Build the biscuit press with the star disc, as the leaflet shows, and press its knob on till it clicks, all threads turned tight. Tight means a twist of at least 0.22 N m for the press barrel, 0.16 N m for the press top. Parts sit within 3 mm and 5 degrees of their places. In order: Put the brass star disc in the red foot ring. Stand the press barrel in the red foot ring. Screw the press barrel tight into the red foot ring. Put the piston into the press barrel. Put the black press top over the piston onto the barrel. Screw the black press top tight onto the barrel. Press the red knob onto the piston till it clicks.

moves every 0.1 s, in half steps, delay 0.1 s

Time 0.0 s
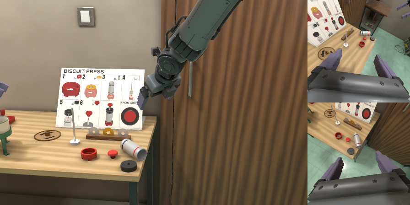C518 R503577498477574563584482552094e543481397 L366582539584551519527491404094e286491474

hold
B503502495
B509508484
B518515468
B527522453
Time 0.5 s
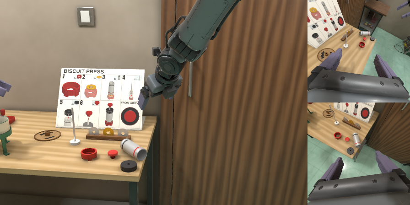C518 R504577497479574564585482549094e541481396 L368582543585551516524490403094e286491478

B534527442
B538531434
B540532431
B540531432
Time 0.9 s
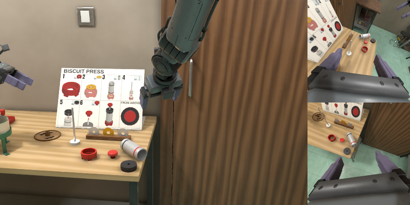C518 R507577496491574567593482533094e526481390 L381582565586551501506491401094e289491513

B537528437
B531524446
B524519457
B515513472
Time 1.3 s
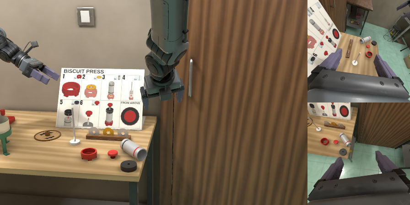C518 R509577493503574568597482515094e508481385 L399582584585551485488491401094e299491552

B506506488
hold
hold
hold
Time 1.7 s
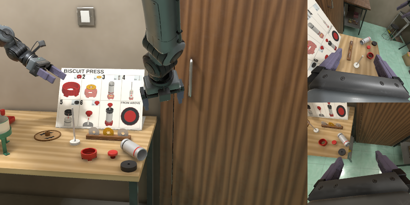C518 R510577492506574567598482512094e503481384 L402582587584551482484490402094e303491561

hold
hold
hold
R500506500e500506500 L500506500e500506500
R500518500e500518500 L500518500e500518500
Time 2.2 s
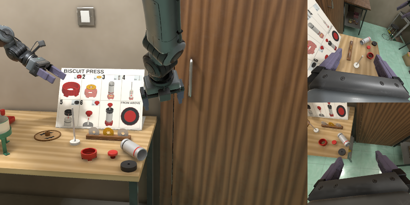C518 R510578492506574567598482512094e503481384 L402582587584551482485491402094e303491561

R500532500e500532500 L500532500e500532500
R500542500e500542500 L500542500e502542501
R500550500e497550501 L500550500e504548500
R500552500e495552502 L500552500e505548498
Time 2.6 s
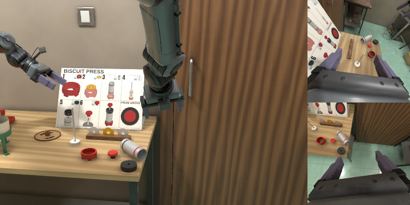C518 R510586492505574567598482512094e503488384 L402590587584551482485490402094e303497561

R500542500e499542502 L500544500e503542499
R500538500e502538501 L500538500e500538500
R500538500e500538500 L500538500e497538501
R500540500e500540500 L500538500e497540501
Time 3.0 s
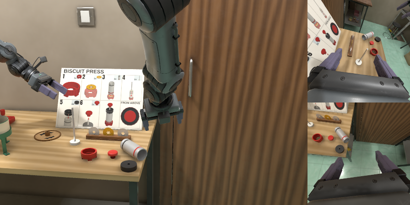C518 R510596492505574567598482512094e503500384 L402601587584551482485491402094e304509561

R500542500e500542500 L500540500e500542500
R502542501e500542500 L500542500e500542500
R500542500e500542500 L500542500e500542500
R500540500e500540500 L500542500e500542500
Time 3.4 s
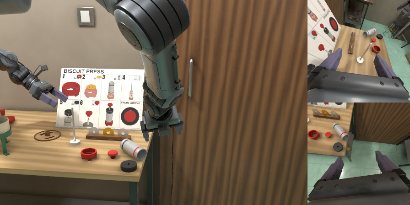C518 R510605492505574567598482512094e503507384 L402609587584551482485490402094e304516561

R500538500e501538498 L500538500e498538499
R500530500e505530498 L500530500e493534501
R500516500e505516498 L500516500e493522501
hold
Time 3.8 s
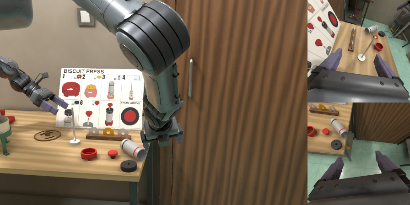C518 R510612492506574567598482512094e503515384 L402616587584551482485491402094e303525561

hold
hold
hold
hold
L513484513479486510500
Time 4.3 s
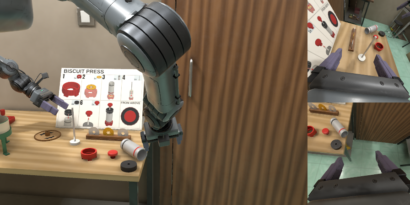C518 R510612492506574567598482512094e503516384 L402616587584551482485491402094e303526561

L530466526456468521500
L541456534440456526500
L547458532429446532500
L549468527426440533500
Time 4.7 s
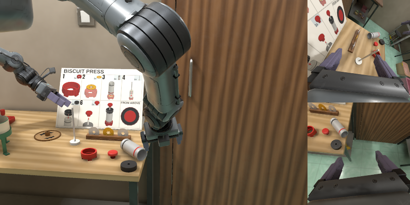C518 R510612492506574567598482512094e503516384 L408610592581556484508462408094e304524563

L550480520429438532483
L544494511437442529500
L537500507447448525465
L531504504456454521500
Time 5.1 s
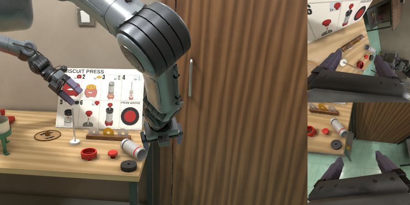C518 R510612492506574567598482512094e503516384 L418606596574566486554430452093e312527565

L528506503462458519462
L531510500460454518500
L534514499456448521500
L540522495450438524500
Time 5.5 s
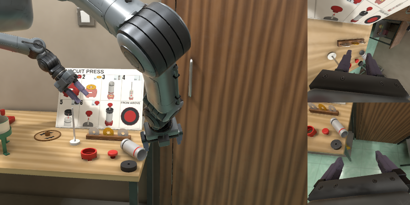C518 R510612492506574567598482512094e503516384 L425607597568573488573432498041e320530566

L544528493445426526500
L548540484445420526500
L546552478446418527500
L547564472450416524500
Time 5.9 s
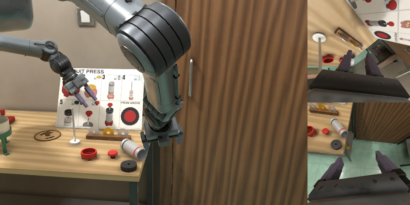C518 R510612492506574567598482512094e503516384 L436615595558581492564462567041e337539562

L545570468454418524500
L535566466463430520500
L527554473473448514500
L512532486488472507500
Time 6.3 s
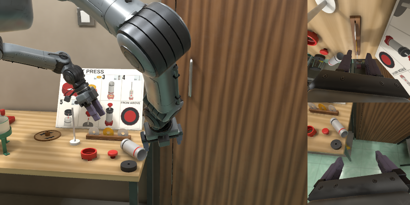C518 R510612492506574567598482512094e503516384 L445629588548588494518496598041e352545554

L504510497496490503500
hold
hold
L500498500
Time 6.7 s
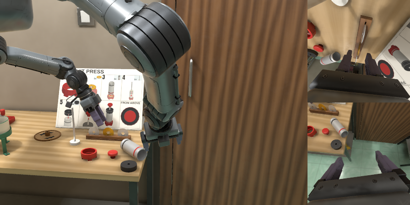C518 R510612492505574567598482512094e503516384 L446632587546588495510501599041e353546553

hold
L504508500500500500485
L513526497
L520536496501502498482
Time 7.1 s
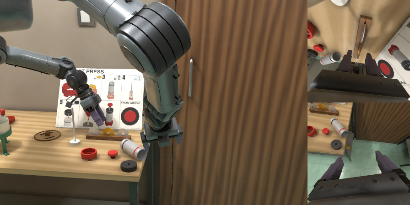C518 R510612492505574567598482512094e503516384 L446632587546588495510500599041e353546553

L521538497
L516530499502500501500
hold
hold
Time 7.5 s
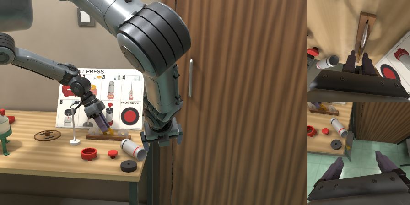C518 R510612492506574567598482512094e503516384 L450640586547588495511500599023e362545552

L497500501
L500500500500500500478
hold
hold
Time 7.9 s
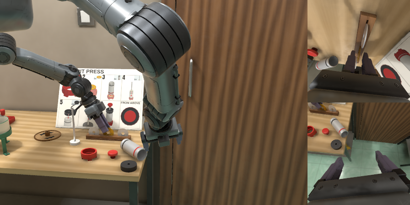C518 R510612492506574567598482512094e503516384 L450640586547588495511500599023e362545552

hold
hold
hold
hold
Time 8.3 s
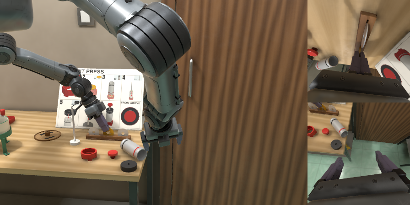C518 R510612492505574567598482512094e503516384 L450640586547588495511500599002e362545552

hold
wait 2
L500478500
L498454499
L489438495505504498500
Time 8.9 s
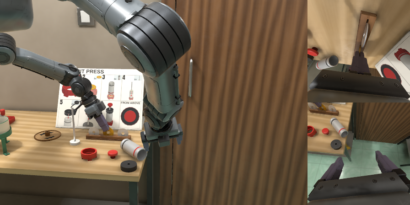C518 R510612492506574567598482512094e503516384 L450638586547588495511500599002e361545552

L476430486512512495500
L460430473520520492500
L448432461529528490500
L446444442539536488500
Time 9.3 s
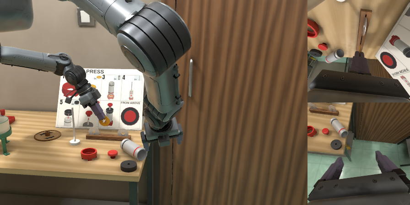C518 R510612492505574567598482512094e503516384 L445623583549587499519490598002e344547553

L453460428546540487500
L462480414550544489500
L473500406555544489500
L487522409555540492500
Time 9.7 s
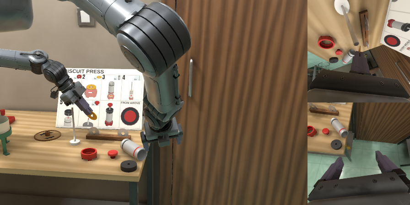C518 R510612492505574567598482512094e503516384 L435614568557581512544458579002e319546549

L496542413552536494500
L509556424545530495500
L515564434539524497500
L519556449530516499500
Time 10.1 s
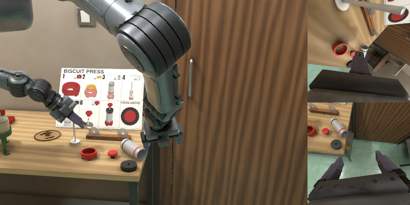C518 R510612492505574567598482512094e503516384 L434622549566571524559432544002e314550541

L516544463521510499500
L509524482512506499500
hold
hold
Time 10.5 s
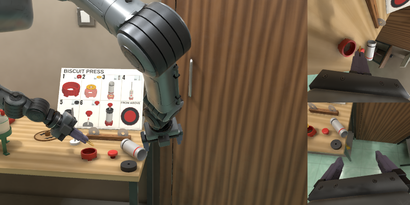C518 R510612492506574567598482512094e503516384 L437632541569567529561425526002e320555535

L501500503
L502504501
L500516500
L499530502
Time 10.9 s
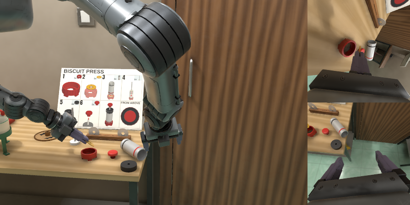C518 R510612492506574567598482512094e503516384 L437632541569567529561425526002e320555535

L500532500
L500526500
L500520500
L497518501499500502512
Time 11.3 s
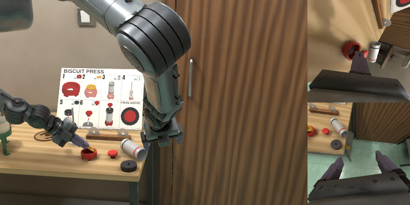C518 R510612492506574567598482512094e503516384 L437638541569567529561425526002e323556533

L500510500
hold
hold
hold
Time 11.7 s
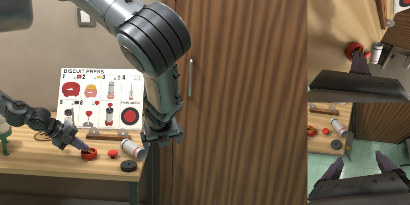C518 R510612492506574567598482512094e503516384 L437641541568567529562426526004e324557533

hold
hold
L496496498
L491492496
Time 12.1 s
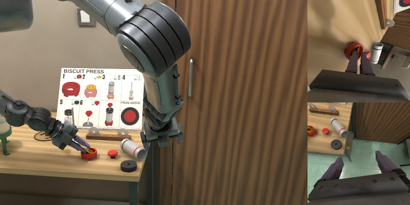C518 R510612492506574567598482512094e503516384 L437641541568567529562426526014e323557533

L488492496e489496508
L490492497e491494509
L492490498
L491492496
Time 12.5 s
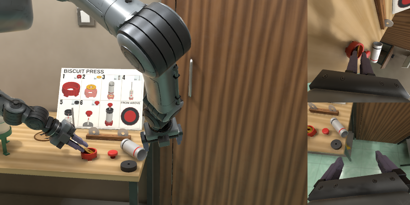C518 R510612492505574567598482512094e503516384 L435638540568567529562426526014e321556534

hold
hold
L500500500
hold
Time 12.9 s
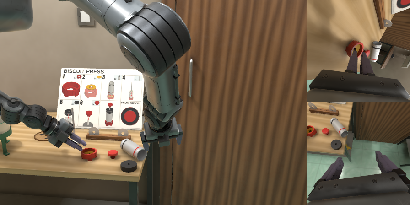C518 R510612492505574567598482512094e503516384 L434638540568567529562426526014e320555534

hold
hold
R490506520492496498500 L491476496
R480516541485494495500 L481454493
R469522563479490494500 L478454496509506500500
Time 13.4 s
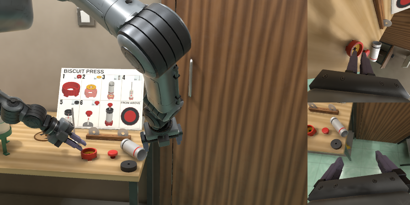C518 R509613495505576564597481514094e503520387 L433634539568567529562426526014e316554535

R463526571474488494500 L482466496517514502500
R465524576472486493500 L491488496532526503500
R462526577471484495485 L498508499547536505500
R464524574473486496500 L498518499550536507500
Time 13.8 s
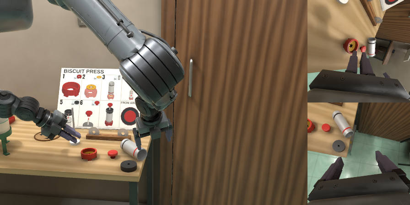C518 R501618508504586551595480525094e502533400 L430629538571564530565424509014e314552537

R466522568475486497478e482562609 L498516499547532505523
R464524569473486496500e476554620 L499514497536526504500
R461526574472484497500e474542634 L498510499525518503540
R461524579472484497500e471530644 L499506502521514502540
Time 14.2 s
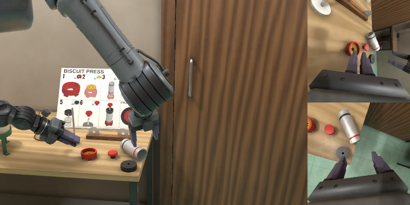C518 R493624524503594534590483539072e498547425 L429632538575557533565432468014e317553538

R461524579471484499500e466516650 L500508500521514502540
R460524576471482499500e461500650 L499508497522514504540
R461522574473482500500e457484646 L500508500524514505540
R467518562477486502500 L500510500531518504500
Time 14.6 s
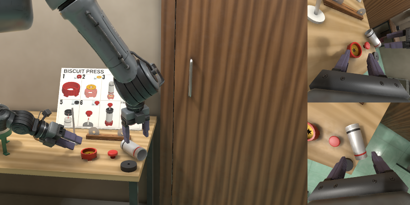C518 R484629541501599513584492554072e491551457 L429634538578553534563440450054e319553538

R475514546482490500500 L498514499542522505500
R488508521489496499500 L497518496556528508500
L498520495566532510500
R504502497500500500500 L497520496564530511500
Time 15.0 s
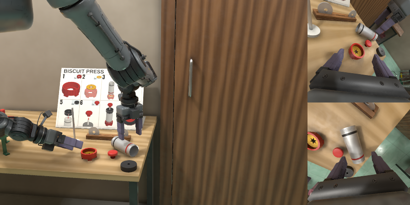C518 R478632552500600500579500561072e483545478 L429637538581546536554464424084e323555537

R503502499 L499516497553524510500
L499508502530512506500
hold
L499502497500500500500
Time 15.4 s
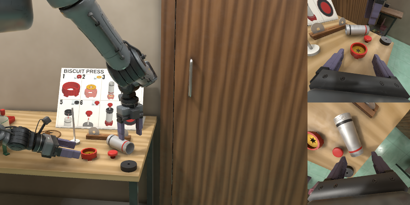C518 R479632552500600500579500561072e484545478 L428640537585538538541500409084e328557534

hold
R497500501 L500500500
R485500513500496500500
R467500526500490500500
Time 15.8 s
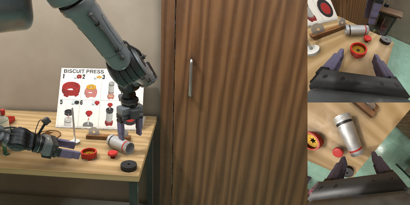C518 R479632552500600500579500561072e483545478 L428640537585538538541500409084e328557534

R449500540500484500500
R442500545500482500500
R448498541500482500500e472474548
R460498531502486501500e481474542
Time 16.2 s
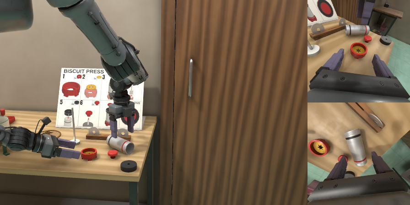C518 R469632559500600500573500569072e478542486 L428640537585538538541500409084e328557534

R480500517
R494500504500498500500
hold
R500500500
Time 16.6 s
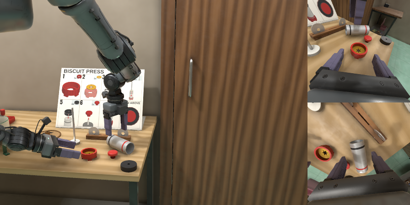C518 R463632563500600500568500574072e475539492 L428640537585538538541500409084e328557534

R500504500500500500497 L502500501500500500497
R500520500 L515506505
R500536500e488490516 L530514512
R500546500e480484526 L537516516
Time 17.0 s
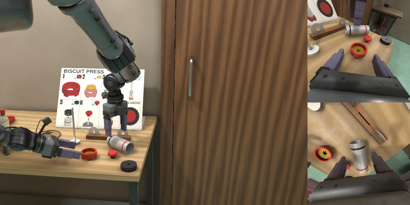C518 R463634563500600500568500574069e474539492 L430641538585538538541500409084e329557534

R499546502e470484530 L538514514
R500544500e460488527 L535516515
R502540501e454488526 L531516513
R500524500e469492518 L519508507
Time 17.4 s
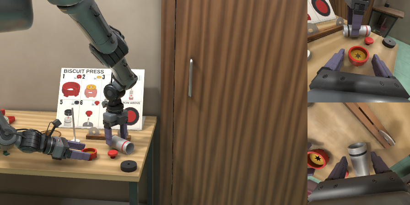C518 R463645563500600500568500574069e465535500 L438645542585537538541500409081e339560531

L505502503500500500497
R500500500
R501500498500500500460 L500500500500500500460
R501500498500500500460 L501500498500500500460
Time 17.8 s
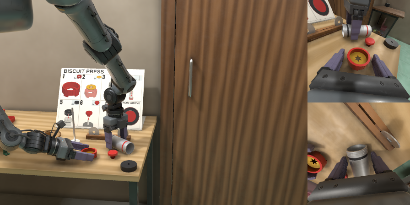C518 R463647563500600500568500574069e464534500 L440645542585537538541500409071e339560531

R500500500500500500460 L500500500500500500460
R500502500500500500460 L500500500500500500490
R500500500500500500460 L500500500500500500490
R500500500500500500490 L499500502500500500490
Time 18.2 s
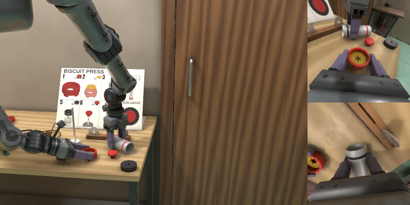C518 R463647563500600500568500574049e464534500 L440645542585537537541500409061e339560531

R500500500500500500490
R499500502500500500490
hold
hold
hold
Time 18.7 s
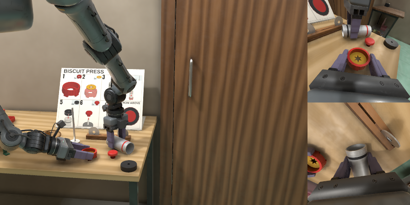C518 R463647563500600500568500574049e463534501 L440645542585537537540500409060e339560531

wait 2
R500476500
R500450500502502501500
R497438496505502503500
R492438494510504507500e568524440 L501500498
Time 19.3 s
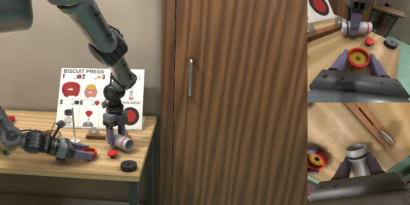C518 R463640564500600502568499573049e475537494 L440645542585537537540500409060e339560531

R480450490521508512500e566536417
R475464488532510516500
R466470483541512520500
R454468480554516531500
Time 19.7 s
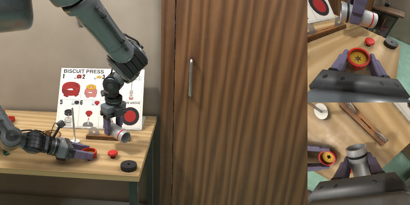C518 R460631562493598516572494569049e486543480 L440645542585537537540500409060e339560531

R446464473563518540500
R444466470565518544500
R443468472566518546500
R445474471568516547500e461528380
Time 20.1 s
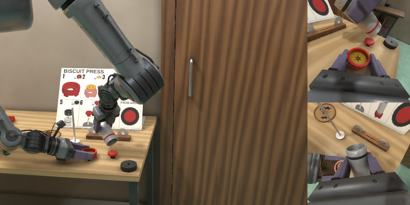C518 R449624556473578557583489555049e495550447 L440645542585537537540500409060e339560531

R451482469565514545500
R461492472556510541500
R470496479542506532500
R484500488522504518500
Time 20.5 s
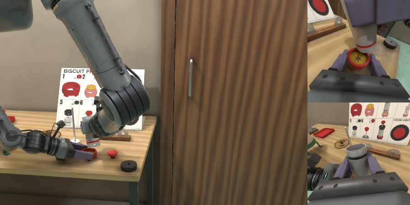C518 R438620549460533586590497543049e485556428 L440645542585537537540500409060e339560531

hold
R502500501
hold
hold
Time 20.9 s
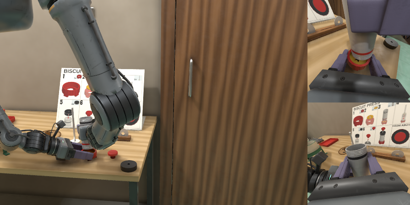C518 R436620547460521589591500541049e481557427 L440645542585537537540500409060e339560531

R497508501
R497516501
R497518501
R500514500
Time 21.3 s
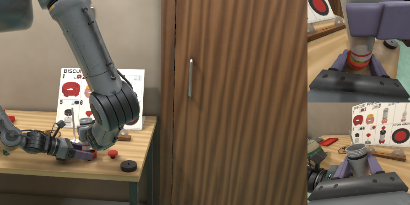C518 R436621547460521589591501541049e480558428 L440645542585537537540500409060e339560531

R498506504
R497502505
R498500504504500500500
R501500498510500503500
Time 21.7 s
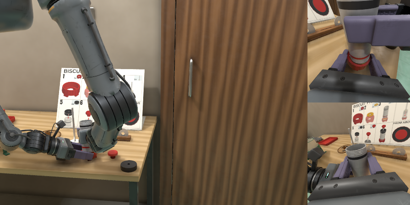C518 R435623548460521589591500541049e479558429 L440645542585537537540500409060e339560531

R503500495511500505500e498502508
R504500493513500506500
R504500493513500506500
R504500493511500505500
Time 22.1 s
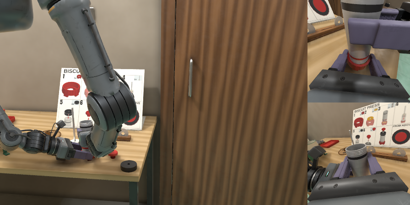C518 R436624547459511590591500541049e478559431 L440645542585537537541500409060e339560531

R504500493512500504500
R504500493512500504500
R504502493509500504500
R503504495505500503500
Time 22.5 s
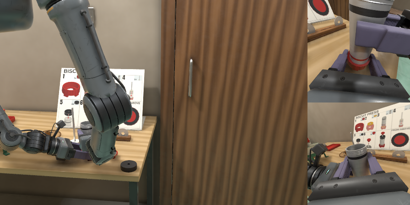C518 R437624545459503591591500541049e476560431 L440645542585537537540500409060e339560531

R502504496504500502500e501500507
hold
hold
hold
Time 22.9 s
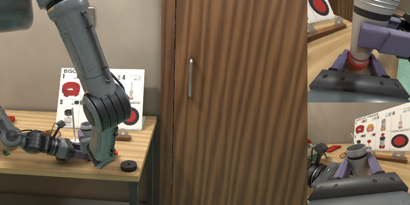C518 R437624545458500591591500542049e476560432 L440645542585537538541500409060e339560531

R500502500500500500519
hold
hold
hold
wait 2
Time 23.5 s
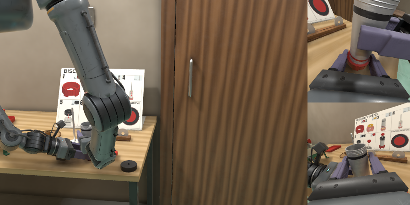C518 R437624545458500591591500542068e475560433 L440645542585537537540500409060e339560531

hold
hold
R503486495
R506462487
R507448486498500490500
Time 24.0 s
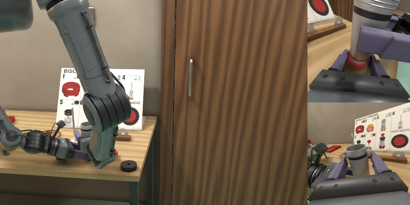C518 R437622544458500591591500542068e478559429 L440645542585537537540500409060e339560531

R504444491494498477500
R501440498491496460500
R498436504488492443500
R496444504486490437500e584446510
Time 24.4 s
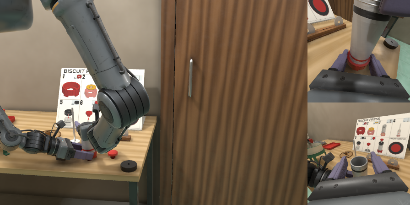C518 R438611542458511590589486543068e488553424 L440645542585537538541500409060e339560531

R496460503486488446500e590438549
R498472504489486454500e590430576
R503476504488486456500e580424591
R502482501486484455500e568420596
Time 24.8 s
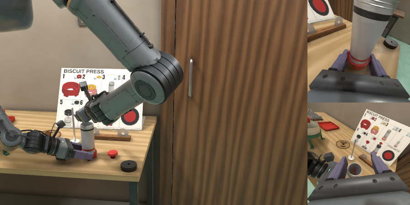C518 R437601543460536584572456553068e507540433 L440645542585537538541500409060e339560531

R500484500485478453500e553418595
R499486502485476450503e535426587
R497488501480468446500e522432582
R496492498475458438500e511434590
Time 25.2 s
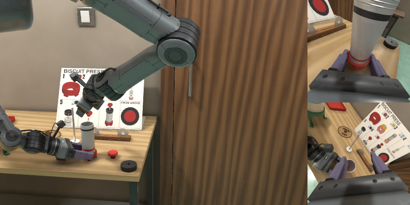C518 R438597543466558574544440567068e519523452 L440645542585537537540500409060e339560531

R500496500473450438500e496434603
R500500500471446441500
R501506498468442446500
R501516498464440451500
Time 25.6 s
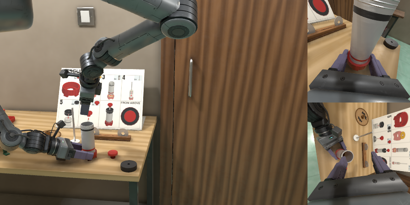C518 R438596543476583551489446583071e518509474 L440645542585537537540500409060e339559531

R502528496461438456500
R500538496459436462500
R496544494461442470500e402456603
R494544495466450479500e380420608
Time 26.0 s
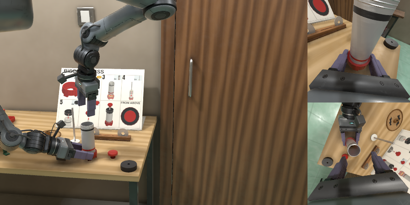C518 R439602542491598518437480575071e503500497 L440645542585537538541500409060e339560531

R501530498478466487500e399424577
R504510502489486495500e454464531
hold
hold
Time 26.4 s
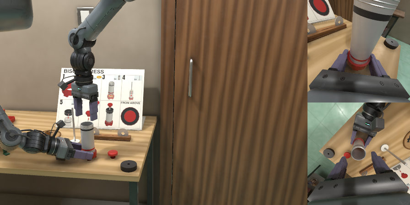C518 R438608542500600500418500558071e484488513 L440645542585537538541500409060e339560531

hold
hold
R498522499500496500500e479498510
R499544497500492500500e463500517
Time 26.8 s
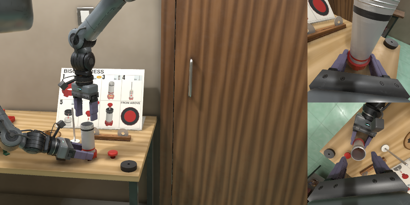C518 R438609542500600500418500558071e483488514 L440645542585537537540500409060e339560531

R498550499500492500500e461508516
R500546500500494500500e464514514
R500528500502496501500e481508506
hold
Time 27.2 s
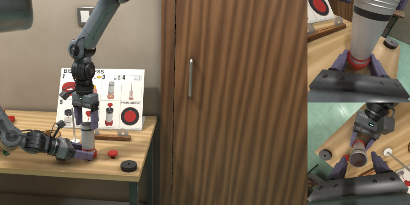C518 R438619542500600500415500553071e476490516 L440645542585537538541500409060e339560531

hold
R500500500500500500460
R500500500500500500460
R500500500500500500460
hold
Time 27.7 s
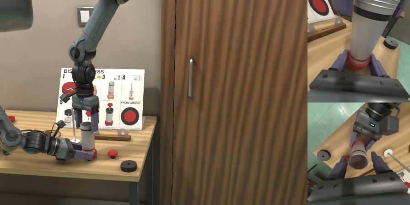C518 R438619542500600500415499553071e476489516 L440645542585537538541500409060e339560531

hold
R500500500500500500460
R500500500500500500460
R500500500500500500490
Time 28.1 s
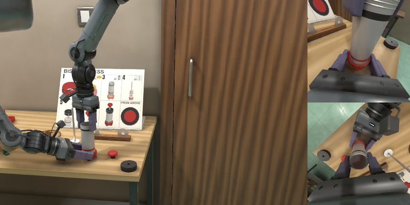C518 R438619542500600500415500553049e476489516 L440645542585537538541500409060e339560531

R500500500500500500490
R500500500500500500490
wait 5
R500500500500546500500
R500500500500592500500
R500502500500608500500e543554472
R500502500500610500500e548572461
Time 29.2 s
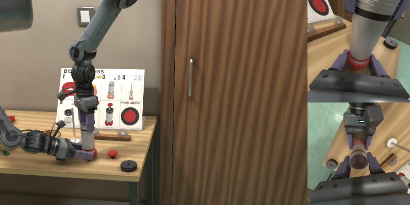C518 R438619542500600500446500584049e479493515 L440645542585537537540500409060e339560531

R500502500500610500500e539568461
R500502500499608502500
R500502500499608502500
R500502500499610502500
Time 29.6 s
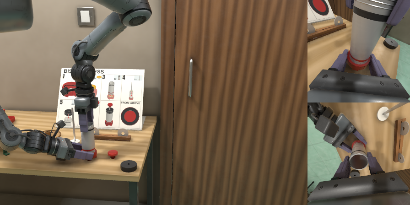C518 R438620542501600500526500597049e487506508 L440645542585538537540500409060e339560531

R500502500500610500500
R500502500500610500500
R500502500502608501500e507528481
R500502500502610501500
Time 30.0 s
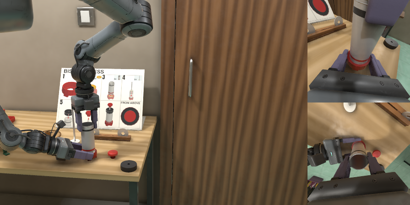C518 R438620542501600500589500545049e489514503 L440645542585537537540500408060e339560531

R500502500500610500500
R498502499500610500500
R500502500502608501500
R500502500502608501500
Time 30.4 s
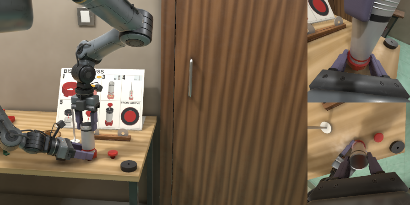C518 R438620542500600500590500455049e490523497 L440645542585537537540500409060e339560531

R500502500500610500500
R499502502500610500500e495520487
R500502500500610500500e500506496
R500502500500610500500e499504497
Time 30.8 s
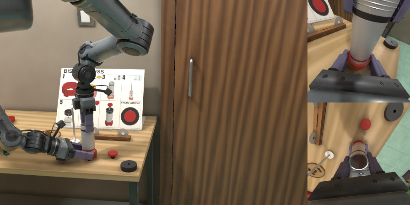C518 R438620542500600500527500404049e489527494 L440645542585537537540500409060e339560531

R500502500500608500500e501502498
R500502500500608500500e499502497
R500502500500610500500e499500502
R500502500501610498500e500500500
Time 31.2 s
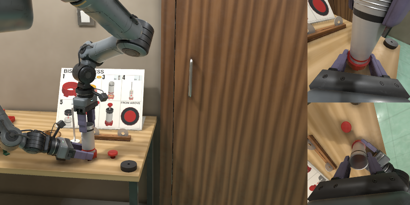C518 R438620542500600500456500410049e489527494 L440645542585537537540500408060e339560531

R500502500501610498500e498502499
R500502500500610500500e499500502
R500502500500610500500e498502499
R500502500500610500500e497500501
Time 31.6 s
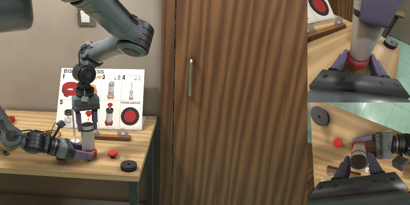C518 R438620542500600500404500472049e489527494 L440645542585537537540500409060e339560531

R500502500500608500500
R500500500500606500500e494518490
R498500499500592500500
R500500500500574500500
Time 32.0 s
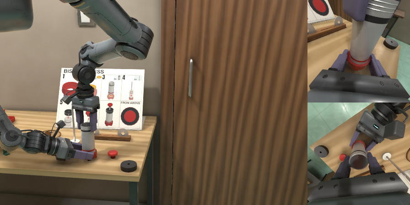C518 R438620542500600500417500556049e488531492 L440645542585537537540500409060e339560531

R499500502500564500500e484534479
R500500500500548500500e479542474
hold
R500500500500504500500
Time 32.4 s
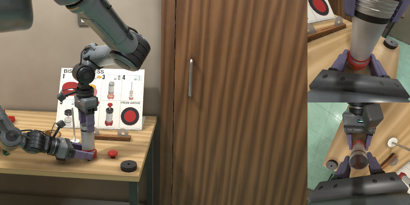C518 R438620542500600500441500580049e486536488 L440645542585537537540500409060e339560531

hold
R500500500500500500510
hold
hold
hold
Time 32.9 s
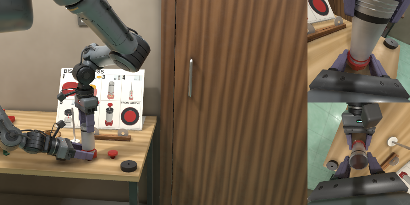C518 R438620542500600500441500581049e485537487 L440645542585537537540500409060e339560531

hold
R500500500500470500500
R500500500500426500500
R500500500500400500500e515462528
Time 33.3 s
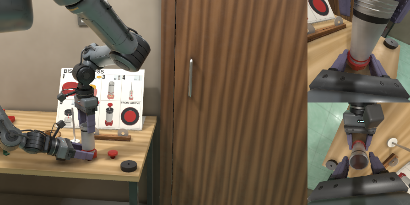C518 R438620541500600500428500569059e486536488 L440645542585537537540500409060e339560531

R499500502500392500500e520442541
R502500501500392500500e515444537
R500500500500392500500
R500500500500392500500
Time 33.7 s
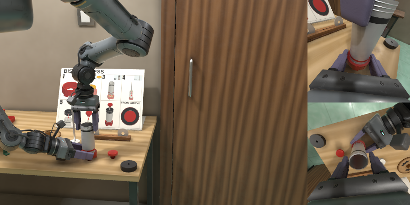C518 R438620542500600500400500506059e489526495 L440645542585537537540500409060e339560531

R500498500500390500500
R500498500500390500500e502466523
R500500500500390500500
R500500500500392500500
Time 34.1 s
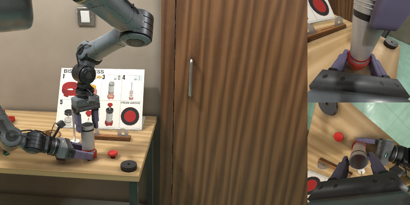C518 R438620542500600500436500423059e490518500 L440645542585537538541500409060e339560531

R500500500500392500500
R500500500500392500500
R500500500500392500500
R500500500500390500500
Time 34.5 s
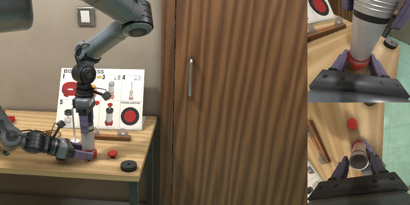C518 R438620542500600500503500400059e489513503 L440645542585537538540500409060e339560531

R498498499500390500500
R498498499500392500500
R500500500500392500500
R502500501500390500500e488478514
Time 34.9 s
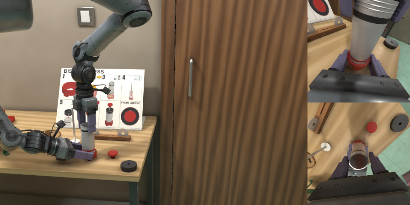C518 R438620541500600500576500435059e487506508 L440645542585537538541500409060e339560531

R502500501500390500500e495490506
R498500499500392500500e500498500
R498500499500392500500e501502498
R500500500500392500500e501502498
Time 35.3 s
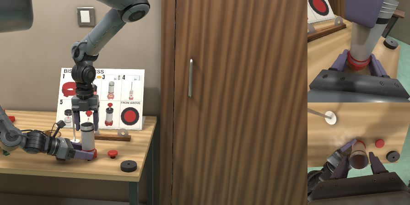C518 R438620542500600500599500512059e485503510 L440645542585537538541500409060e339560531

R502500501500392500500e500498500
R500500500500390500500e499496502
R500500500500390500500e500502500
R500500500500390500500e504506496
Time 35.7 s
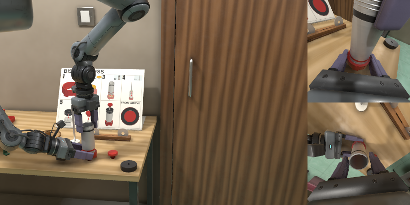C518 R438620542500600500558500581059e485503510 L440645542585537538541500409060e339560531

R501500498500392500500e504504497
R500500500500392500500e499496502
R499500502500390500500
R500500500500420500500
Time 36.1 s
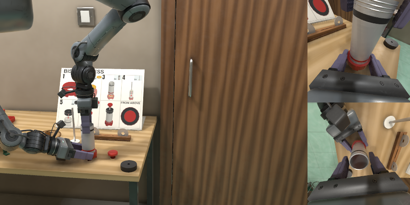C518 R438620542500600500480500598059e485503509 L440645542585537538541500409060e339560531

R500500500500464500500
hold
R500500500500500500478
hold
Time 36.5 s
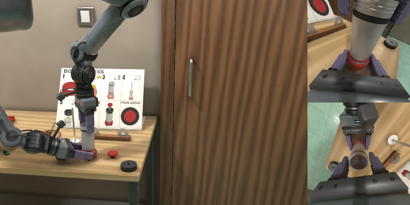C518 R438620542500600500446500584059e483500511 L440645542585537538541500409060e339560531

hold
hold
hold
hold
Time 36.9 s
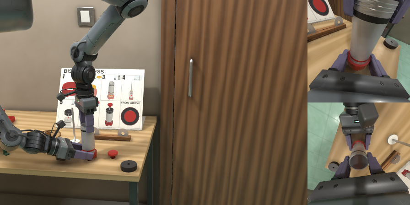C518 R438620541500600500446500584049e483500511 L440645542585537537540500409060e339560531

hold
hold
R500500500500546500500
R500500500500590500500
R500500500499606502500
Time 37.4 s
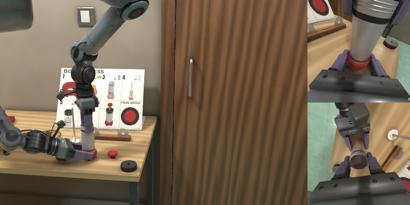C518 R438620542501600500477500597049e485503509 L440645542585537537540500409060e339560531

R500500500499606502500
R500500500500606500500
R500500500500606500500
R500500500500608500500
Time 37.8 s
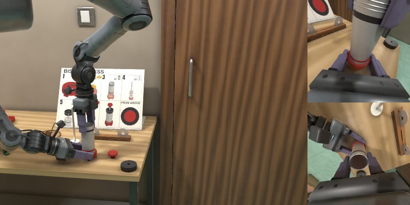C518 R438620542500600500545500589049e488509506 L440645542585537537540500409060e339560531

R500500500500606500500
R500500500500606500500
R500500500500606500500
R500500500500606500500
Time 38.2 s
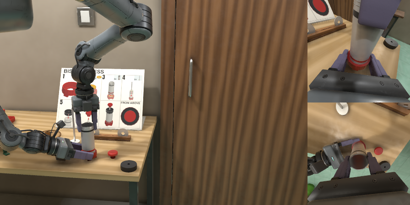C518 R438621542500600500598500519049e489519500 L440645542585537537540500409060e339560531

R500500500500606500500
R500500500500608500500
R500500500500608500500
R500500500500606500500
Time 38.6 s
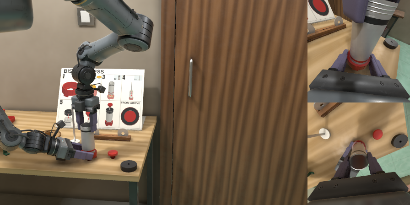C518 R438621542500600500581500441049e489526495 L440645542585537537540500409060e339560531

R500500500500606500500e496520485
R500500500500606500500e501508494
R500500500500608500500e502498501
R500500500500608500500e501502498
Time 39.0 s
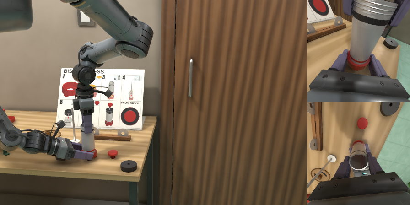C518 R438621542500600500523500403049e488529493 L440645542585537538541500409060e339560531

R500500500500606500500e500500500
R500500500500606500500e500500500
R500500500500608500500e500500500
R500500500500608500500e500500500
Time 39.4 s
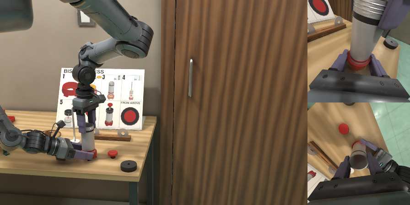C518 R438621542500600500446500416049e489529493 L440645542585537537540500409060e339560531

R500500500500606500500e499502497
R500500500500606500500e500498500
R500500500500606500500e500500500
R500500500500608500500e500502500
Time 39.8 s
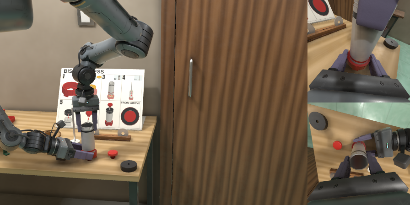C518 R438621541500600500402500481049e488529493 L440645542585537537540500409060e339560531

R500500500500608500500
R500500500500608500500
R500500500500600500500e492522485
R500500500500562500500
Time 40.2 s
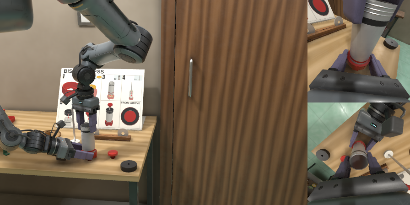C518 R438621541500600500419500558049e487532491 L440645542585537537540500409060e339560531

hold
hold
R500500500500500500500
R500500500500500500511
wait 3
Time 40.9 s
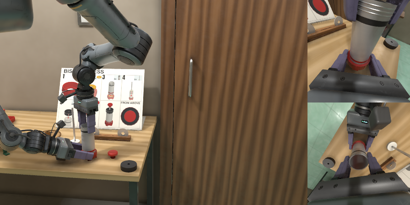C518 R438621541500600500430500572049e487533490 L440645542585537537540500409060e339560531

hold
hold
R500500500500494500500
R500500500500456500500
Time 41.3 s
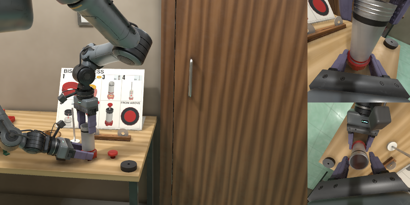C518 R438621541500600500430500571060e487533490 L440645542585537537540500409060e339560531

R499500502500416500500
R499500502500398500500
R500500500500396500500e510468521
R501500498500396500500
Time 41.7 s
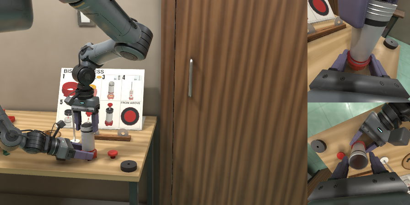C518 R438621542500600500402500518060e488530492 L440645542585537537540500409060e339560531

R500498500500396500500
R498498499500394500500
R500500500500394500500e503468521
R500500500500396500500
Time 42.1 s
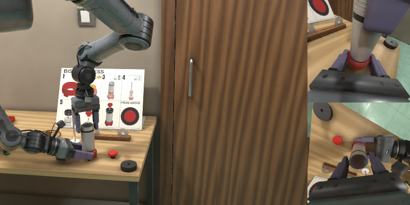C518 R438621541500600500419500442060e489523497 L440645542585537537540500409060e339560531

R499500502500396500500
R500500500500396500500
R500500500500396500500e496464522
R500500500500396500500
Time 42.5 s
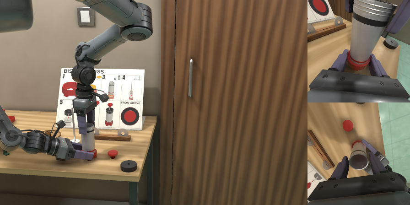C518 R438621542500600500484500401060e489517501 L440645542585537537540500409060e339560531

R500500500500396500500
R500500500500394500500
R500498500500394500500e486460524
R500498500500396500500
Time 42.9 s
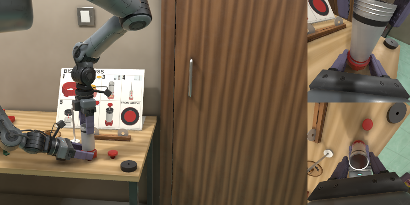C518 R438621542500600500560500420060e487509506 L440645542585537537540500409060e339560531

R500500500500396500500e491478513
R500500500500396500500e498496504
R500500500500396500500e500498500
R500500500500396500500e500498500
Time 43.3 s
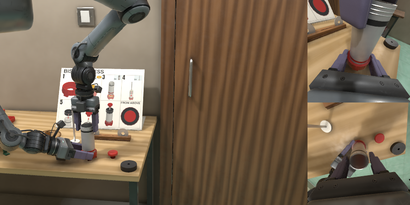C518 R438621542500600500600500497060e485504509 L440645542585537537540500409060e339560531

R500500500500396500500e501502498
R500500500500394500500e504502497
R502500501500394500500e500500500
R500500500500396500500e499498502
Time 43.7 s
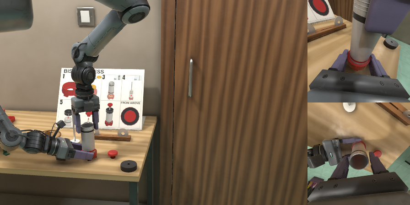C518 R438621541500600500579500562060e485504509 L440645542585537538541500409060e339560531

R500500500500396500500e500500500
R500500500500394500500e501502498
R500500500500396500500e499492502
R500500500500396500500
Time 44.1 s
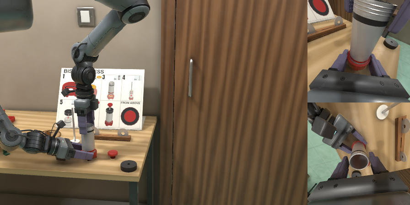C518 R438621542500600500511500599060e485504509 L440645542585537537540500409060e339560531

R500500500500394500500
R500500500500394500500
R500500500500404500500
R500498500500440500500
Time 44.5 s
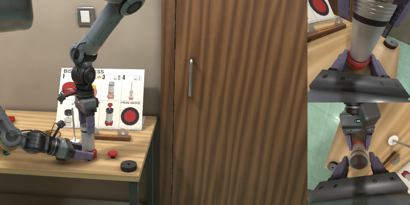C518 R438621542500600500431500572060e480496514 L440645542585537537540500409060e339560531

hold
R500500500
R500500500500500500478
hold
hold
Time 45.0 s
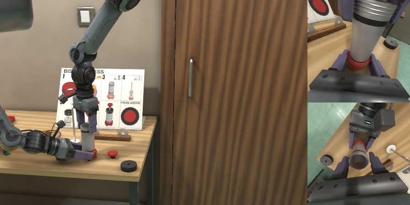C518 R438621542500600500424500565060e479495514 L440645542585537538541500409060e339560531

hold
hold
hold
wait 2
R500500500500546500500
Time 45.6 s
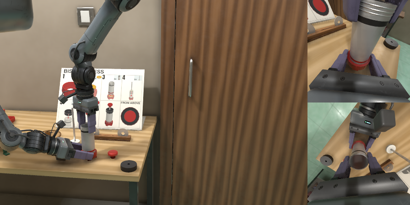C518 R438621541500600500424500565049e479495514 L440645542585537537540500409060e339560531

R500500500500592500500
R500502500500608500500
R500502500499608502500
R500502500499608502500
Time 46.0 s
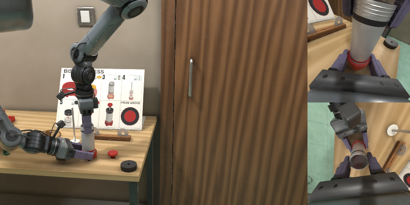C518 R438621542500600500479500598049e483500511 L440645542585537537540500409060e339560531

R500502500500608500500
R500502500500610500500
R500502500500610500500
R500502500500608500500
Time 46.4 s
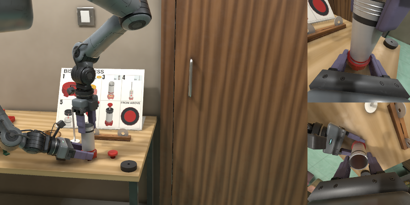C518 R438621542501600500558500581049e487509506 L440645542585537537540500409060e339560531

R500502500502608501500
R500502500502608501500
R500502500500608500500
R500502500500608500500
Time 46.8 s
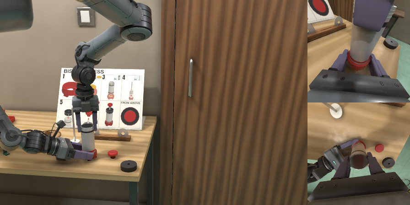C518 R438621542500600500599500513049e489517501 L440645542585537537540500409060e339560531

R500502500500608500500
R500502500500610500500
R500502500500610500500
R498502499500608500500
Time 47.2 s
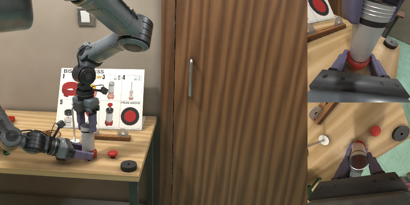C518 R438621542500600500576500436049e489524496 L440645542585537537540500409060e339560531

R498502499500608500500
R500502500500608500500e497512492
R500502500500610500500e501502498
R500502500500610500500e500500500
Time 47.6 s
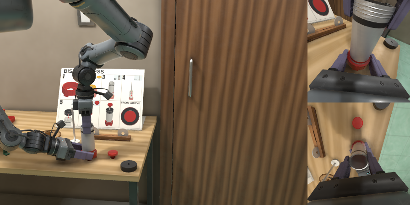C518 R438621542500600500505500400049e488530493 L440645542585537537540500409060e339560531

R498502499500608500500e500500500
R498502499500608500500e498504499
R500502500500608500500e497502501
R500502500500608500500e498502499
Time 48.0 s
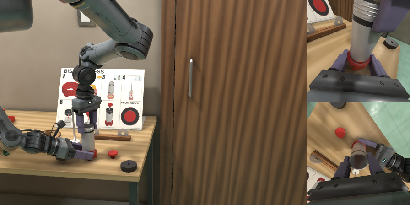C518 R438622542500600500429500429049e488530492 L440645542585537537540500409060e339560531

R500502500500608500500e498502499
R500502500500610500500e497502501
R500502500500610500500e496504498
R500502500500608500500
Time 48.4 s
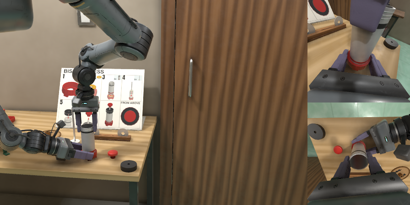C518 R438622542500600500401500514049e488530492 L440645542585537537540500409060e339560531

R500502500500604500500
R500502500500582500500
R500502500500556500500
R500500500500530500500
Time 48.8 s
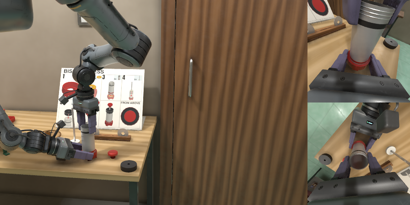C518 R438622542500600500424500565049e486534489 L440645542585537537540500408060e339559531

hold
R499500502500506500500
hold
hold
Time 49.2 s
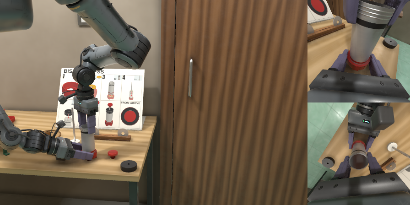C518 R438622542500600500429500571049e486535489 L440645542586537536538500408060e339559532

R500500500500504500512
hold
hold
hold
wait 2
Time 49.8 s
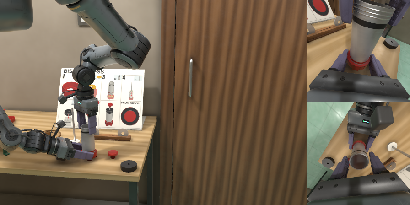C518 R438622542500600500430500571061e486535489 L440645542585537537540500409060e339559531

R500496500
R500476500e510488507
R498456504502498501500e517472515
R491456513506488501500e518466518
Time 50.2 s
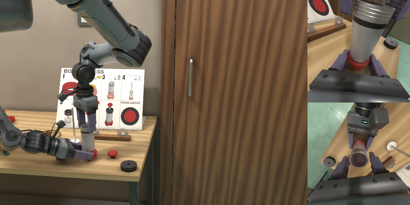C518 R438618542500600501430500572061e487534489 L440645542585537538541500409060e339560531

R480470526513474502500e513474515
R467480544524454501500e508484511
R460484558531440500485e507486508
R460486558533442496500e505486507
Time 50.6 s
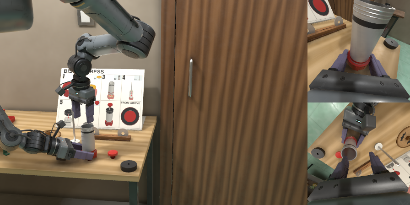C518 R432611551497599516411490545061e490528493 L440645542585537538541500409060e339560531

R461486557532446494500e503486508
R457484559534442490500e502480514
R455484565538438486500e499474520
R460486558536446482500e496474522
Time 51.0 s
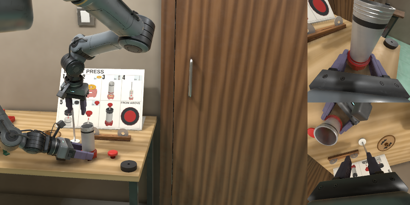C518 R422608564492592539400491500046e490523496 L440645542585537537540500409060e339560531

R466486546530458484500e494476521
R480492526518476491500
hold
R500500500502498501500
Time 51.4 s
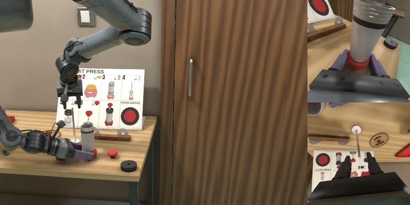C518 R418606570490586550402501479046e489520500 L440645542585537537540500409060e339560531

hold
R500500500
R499504502500500500488
R496518512
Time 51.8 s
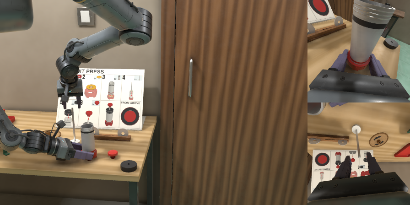C518 R418606570489586550402500478046e489520499 L440645542585537538541500409060e339560531

R494534521500500500485
R492542525
R495542524
R497526514
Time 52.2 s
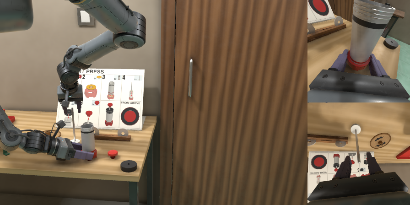C518 R416614575489586550402500478046e484523500 L440645542585537537540500409060e339560531

hold
hold
R500498500500500500469
hold
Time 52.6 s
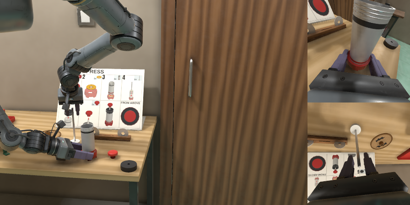C518 R416616576489586550402500478024e482524501 L440645542585537538541500409060e339560531

R500500500
hold
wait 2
R500478500e506486505
R501452498e515478505
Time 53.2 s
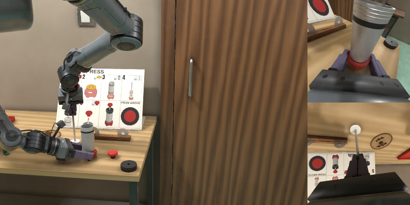C518 R416616576489586550402500478007e482524501 L440645542585537538541500409060e339560531

R506430492500502500500e530472499
R515422478502504501500e542472492
R524418465502504501500e551472483
R528420453504504500500e554474476
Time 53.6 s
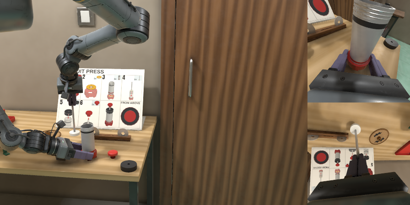C518 R418602573490585551402500480007e489518501 L440645542585537538541500409060e339560531

R532426444506506501500e556476468
R536434440506508501500e554478464
R541440435504508500500e555480460
R544448430506508501500e553484452
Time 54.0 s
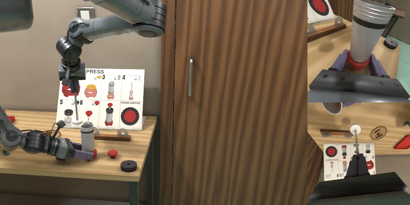C518 R425586562491583555401500484007e501513494 L440645542585537538541500409060e339560531

R545464426506508501500e552488445
R543478426506508501500e551492438
R535496437506506501500e542500438
R528508453504504500500e532504444
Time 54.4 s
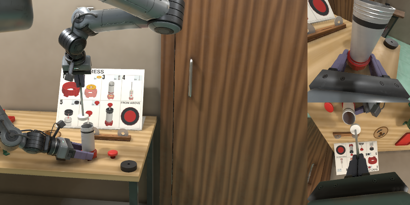C518 R435577546494580559401500490007e512510482 L440645542585537537540500409060e339560531

R514508476502504501500e517502470
Re506500492
R500500500500500500500
hold
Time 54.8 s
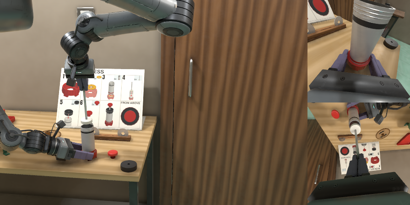C518 R438578540495579561400500492007e517511475 L440645542585537537541500409060e339560531

R500502500
R501512503
R501522503
R501520503497500501500
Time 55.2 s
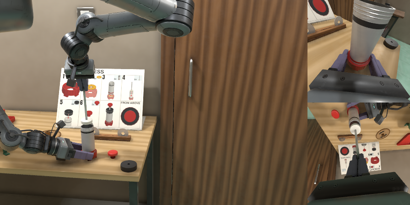C518 R439579540495579561400500492007e517511475 L440645542585537537540500409060e339560531

R500514504496500500500
R498510508494498499500
R499510511489500499500
R500516513487500498500
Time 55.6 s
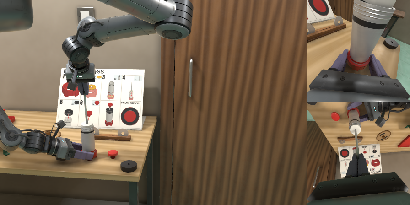C518 R438583541495582558400500492007e515512477 L440645542585537537541500409060e339560531

R500526513489500499500
R498540508493500501500
R500554504496500500500
R499570502e492522494
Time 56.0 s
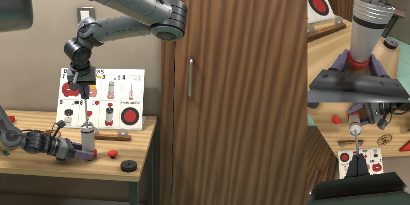C518 R438589544495585552400500492007e512514479 L440645542585537538541500409060e339560531

R499580502e492522494
R500576500e489524495
R501564498e490520497
R501546498e492514498
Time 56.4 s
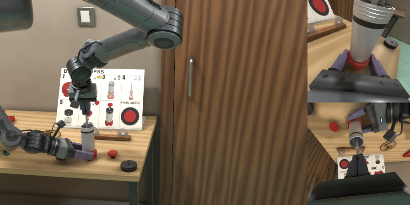C518 R438605544496586551400500492007e510520478 L440645542585537538541500409060e339560531

R501532498e494510499
R500516500
hold
hold
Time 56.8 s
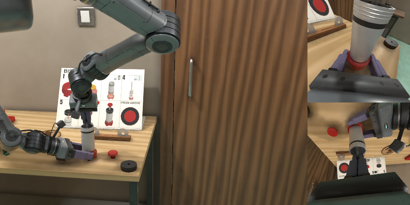C518 R438612544496586551400500492007e509522478 L440645542585537538541500409060e339560531

R500502500500500500521
hold
hold
hold
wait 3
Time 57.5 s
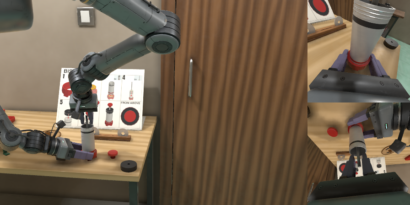C518 R438613544496586551400500492028e509522478 L440645542585537538541500409060e339560531

R500498500
R501494498
R500476491
R504460484498498499500
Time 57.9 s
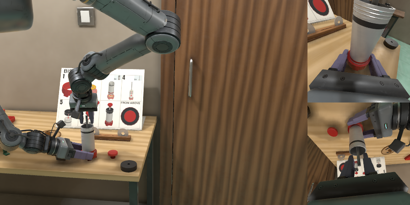C518 R438610543496586551400500492028e510521477 L440645542585537538540500409060e339560531

R514460480496490494500
R527470478493478488500e521464499
R540488473486460479500
R554504471480448472505
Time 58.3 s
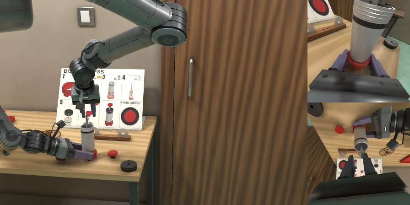C518 R442604539495588547402506479028e513517476 L440645542585537537540500409060e339560531

R555516474480448472500
R548522475482452478526
R539522479486460484500e506476505
R532522485487468489540e504482506
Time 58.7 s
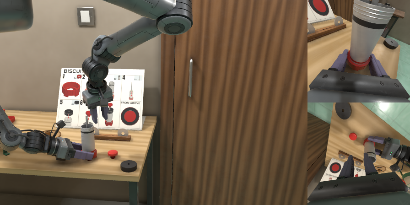C518 R454608533497594533420518443038e516509477 L440645542585537538541500409060e339560531

R527522486489472490529e504486506
R528522485491472491523
R531526482489468490500
R538534481487462489500
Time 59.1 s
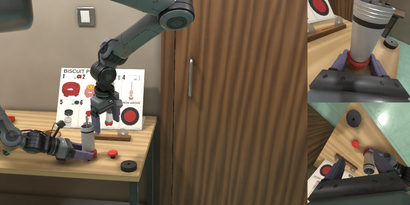C518 R461613529498597524439518423082e517505478 L440645542585537538541500409060e339560531

R546550478483450489500
R556564472478442489500e488498521
R556572472479442492500e484518514
R551576474481444493500e484532505
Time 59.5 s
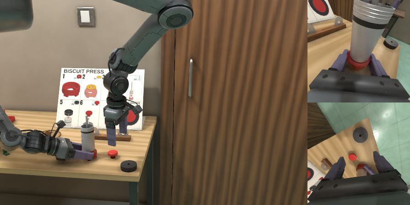C518 R473627524499600509477509403082e515506481 L440645542585537537540500409060e339560531

R541568476485456495500e481536506
R529550486488468496500e485534499
R517528493494482499500
hold
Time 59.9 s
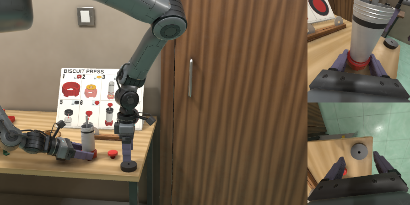C518 R480638520500600500502500400082e512514481 L440645542585537538540500409060e339560531

hold
hold
R500522500500500500497
R498544499500500500496
R496552498
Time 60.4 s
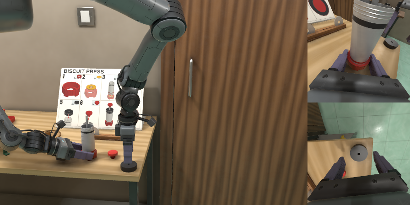C518 R480640521500600500502500400082e511515481 L440645542585537538541500409060e339560531

R499546502
R502528501
R502510501
hold
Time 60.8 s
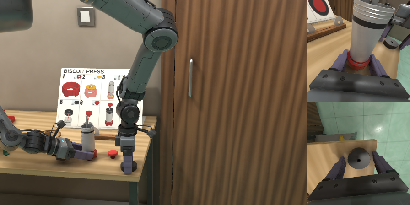C518 R479649521500600500502500400078e506521482 L440645542585537537540500409060e339560531

R500500500501500498460
R500498500501500498460
R500498500500500500460
R500500500500500500490
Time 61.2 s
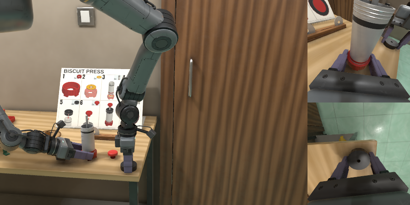C518 R479649521500600500502500400059e506521482 L440645542585537538540500409060e339560531

R500500500500500500490
R500500500500500500490
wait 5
R500474500
R500450500500498500500
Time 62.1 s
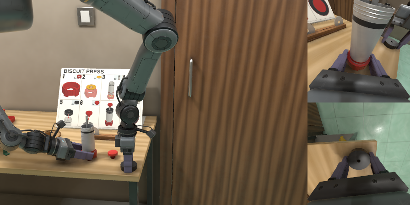C518 R479649520500600500502500400059e507520482 L440645542585537537540500409060e339560531

R496444503500490500500
R491448505499476502500
R484452510499454502500
R479452512500436500500e503470517
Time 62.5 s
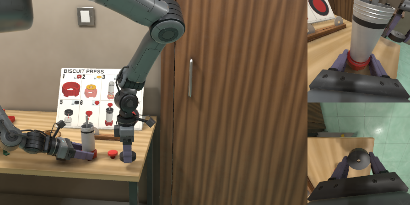C518 R478637521500600500516500401059e512512483 L440645542585537537540500409060e339560531

R473452514500426500500
R473454514500420500500e499468520
R471456517500418500500e494476521
R470458516500418500500e491470527
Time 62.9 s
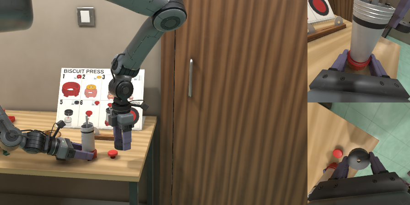C518 R473628524500600500561500421059e512506486 L440645542585537537540500409060e339560531

R471460514500418500500
R471462513500418500500e488476523
R471466514500418500500e488480521
R472470515500418500500
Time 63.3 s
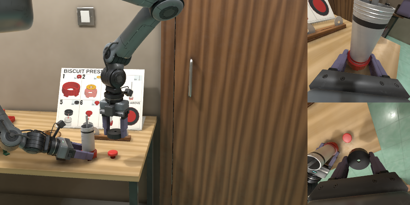C518 R467619527500600500596500472059e510500491 L440645542585537537540500409060e339560531

R471470517500418500500e481474529
R472472515500418500500e486484520
R471474514500418500500
R471474514500418500500e480482523
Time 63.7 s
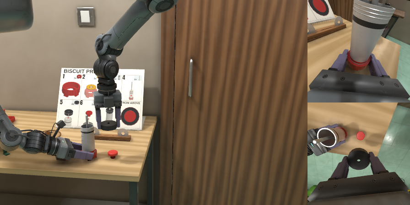C518 R460611531500600500591500541059e505494498 L440645542585537538540500409060e339560531

R472474515500418500500e481488520
R472476515499418502500e481484520
R472480515499418502500e473474527
R472482515500418500500e471472528
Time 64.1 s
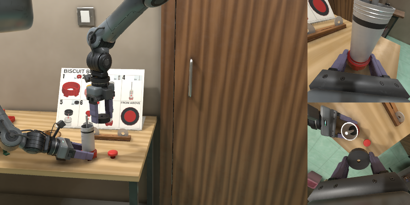C518 R454607534500600500556500583059e502491501 L440645542585537538541500409060e339560531

R471484514500418500500e477490520
R471486514500418500500e478490518
R471488514500418500500
R471490517500418500500
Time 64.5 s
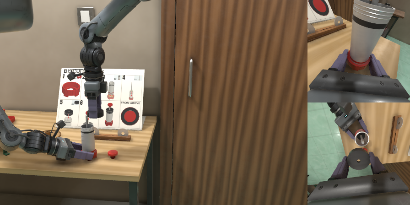C518 R447603537500600500489500599059e494485507 L440645542585537538541500409060e339560531

R472496515500418500500
R473500514500420500500
R476500513500428500500
R479502512500440500500
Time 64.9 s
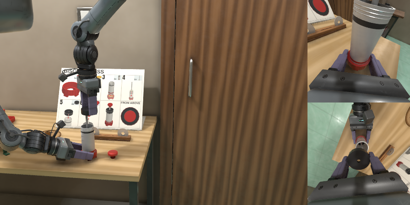C518 R441602540500600500439500579059e488482512 L440645542585537537540500409060e339560531

R488502507500464500500
R496500503
hold
hold
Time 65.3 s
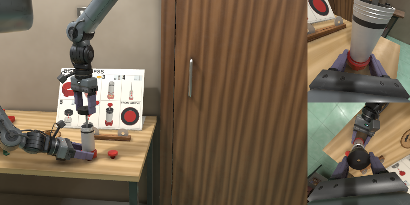C518 R438602542500600500419500558059e483480514 L440645542585537537540500409060e339560531

R500512500
R501522498
R501524498
R502522501502498501500
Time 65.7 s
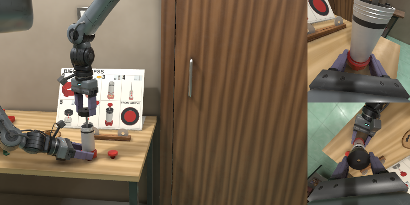C518 R438605542500600499419500559059e483482514 L440645542585537538541500409060e339560531

R500522500504498500500
R501520498506500501500
R502524496513502502500
R502530496520502501500
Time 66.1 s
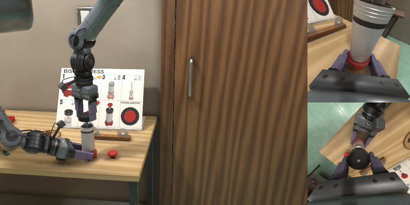C518 R439609541500600502418499558059e483485514 L440645542585537538540500409060e339560531

R499528497517500502500
R498518499511500501500
R501510503
R500506504500500500500
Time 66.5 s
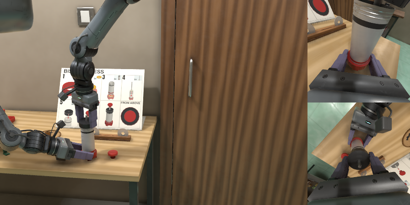C518 R439615541499599514419491558059e485490512 L440645542585537538541500409060e339560531

R500504504494498499500
R499504502487498500500
R499504502480500499500
R500504500481502497500
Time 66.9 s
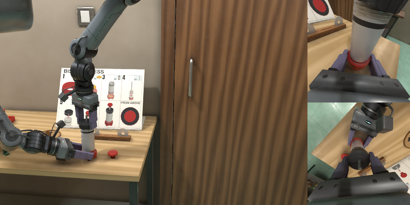C518 R439616542499600509418494558059e483490513 L440645542585537537540500409060e339560531

R500504500489500499500
hold
R501502498500500500500
hold
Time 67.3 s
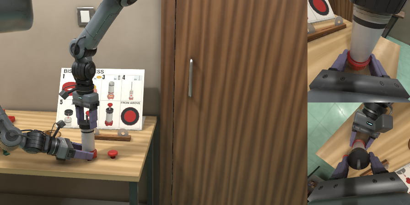C518 R439617542500600500419499558059e480491514 L440645542585537537541499409060e339560531

R501502498498508499500
R500502500498544499500
R501502498500584500500
R501502498500602500500
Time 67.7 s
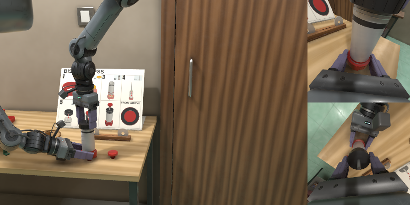C518 R438617542500600500434500575059e483494513 L440645542585537537540499409060e339560531

R500502500499606502500
R500502500499606502500
R500502500500606500500
R500502500500606500500
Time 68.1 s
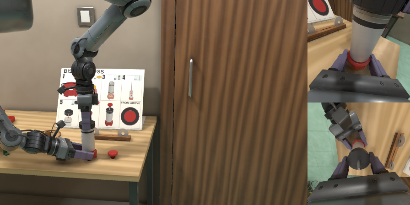C518 R439617542500600500498500600059e487500510 L440645542585537537540500409060e339560531

R500502500499606502500
R500502500499606502500
R500502500500606500500
R500502500500606500500
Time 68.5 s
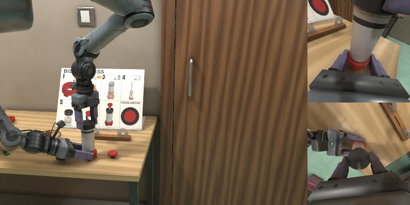C518 R439617542500600500571500571059e489509505 L440645542585537537540500409060e339560531

R500502500500606500500
R499502502502606501500
R499502502502606501500
R501502503500606500500
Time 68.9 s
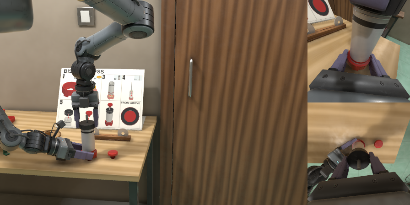C518 R438617542500600500599500488059e491518500 L440645542585537537540500409060e339560531

R502502501500604500500
R502502501502604501500
R500502500502606501500e499514488
R502502501500606500500e499504497
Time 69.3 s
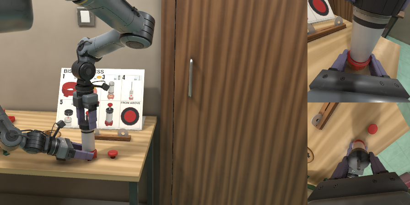C518 R439617542500600500569500427059e490523497 L440645542585537537540500409060e339560531

R501502503500606500500e499498502
R500502500501606498500e500500500
R500502500501606498500e500500500
R502502501501606498500e502498501
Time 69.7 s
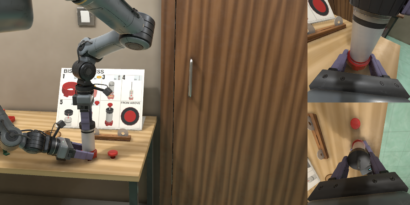C518 R438617542500600500495499400059e490523496 L440645542585537537540500408060e339560531

R502502501500606500500e501502498
R502502501501606498500e499502497
R500502500501606498500e499504497
R502502501501606498500e499498502
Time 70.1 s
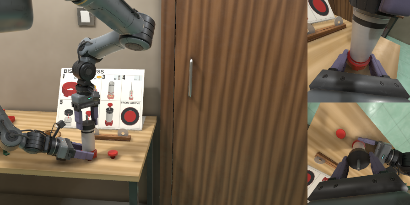C518 R438617542499600500425499434059e490523496 L440645542585537537540500409060e339560531

R502502501501606498500e500500500
R502502501501606498500e499500502
R500502500501606498500
R500502500500604500500
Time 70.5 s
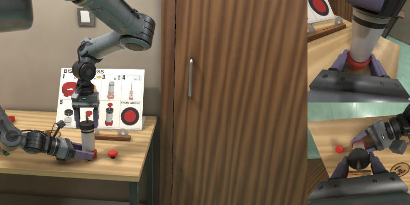C518 R438617542499600500400499509059e490523496 L440645542585537537540500409060e339560531

R501502498500598500500e493522488
R500502500500562500500
R500502500
hold
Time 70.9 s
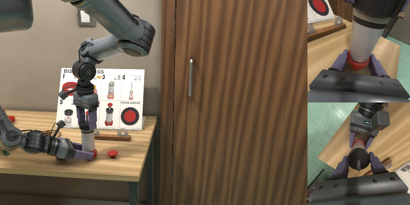C518 R439617542499600500426499568059e490527493 L440645542585537537540500409060e339560531

hold
R500502500498500499510
hold
hold
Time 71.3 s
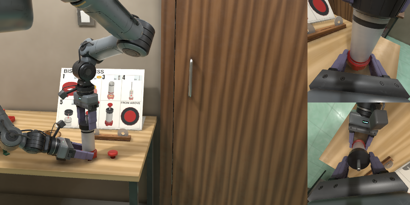C518 R439617542500600500428500569059e489528493 L440645542585537537540499409060e339560531

hold
hold
hold
hold
hold
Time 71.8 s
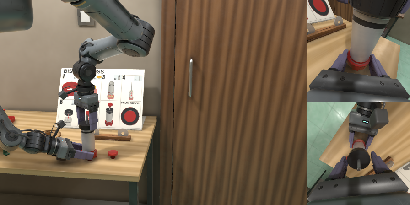C518 R439618542500600500428500569069e489528493 L440645542585537537540500409060e339560531

R498500499500474500500
R500500500500430500500
R500500500500400500500
R500500500502392501500e506470519
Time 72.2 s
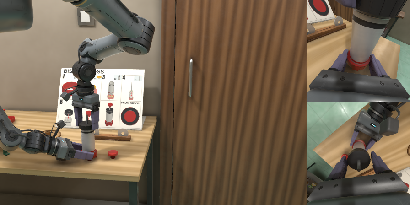C518 R439618542500600500409500540069e490526495 L440645542585537538541500409060e339560531

R500500500500390500500
R500498500500390500500
R498500499500392500500
R500500500500392500500e499466520
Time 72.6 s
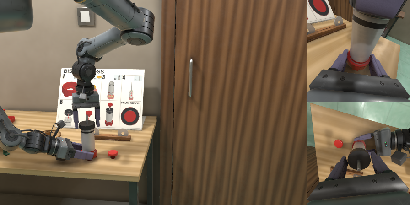C518 R439618542500600500409500460069e490520499 L440645542585537537540500409060e339560531

R500500500500390500500
R500500500500390500500
R498500499500392500500e494464521
R500498500500392500500
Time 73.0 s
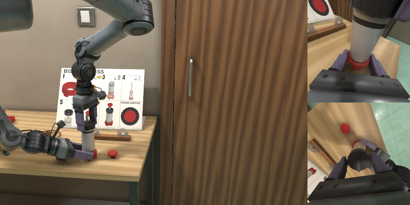C518 R438618542500600500468500405069e490513503 L440645542585537538540500409060e339560531

R502498501500390500500
R500500500499390502500e487462522
R500500500500390500500
R500500500500392500500
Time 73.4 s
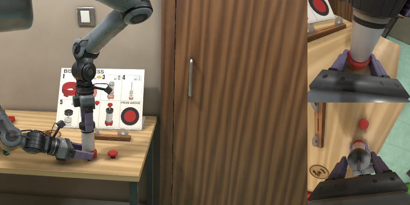C518 R439618542500600500549500413069e488504508 L440645542585537537540500409060e339560531

R500500500500392500500e494486508
R499500502500392500500e500500500
R501500498500390500500e504504497
R500500500500390500500e504500497
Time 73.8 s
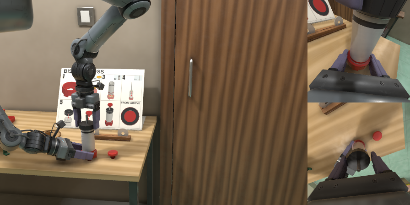C518 R439618542500600500597500476069e486501510 L440645542585537538541500409060e339560531

R500500500500392500500e500498500
R498500499500392500500e500498500
R500500500500390500500e500500500
R500500500500390500500e500500500
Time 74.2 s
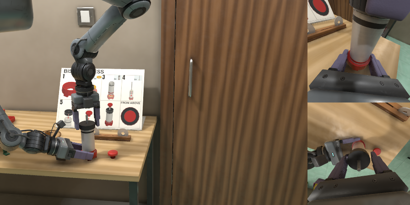C518 R439618542500600500577500564069e486501510 L440645542585537537541500409060e339560531

R500500500499390502500e499496502
R500500500499390502500e500500500
R502500501500392500500e501504498
R500500500500392500500
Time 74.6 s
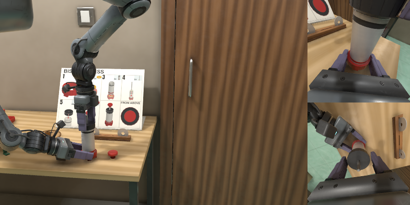C518 R439618542500600500514500599069e486500510 L440645542585537537540500409060e339560531

R500500500500390500500e487476513
R500500500500390500500
R498500499500416500500
R500500500500460500500
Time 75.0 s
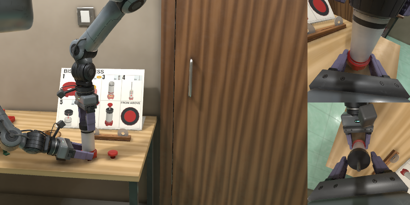C518 R439618542500600500434500575069e482495513 L440645542585537538541500409060e339560531

R500500500
hold
R502500501500500500478
R502500501
hold
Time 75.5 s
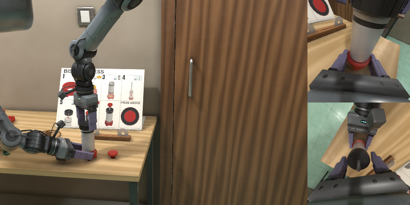C518 R439618542500600500431500572069e482494513 L440645542585537537541500409060e339560531

hold
hold
hold
hold
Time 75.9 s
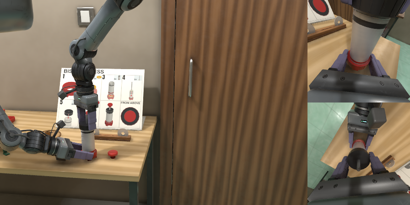C518 R439618542500600500431500572059e482494513 L440645542585537537540500409060e339560531

hold
R500500500500546500500
R500500500500594500500
R500500500500610500500
R500500500500608500500
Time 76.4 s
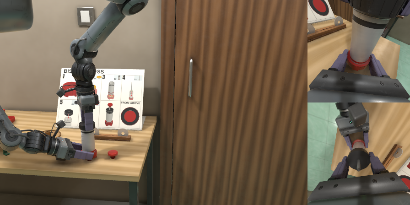C518 R439618542500600500469500595059e484498512 L440645542585537537540500409060e339560531

R500500500502608501500
R499500502502610501500
R499500502500610500500
R499500502500610500500
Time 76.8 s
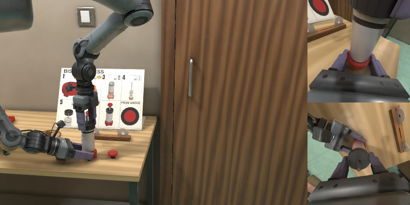C518 R439618542500600500550500587059e488506507 L440645542585537538541500409060e339560531

R500500500501608498500
R500500500501608498500
R502500501500610500500
R501500503500610500500
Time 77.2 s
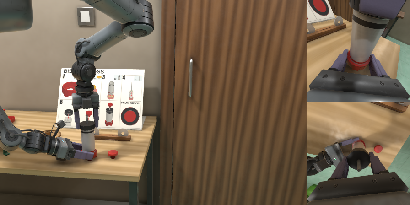C518 R438618541500600499597500523059e490514502 L440645542585537537541499409060e339560531

R501500503501610498500
R499500502501610498500
R500500500501608498500
R502500501501608498500e497520487
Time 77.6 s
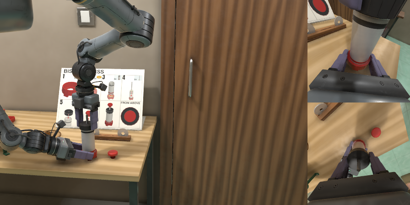C518 R438618542500600500582500443059e490522497 L440645542585537537540499409060e339560531

R502500501501610498500e499506497
R502500501500610500500e499498502
R502500501500610500500e500500500
R502500501500610500500e499498502
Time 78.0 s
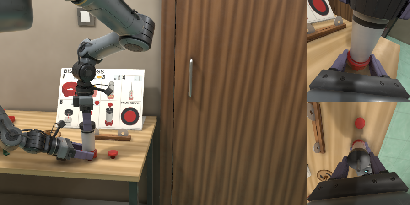C518 R439618542499600500513500401059e490524496 L440645542585538537540500409060e339560531

R500500500499608497500e497502501
R500500500498608499500e497500501
R500500500500610500500e502498501
R501500498500610500500e501502498
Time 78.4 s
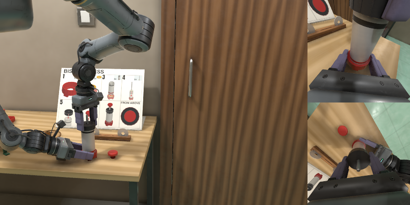C518 R438618542500600500436500423059e490525496 L440645542585538537540500409060e339560531

R501500498500610500500e499504497
R500500500500608500500e499504497
R500500500500608500500e499500502
R500500500500610500500e499506497
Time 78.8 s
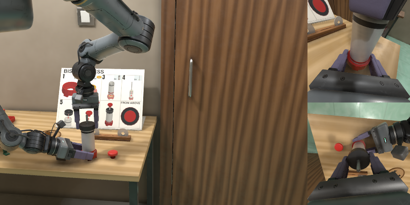C518 R439618542500600500400500506059e490525495 L440645542585537537540500408060e339560531

R500500500500610500500
R500500500500602500500
R500500500500564500500
hold
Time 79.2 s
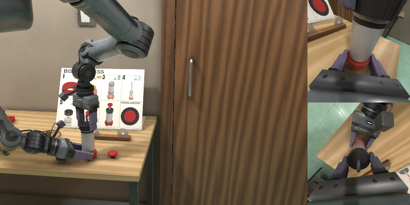C518 R439618542500600500425500566059e489529493 L440645542585537537540500409060e339560531

hold
hold
R500500500500500500510
hold
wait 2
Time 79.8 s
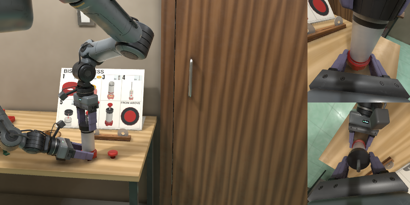C518 R439618542500600500427500569060e489529493 L440645542585537537540500409060e339560531

hold
hold
R500500500500476500500
R500500500500432500500e507478512
R500500500500400500500
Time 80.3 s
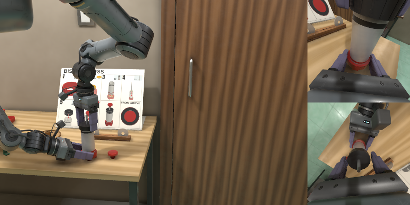C518 R439619542500600500423500563069e489529493 L440645542585537537540500409060e339560531

R500500500500392500500
R500500500500392500500
R500498500500390500500e505466521
R500500500500390500500
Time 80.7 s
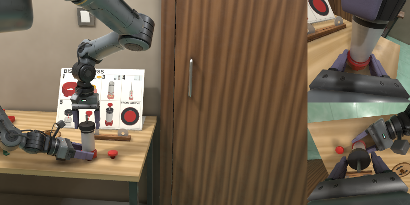C518 R439619542500600500402500480069e490521498 L440645542585537537540500409060e339560531

R500500500500392500500
R500500500499390502500e498464521
R500500500499390502500
R500498500500392500500
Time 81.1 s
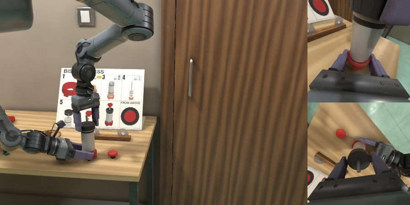C518 R439619542500600500440500420069e490515501 L440645542585537537540500409060e339560531

R498500499500392500500
R499500502500390500500e488462523
R500500500500390500500
R500498500500392500500
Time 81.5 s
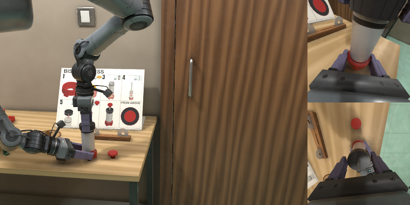C518 R439619542500600500519500402069e488508506 L440645542585537538541500409060e339560531

R501500498500392500500
R500500500500390500500e493480510
R500500500500390500500e499496502
R500500500500392500500e504502497
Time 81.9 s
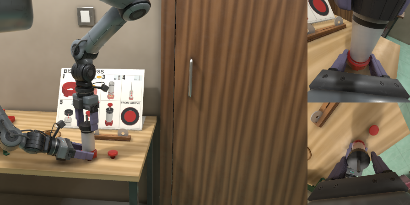C518 R439619542500600500585500448069e486502510 L440645542585537537540500409060e339560531

R500500500499392502500e504500497
R500500500499390502500e500498500
R500500500502390501500e499498502
R499500502502392501500e500502500
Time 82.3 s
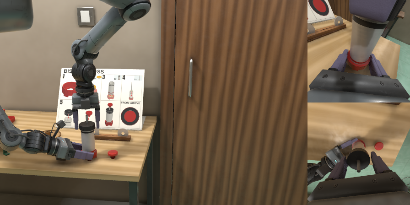C518 R439619542500600500593500538069e486502510 L440645542585537537540500409060e339560531

R502500501500392500500e501502498
R500500500500390500500e500498500
R500500500500390500500e499498502
R500500500500392500500e500502500
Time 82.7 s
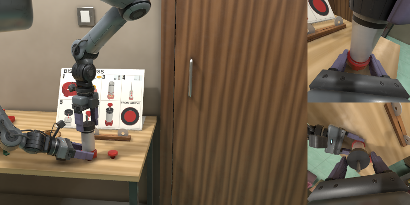C518 R439619542500600500544500590069e486502509 L440645542585537537540500409060e339560531

R500500500500392500500e496492504
R500500500500390500500
R500500500500390500500
R500498500500416500500
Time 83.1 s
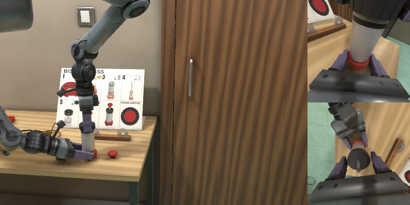C518 R439619542500600500464500593069e484499511 L440645542585537538541500409060e339560531

R500500500500460500500
hold
hold
R501500498500500500478
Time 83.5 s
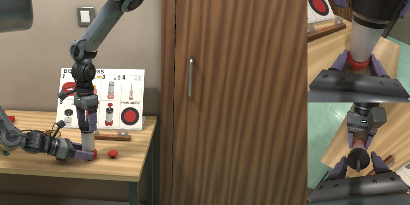C518 R439619542500600500431500573069e482495513 L440645542585537538541500409060e339560531

hold
hold
hold
hold
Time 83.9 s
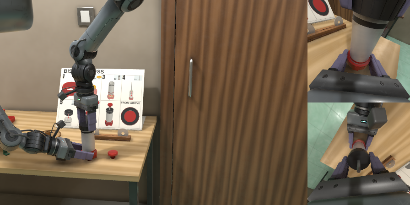C518 R439619542500600500431500573059e482495513 L440645542585537537540500409060e339560531

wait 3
R500500500500546500500
R500500500500590500500
R500500500500606500500
R500500500500606500500
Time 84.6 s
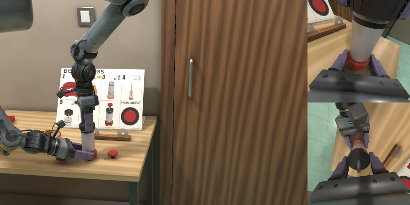C518 R439619542500600500468500595059e484499511 L440645542585537537540500409060e339560531

R499500502500606500500
R499500502500606500500
R500500500500606500500
R500500500500606500500
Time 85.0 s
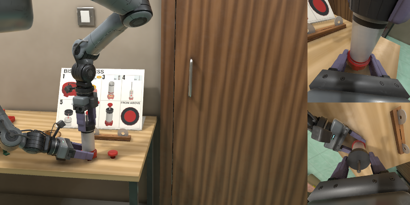C518 R438619542500600500555500583059e488509506 L440645542585537537540500409060e339560531

R502500501500606500500
R502500501500606500500
R500500500500606500500
R500500500501606498500
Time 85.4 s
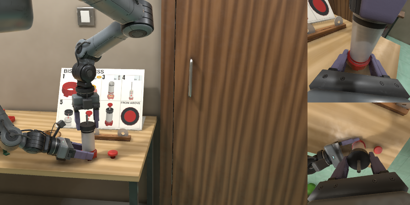C518 R439619542500600499596501527059e490515502 L440645542585538537540500409060e339560531

R499500502501606498500
R502500501500606500500
R502500501500606500500
R502500501501606498500
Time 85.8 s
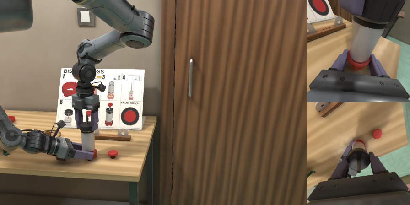C518 R439619542499600500586500450059e490522497 L440645542585538537541500409060e339560531

R500500500501606498500e495514491
R500500500500606500500e499504497
R502500501500606500500e499498502
R502500501500606500500e499500502
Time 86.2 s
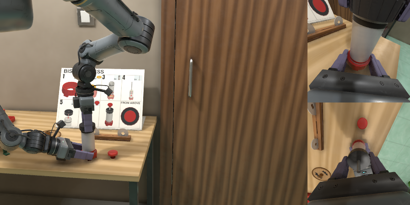C518 R439619542499600500523500403059e490526495 L440645542585537537540500409060e339560531

R500500500500606500500e499500502
R500500500498606499500e498498504
R500500500498606499500e497502501
R500500500500606500500e500500500
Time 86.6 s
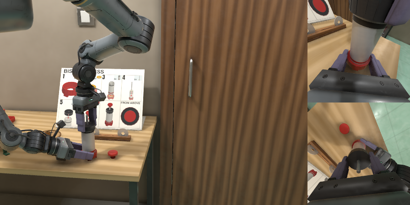C518 R439619542500600500446500416059e490525495 L440645542585537537540500409060e339560531

R500500500500606500500e499504497
R500500500500606500500e498502499
R500500500500608500500e498502499
R500500500500606500500e500500500
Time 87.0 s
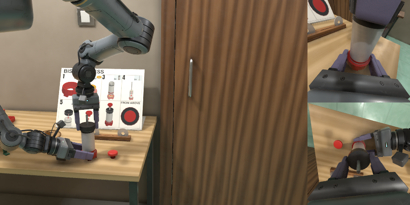C518 R439619542500600500402500480059e489526495 L440645542585537537540500408060e339560531

R500500500500606500500
R500500500500602500500
R500500500500582500500e496516489
R502500501500556500500
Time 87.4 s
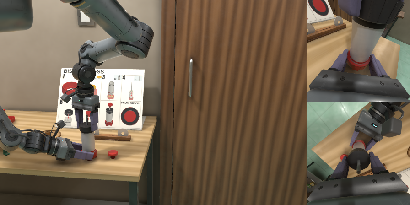C518 R438619542500600500416500554059e489529493 L440645542585537537540500408060e339560531

R502500501500530500500
hold
hold
R500500500500502500512
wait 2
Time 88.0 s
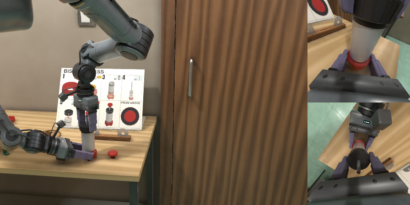C518 R439619542500600500427500568059e488530492 L440645542585537537540500408060e339559531

hold
hold
hold
R500496500
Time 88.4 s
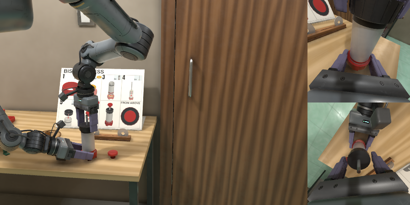C518 R439619542500600500427500569071e488530492 L440645542585537538541500409060e339560531

R500474500
R505452507502498501500e516470512
R524452537506486501500e527452518
R548468566515472501500e530454511
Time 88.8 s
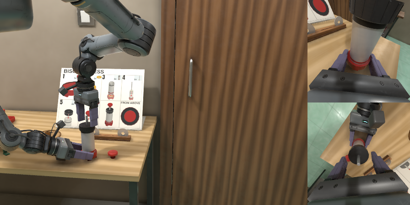C518 R441611545499600502424498565071e492524494 L440645542585537538541500409060e339560531

R566490575522458500500
R574514563530446499489
R570538535533440496500
R560554501535440493500e561502430
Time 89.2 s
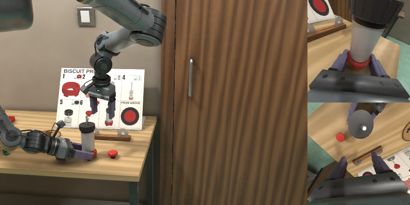C518 R455614558496598521406489531071e502520488 L440645542585537537540500409060e339560531

R543568468536444491500e557508421
R529574445532450489500e546514420
R517574430526460488500e532520427
R508568426523470489500e520522436
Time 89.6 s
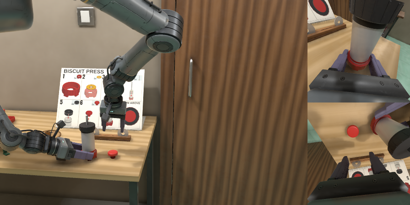C518 R463627551492592539400493496060e510521476 L440645542585537538541500409060e339560531

R501556431517478493500
R498542445512484495500
R500522473506492496500
hold
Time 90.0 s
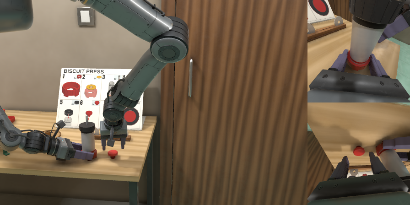C518 R463638537490587548402500480060e513525466 L440645542585537537541500409060e339560531

hold
hold
R495518511500500500497
R494538521500500500496
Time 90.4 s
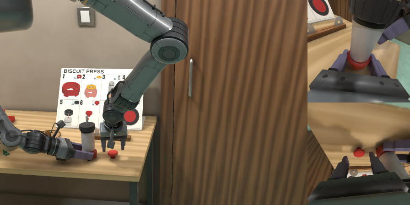C518 R463638538490587548402500480060e513526465 L440645542585537537540500409060e339560531

R491546527
R495540524
R498524513
R500508504
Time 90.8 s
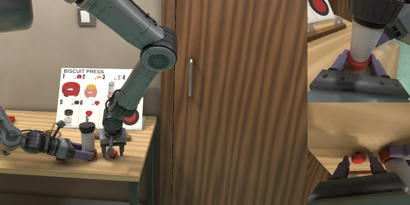C518 R462647543490587548402500480056e507532469 L440645542585537537540500409060e339560531

hold
R500500500500500500460
R500500500500500500460
R501500498500500500460
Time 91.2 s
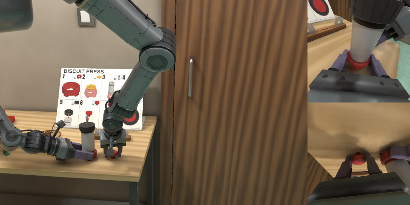C518 R462648543490587548402500480038e506532470 L440645542585537537541500409060e339560531

R501500498500500500490
R500500500500500500490
R500500500500500500490
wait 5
R500474500e514482503
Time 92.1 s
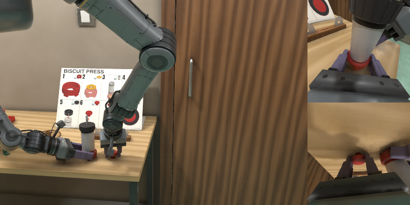C518 R462648543490587548402500480037e506532470 L440645542585537538541500409060e339560531

R498446499e528466498
R495424502500502500500e535460493
R484412501e534460490
R473404500500504500500e529460494
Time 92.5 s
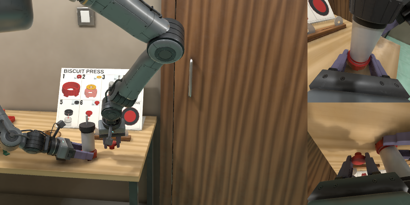C518 R461635543491587548402500481037e511527469 L440645542585537538541500409060e339560531

R466402501500506500500e522464500
R459404502500506500500e513472506
R453408501500506500500e505478513
R446416500500508500500e494486526
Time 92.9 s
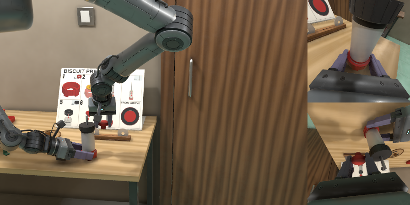C518 R451611543493587549401500485037e516518469 L440645542585537537540500409060e339560531

R441426502500508500500
R445452502500508500500
R453480501500508500500
R470496501
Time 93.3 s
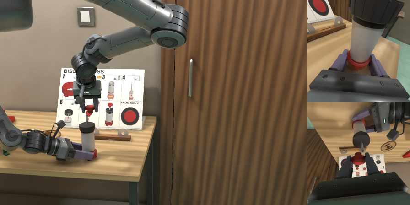C518 R441600543495587549400500491037e513518475 L440645542585537537540500409060e339560531

hold
hold
hold
R500506500497500501500
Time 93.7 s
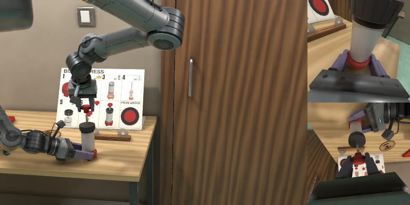C518 R439600543496587549400500492037e511520477 L440645542585537538541500409060e339560531

R499514502
R499516502
R500514500
R500512500
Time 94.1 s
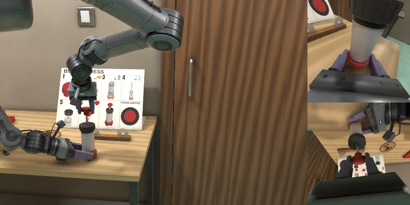C518 R438603543496587548400500492037e510520477 L440645542585537537541500409060e339560531

R500510500
hold
hold
R500502500
Re498496508
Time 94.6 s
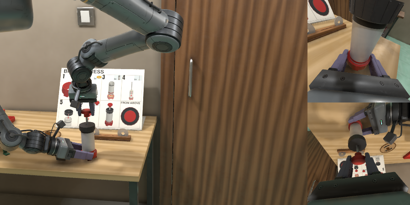C518 R438604543496587548400500492037e510521477 L440645542585537538541500409060e339560531

hold
R500498500
hold
R500504500
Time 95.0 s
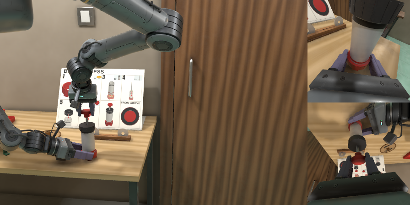C518 R438604543496587548400500492037e510521477 L440645542585537538541500409060e339560531

R500510500
R499512497
R499514497
R500518496498500499500
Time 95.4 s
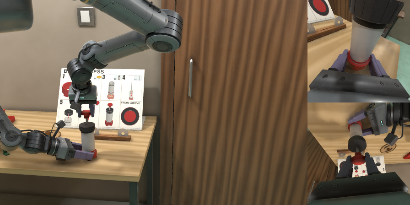C518 R438606543496587549400500492037e510521477 L440645542585537538540500409060e339560531

R501524494
R502530492
R500534491
R501536489
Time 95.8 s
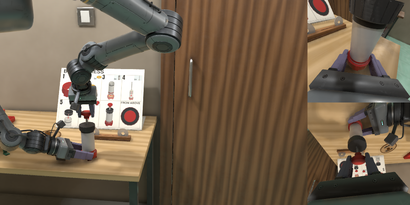C518 R438606543496587550400500492037e510521477 L440645542585537537540500409060e339560531

R501534489
R501522494
R500508496
R499494497
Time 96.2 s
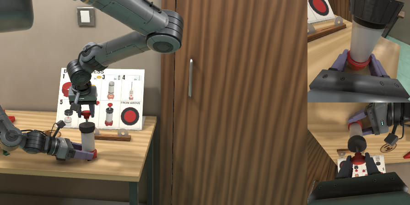C518 R438606543496587550400500492037e510522476 L440645542585537537540500409060e339560531

R500480500e500488509
R502468501
R502468501
R500480500
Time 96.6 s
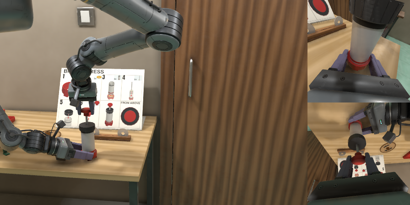C518 R438602543496588548400500492037e510520478 L440645542585537537540500409060e339560531

hold
hold
hold
R501508498
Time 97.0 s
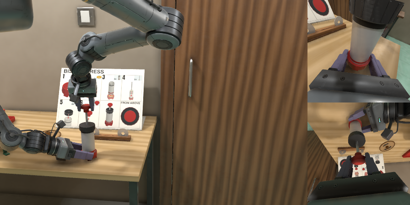C518 R438600543496588548400500492038e510519478 L440645542585537537540500409060e339560531

R501516498
R500520500
R500520500
R500520500
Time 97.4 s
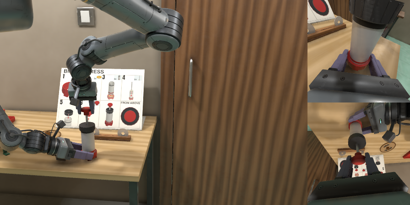C518 R438603543496588548400500492038e510520477 L440645542585537537540500409060e339560531

R500518500
R500512500
hold
hold
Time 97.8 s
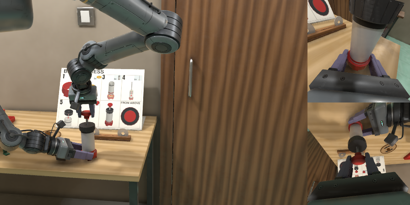C518 R438606543496588548400500492038e509522477 L440645542585537537540500409060e339560531

R500500500500500500525 L500500500500500500524
hold
hold
hold
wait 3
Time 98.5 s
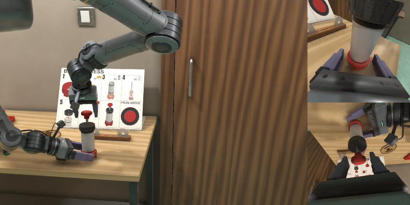C518 R438606543496588548400500492063e509522477 L440645542585537537540500409084e339560531

hold
R501490494 L491496496
R500470482e511488496 L472488488
R502452474e516482495 L457482483
R501442471e516480495 L451476478
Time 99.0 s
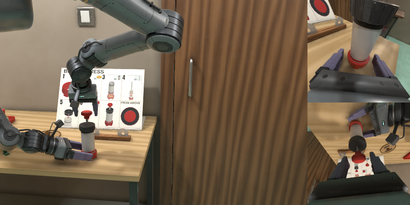C518 R439603541496588548400500492063e511521476 L438644541585537538541500409084e337559532

R503434472e513478500 L451464478
R502426474e508474511 L452452479
R502428479e505472518 L455450482
R502438483e503470521 L462454486
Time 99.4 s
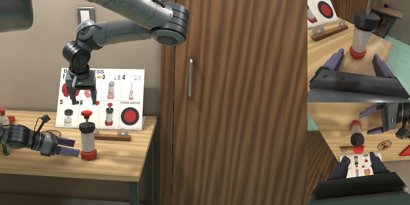C518 R439586534496587548400500492063e514514477 L425635536585538537541500409084e322554537

R502456487 L475468488
R501480494
hold
hold
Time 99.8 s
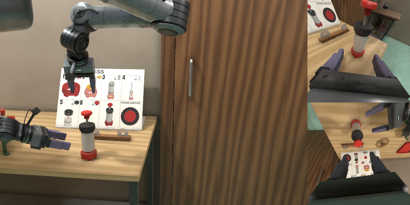C518 R439579532496588548400500492063e514511479 L421630534585538538541500409084e319552539

L500500500
hold
hold
hold
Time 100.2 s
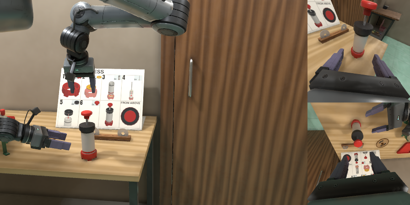C518 R439579532496588548400500492063e514511479 L421630534585537537540500409084e319552539

hold
hold
hold
hold
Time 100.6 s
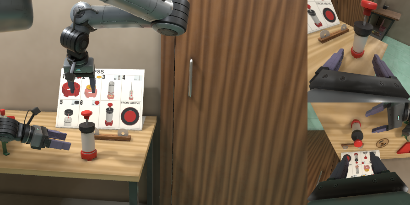C518 R439579532496588548400500492063e514511479 L421630534585537537540500409084e319552539

done
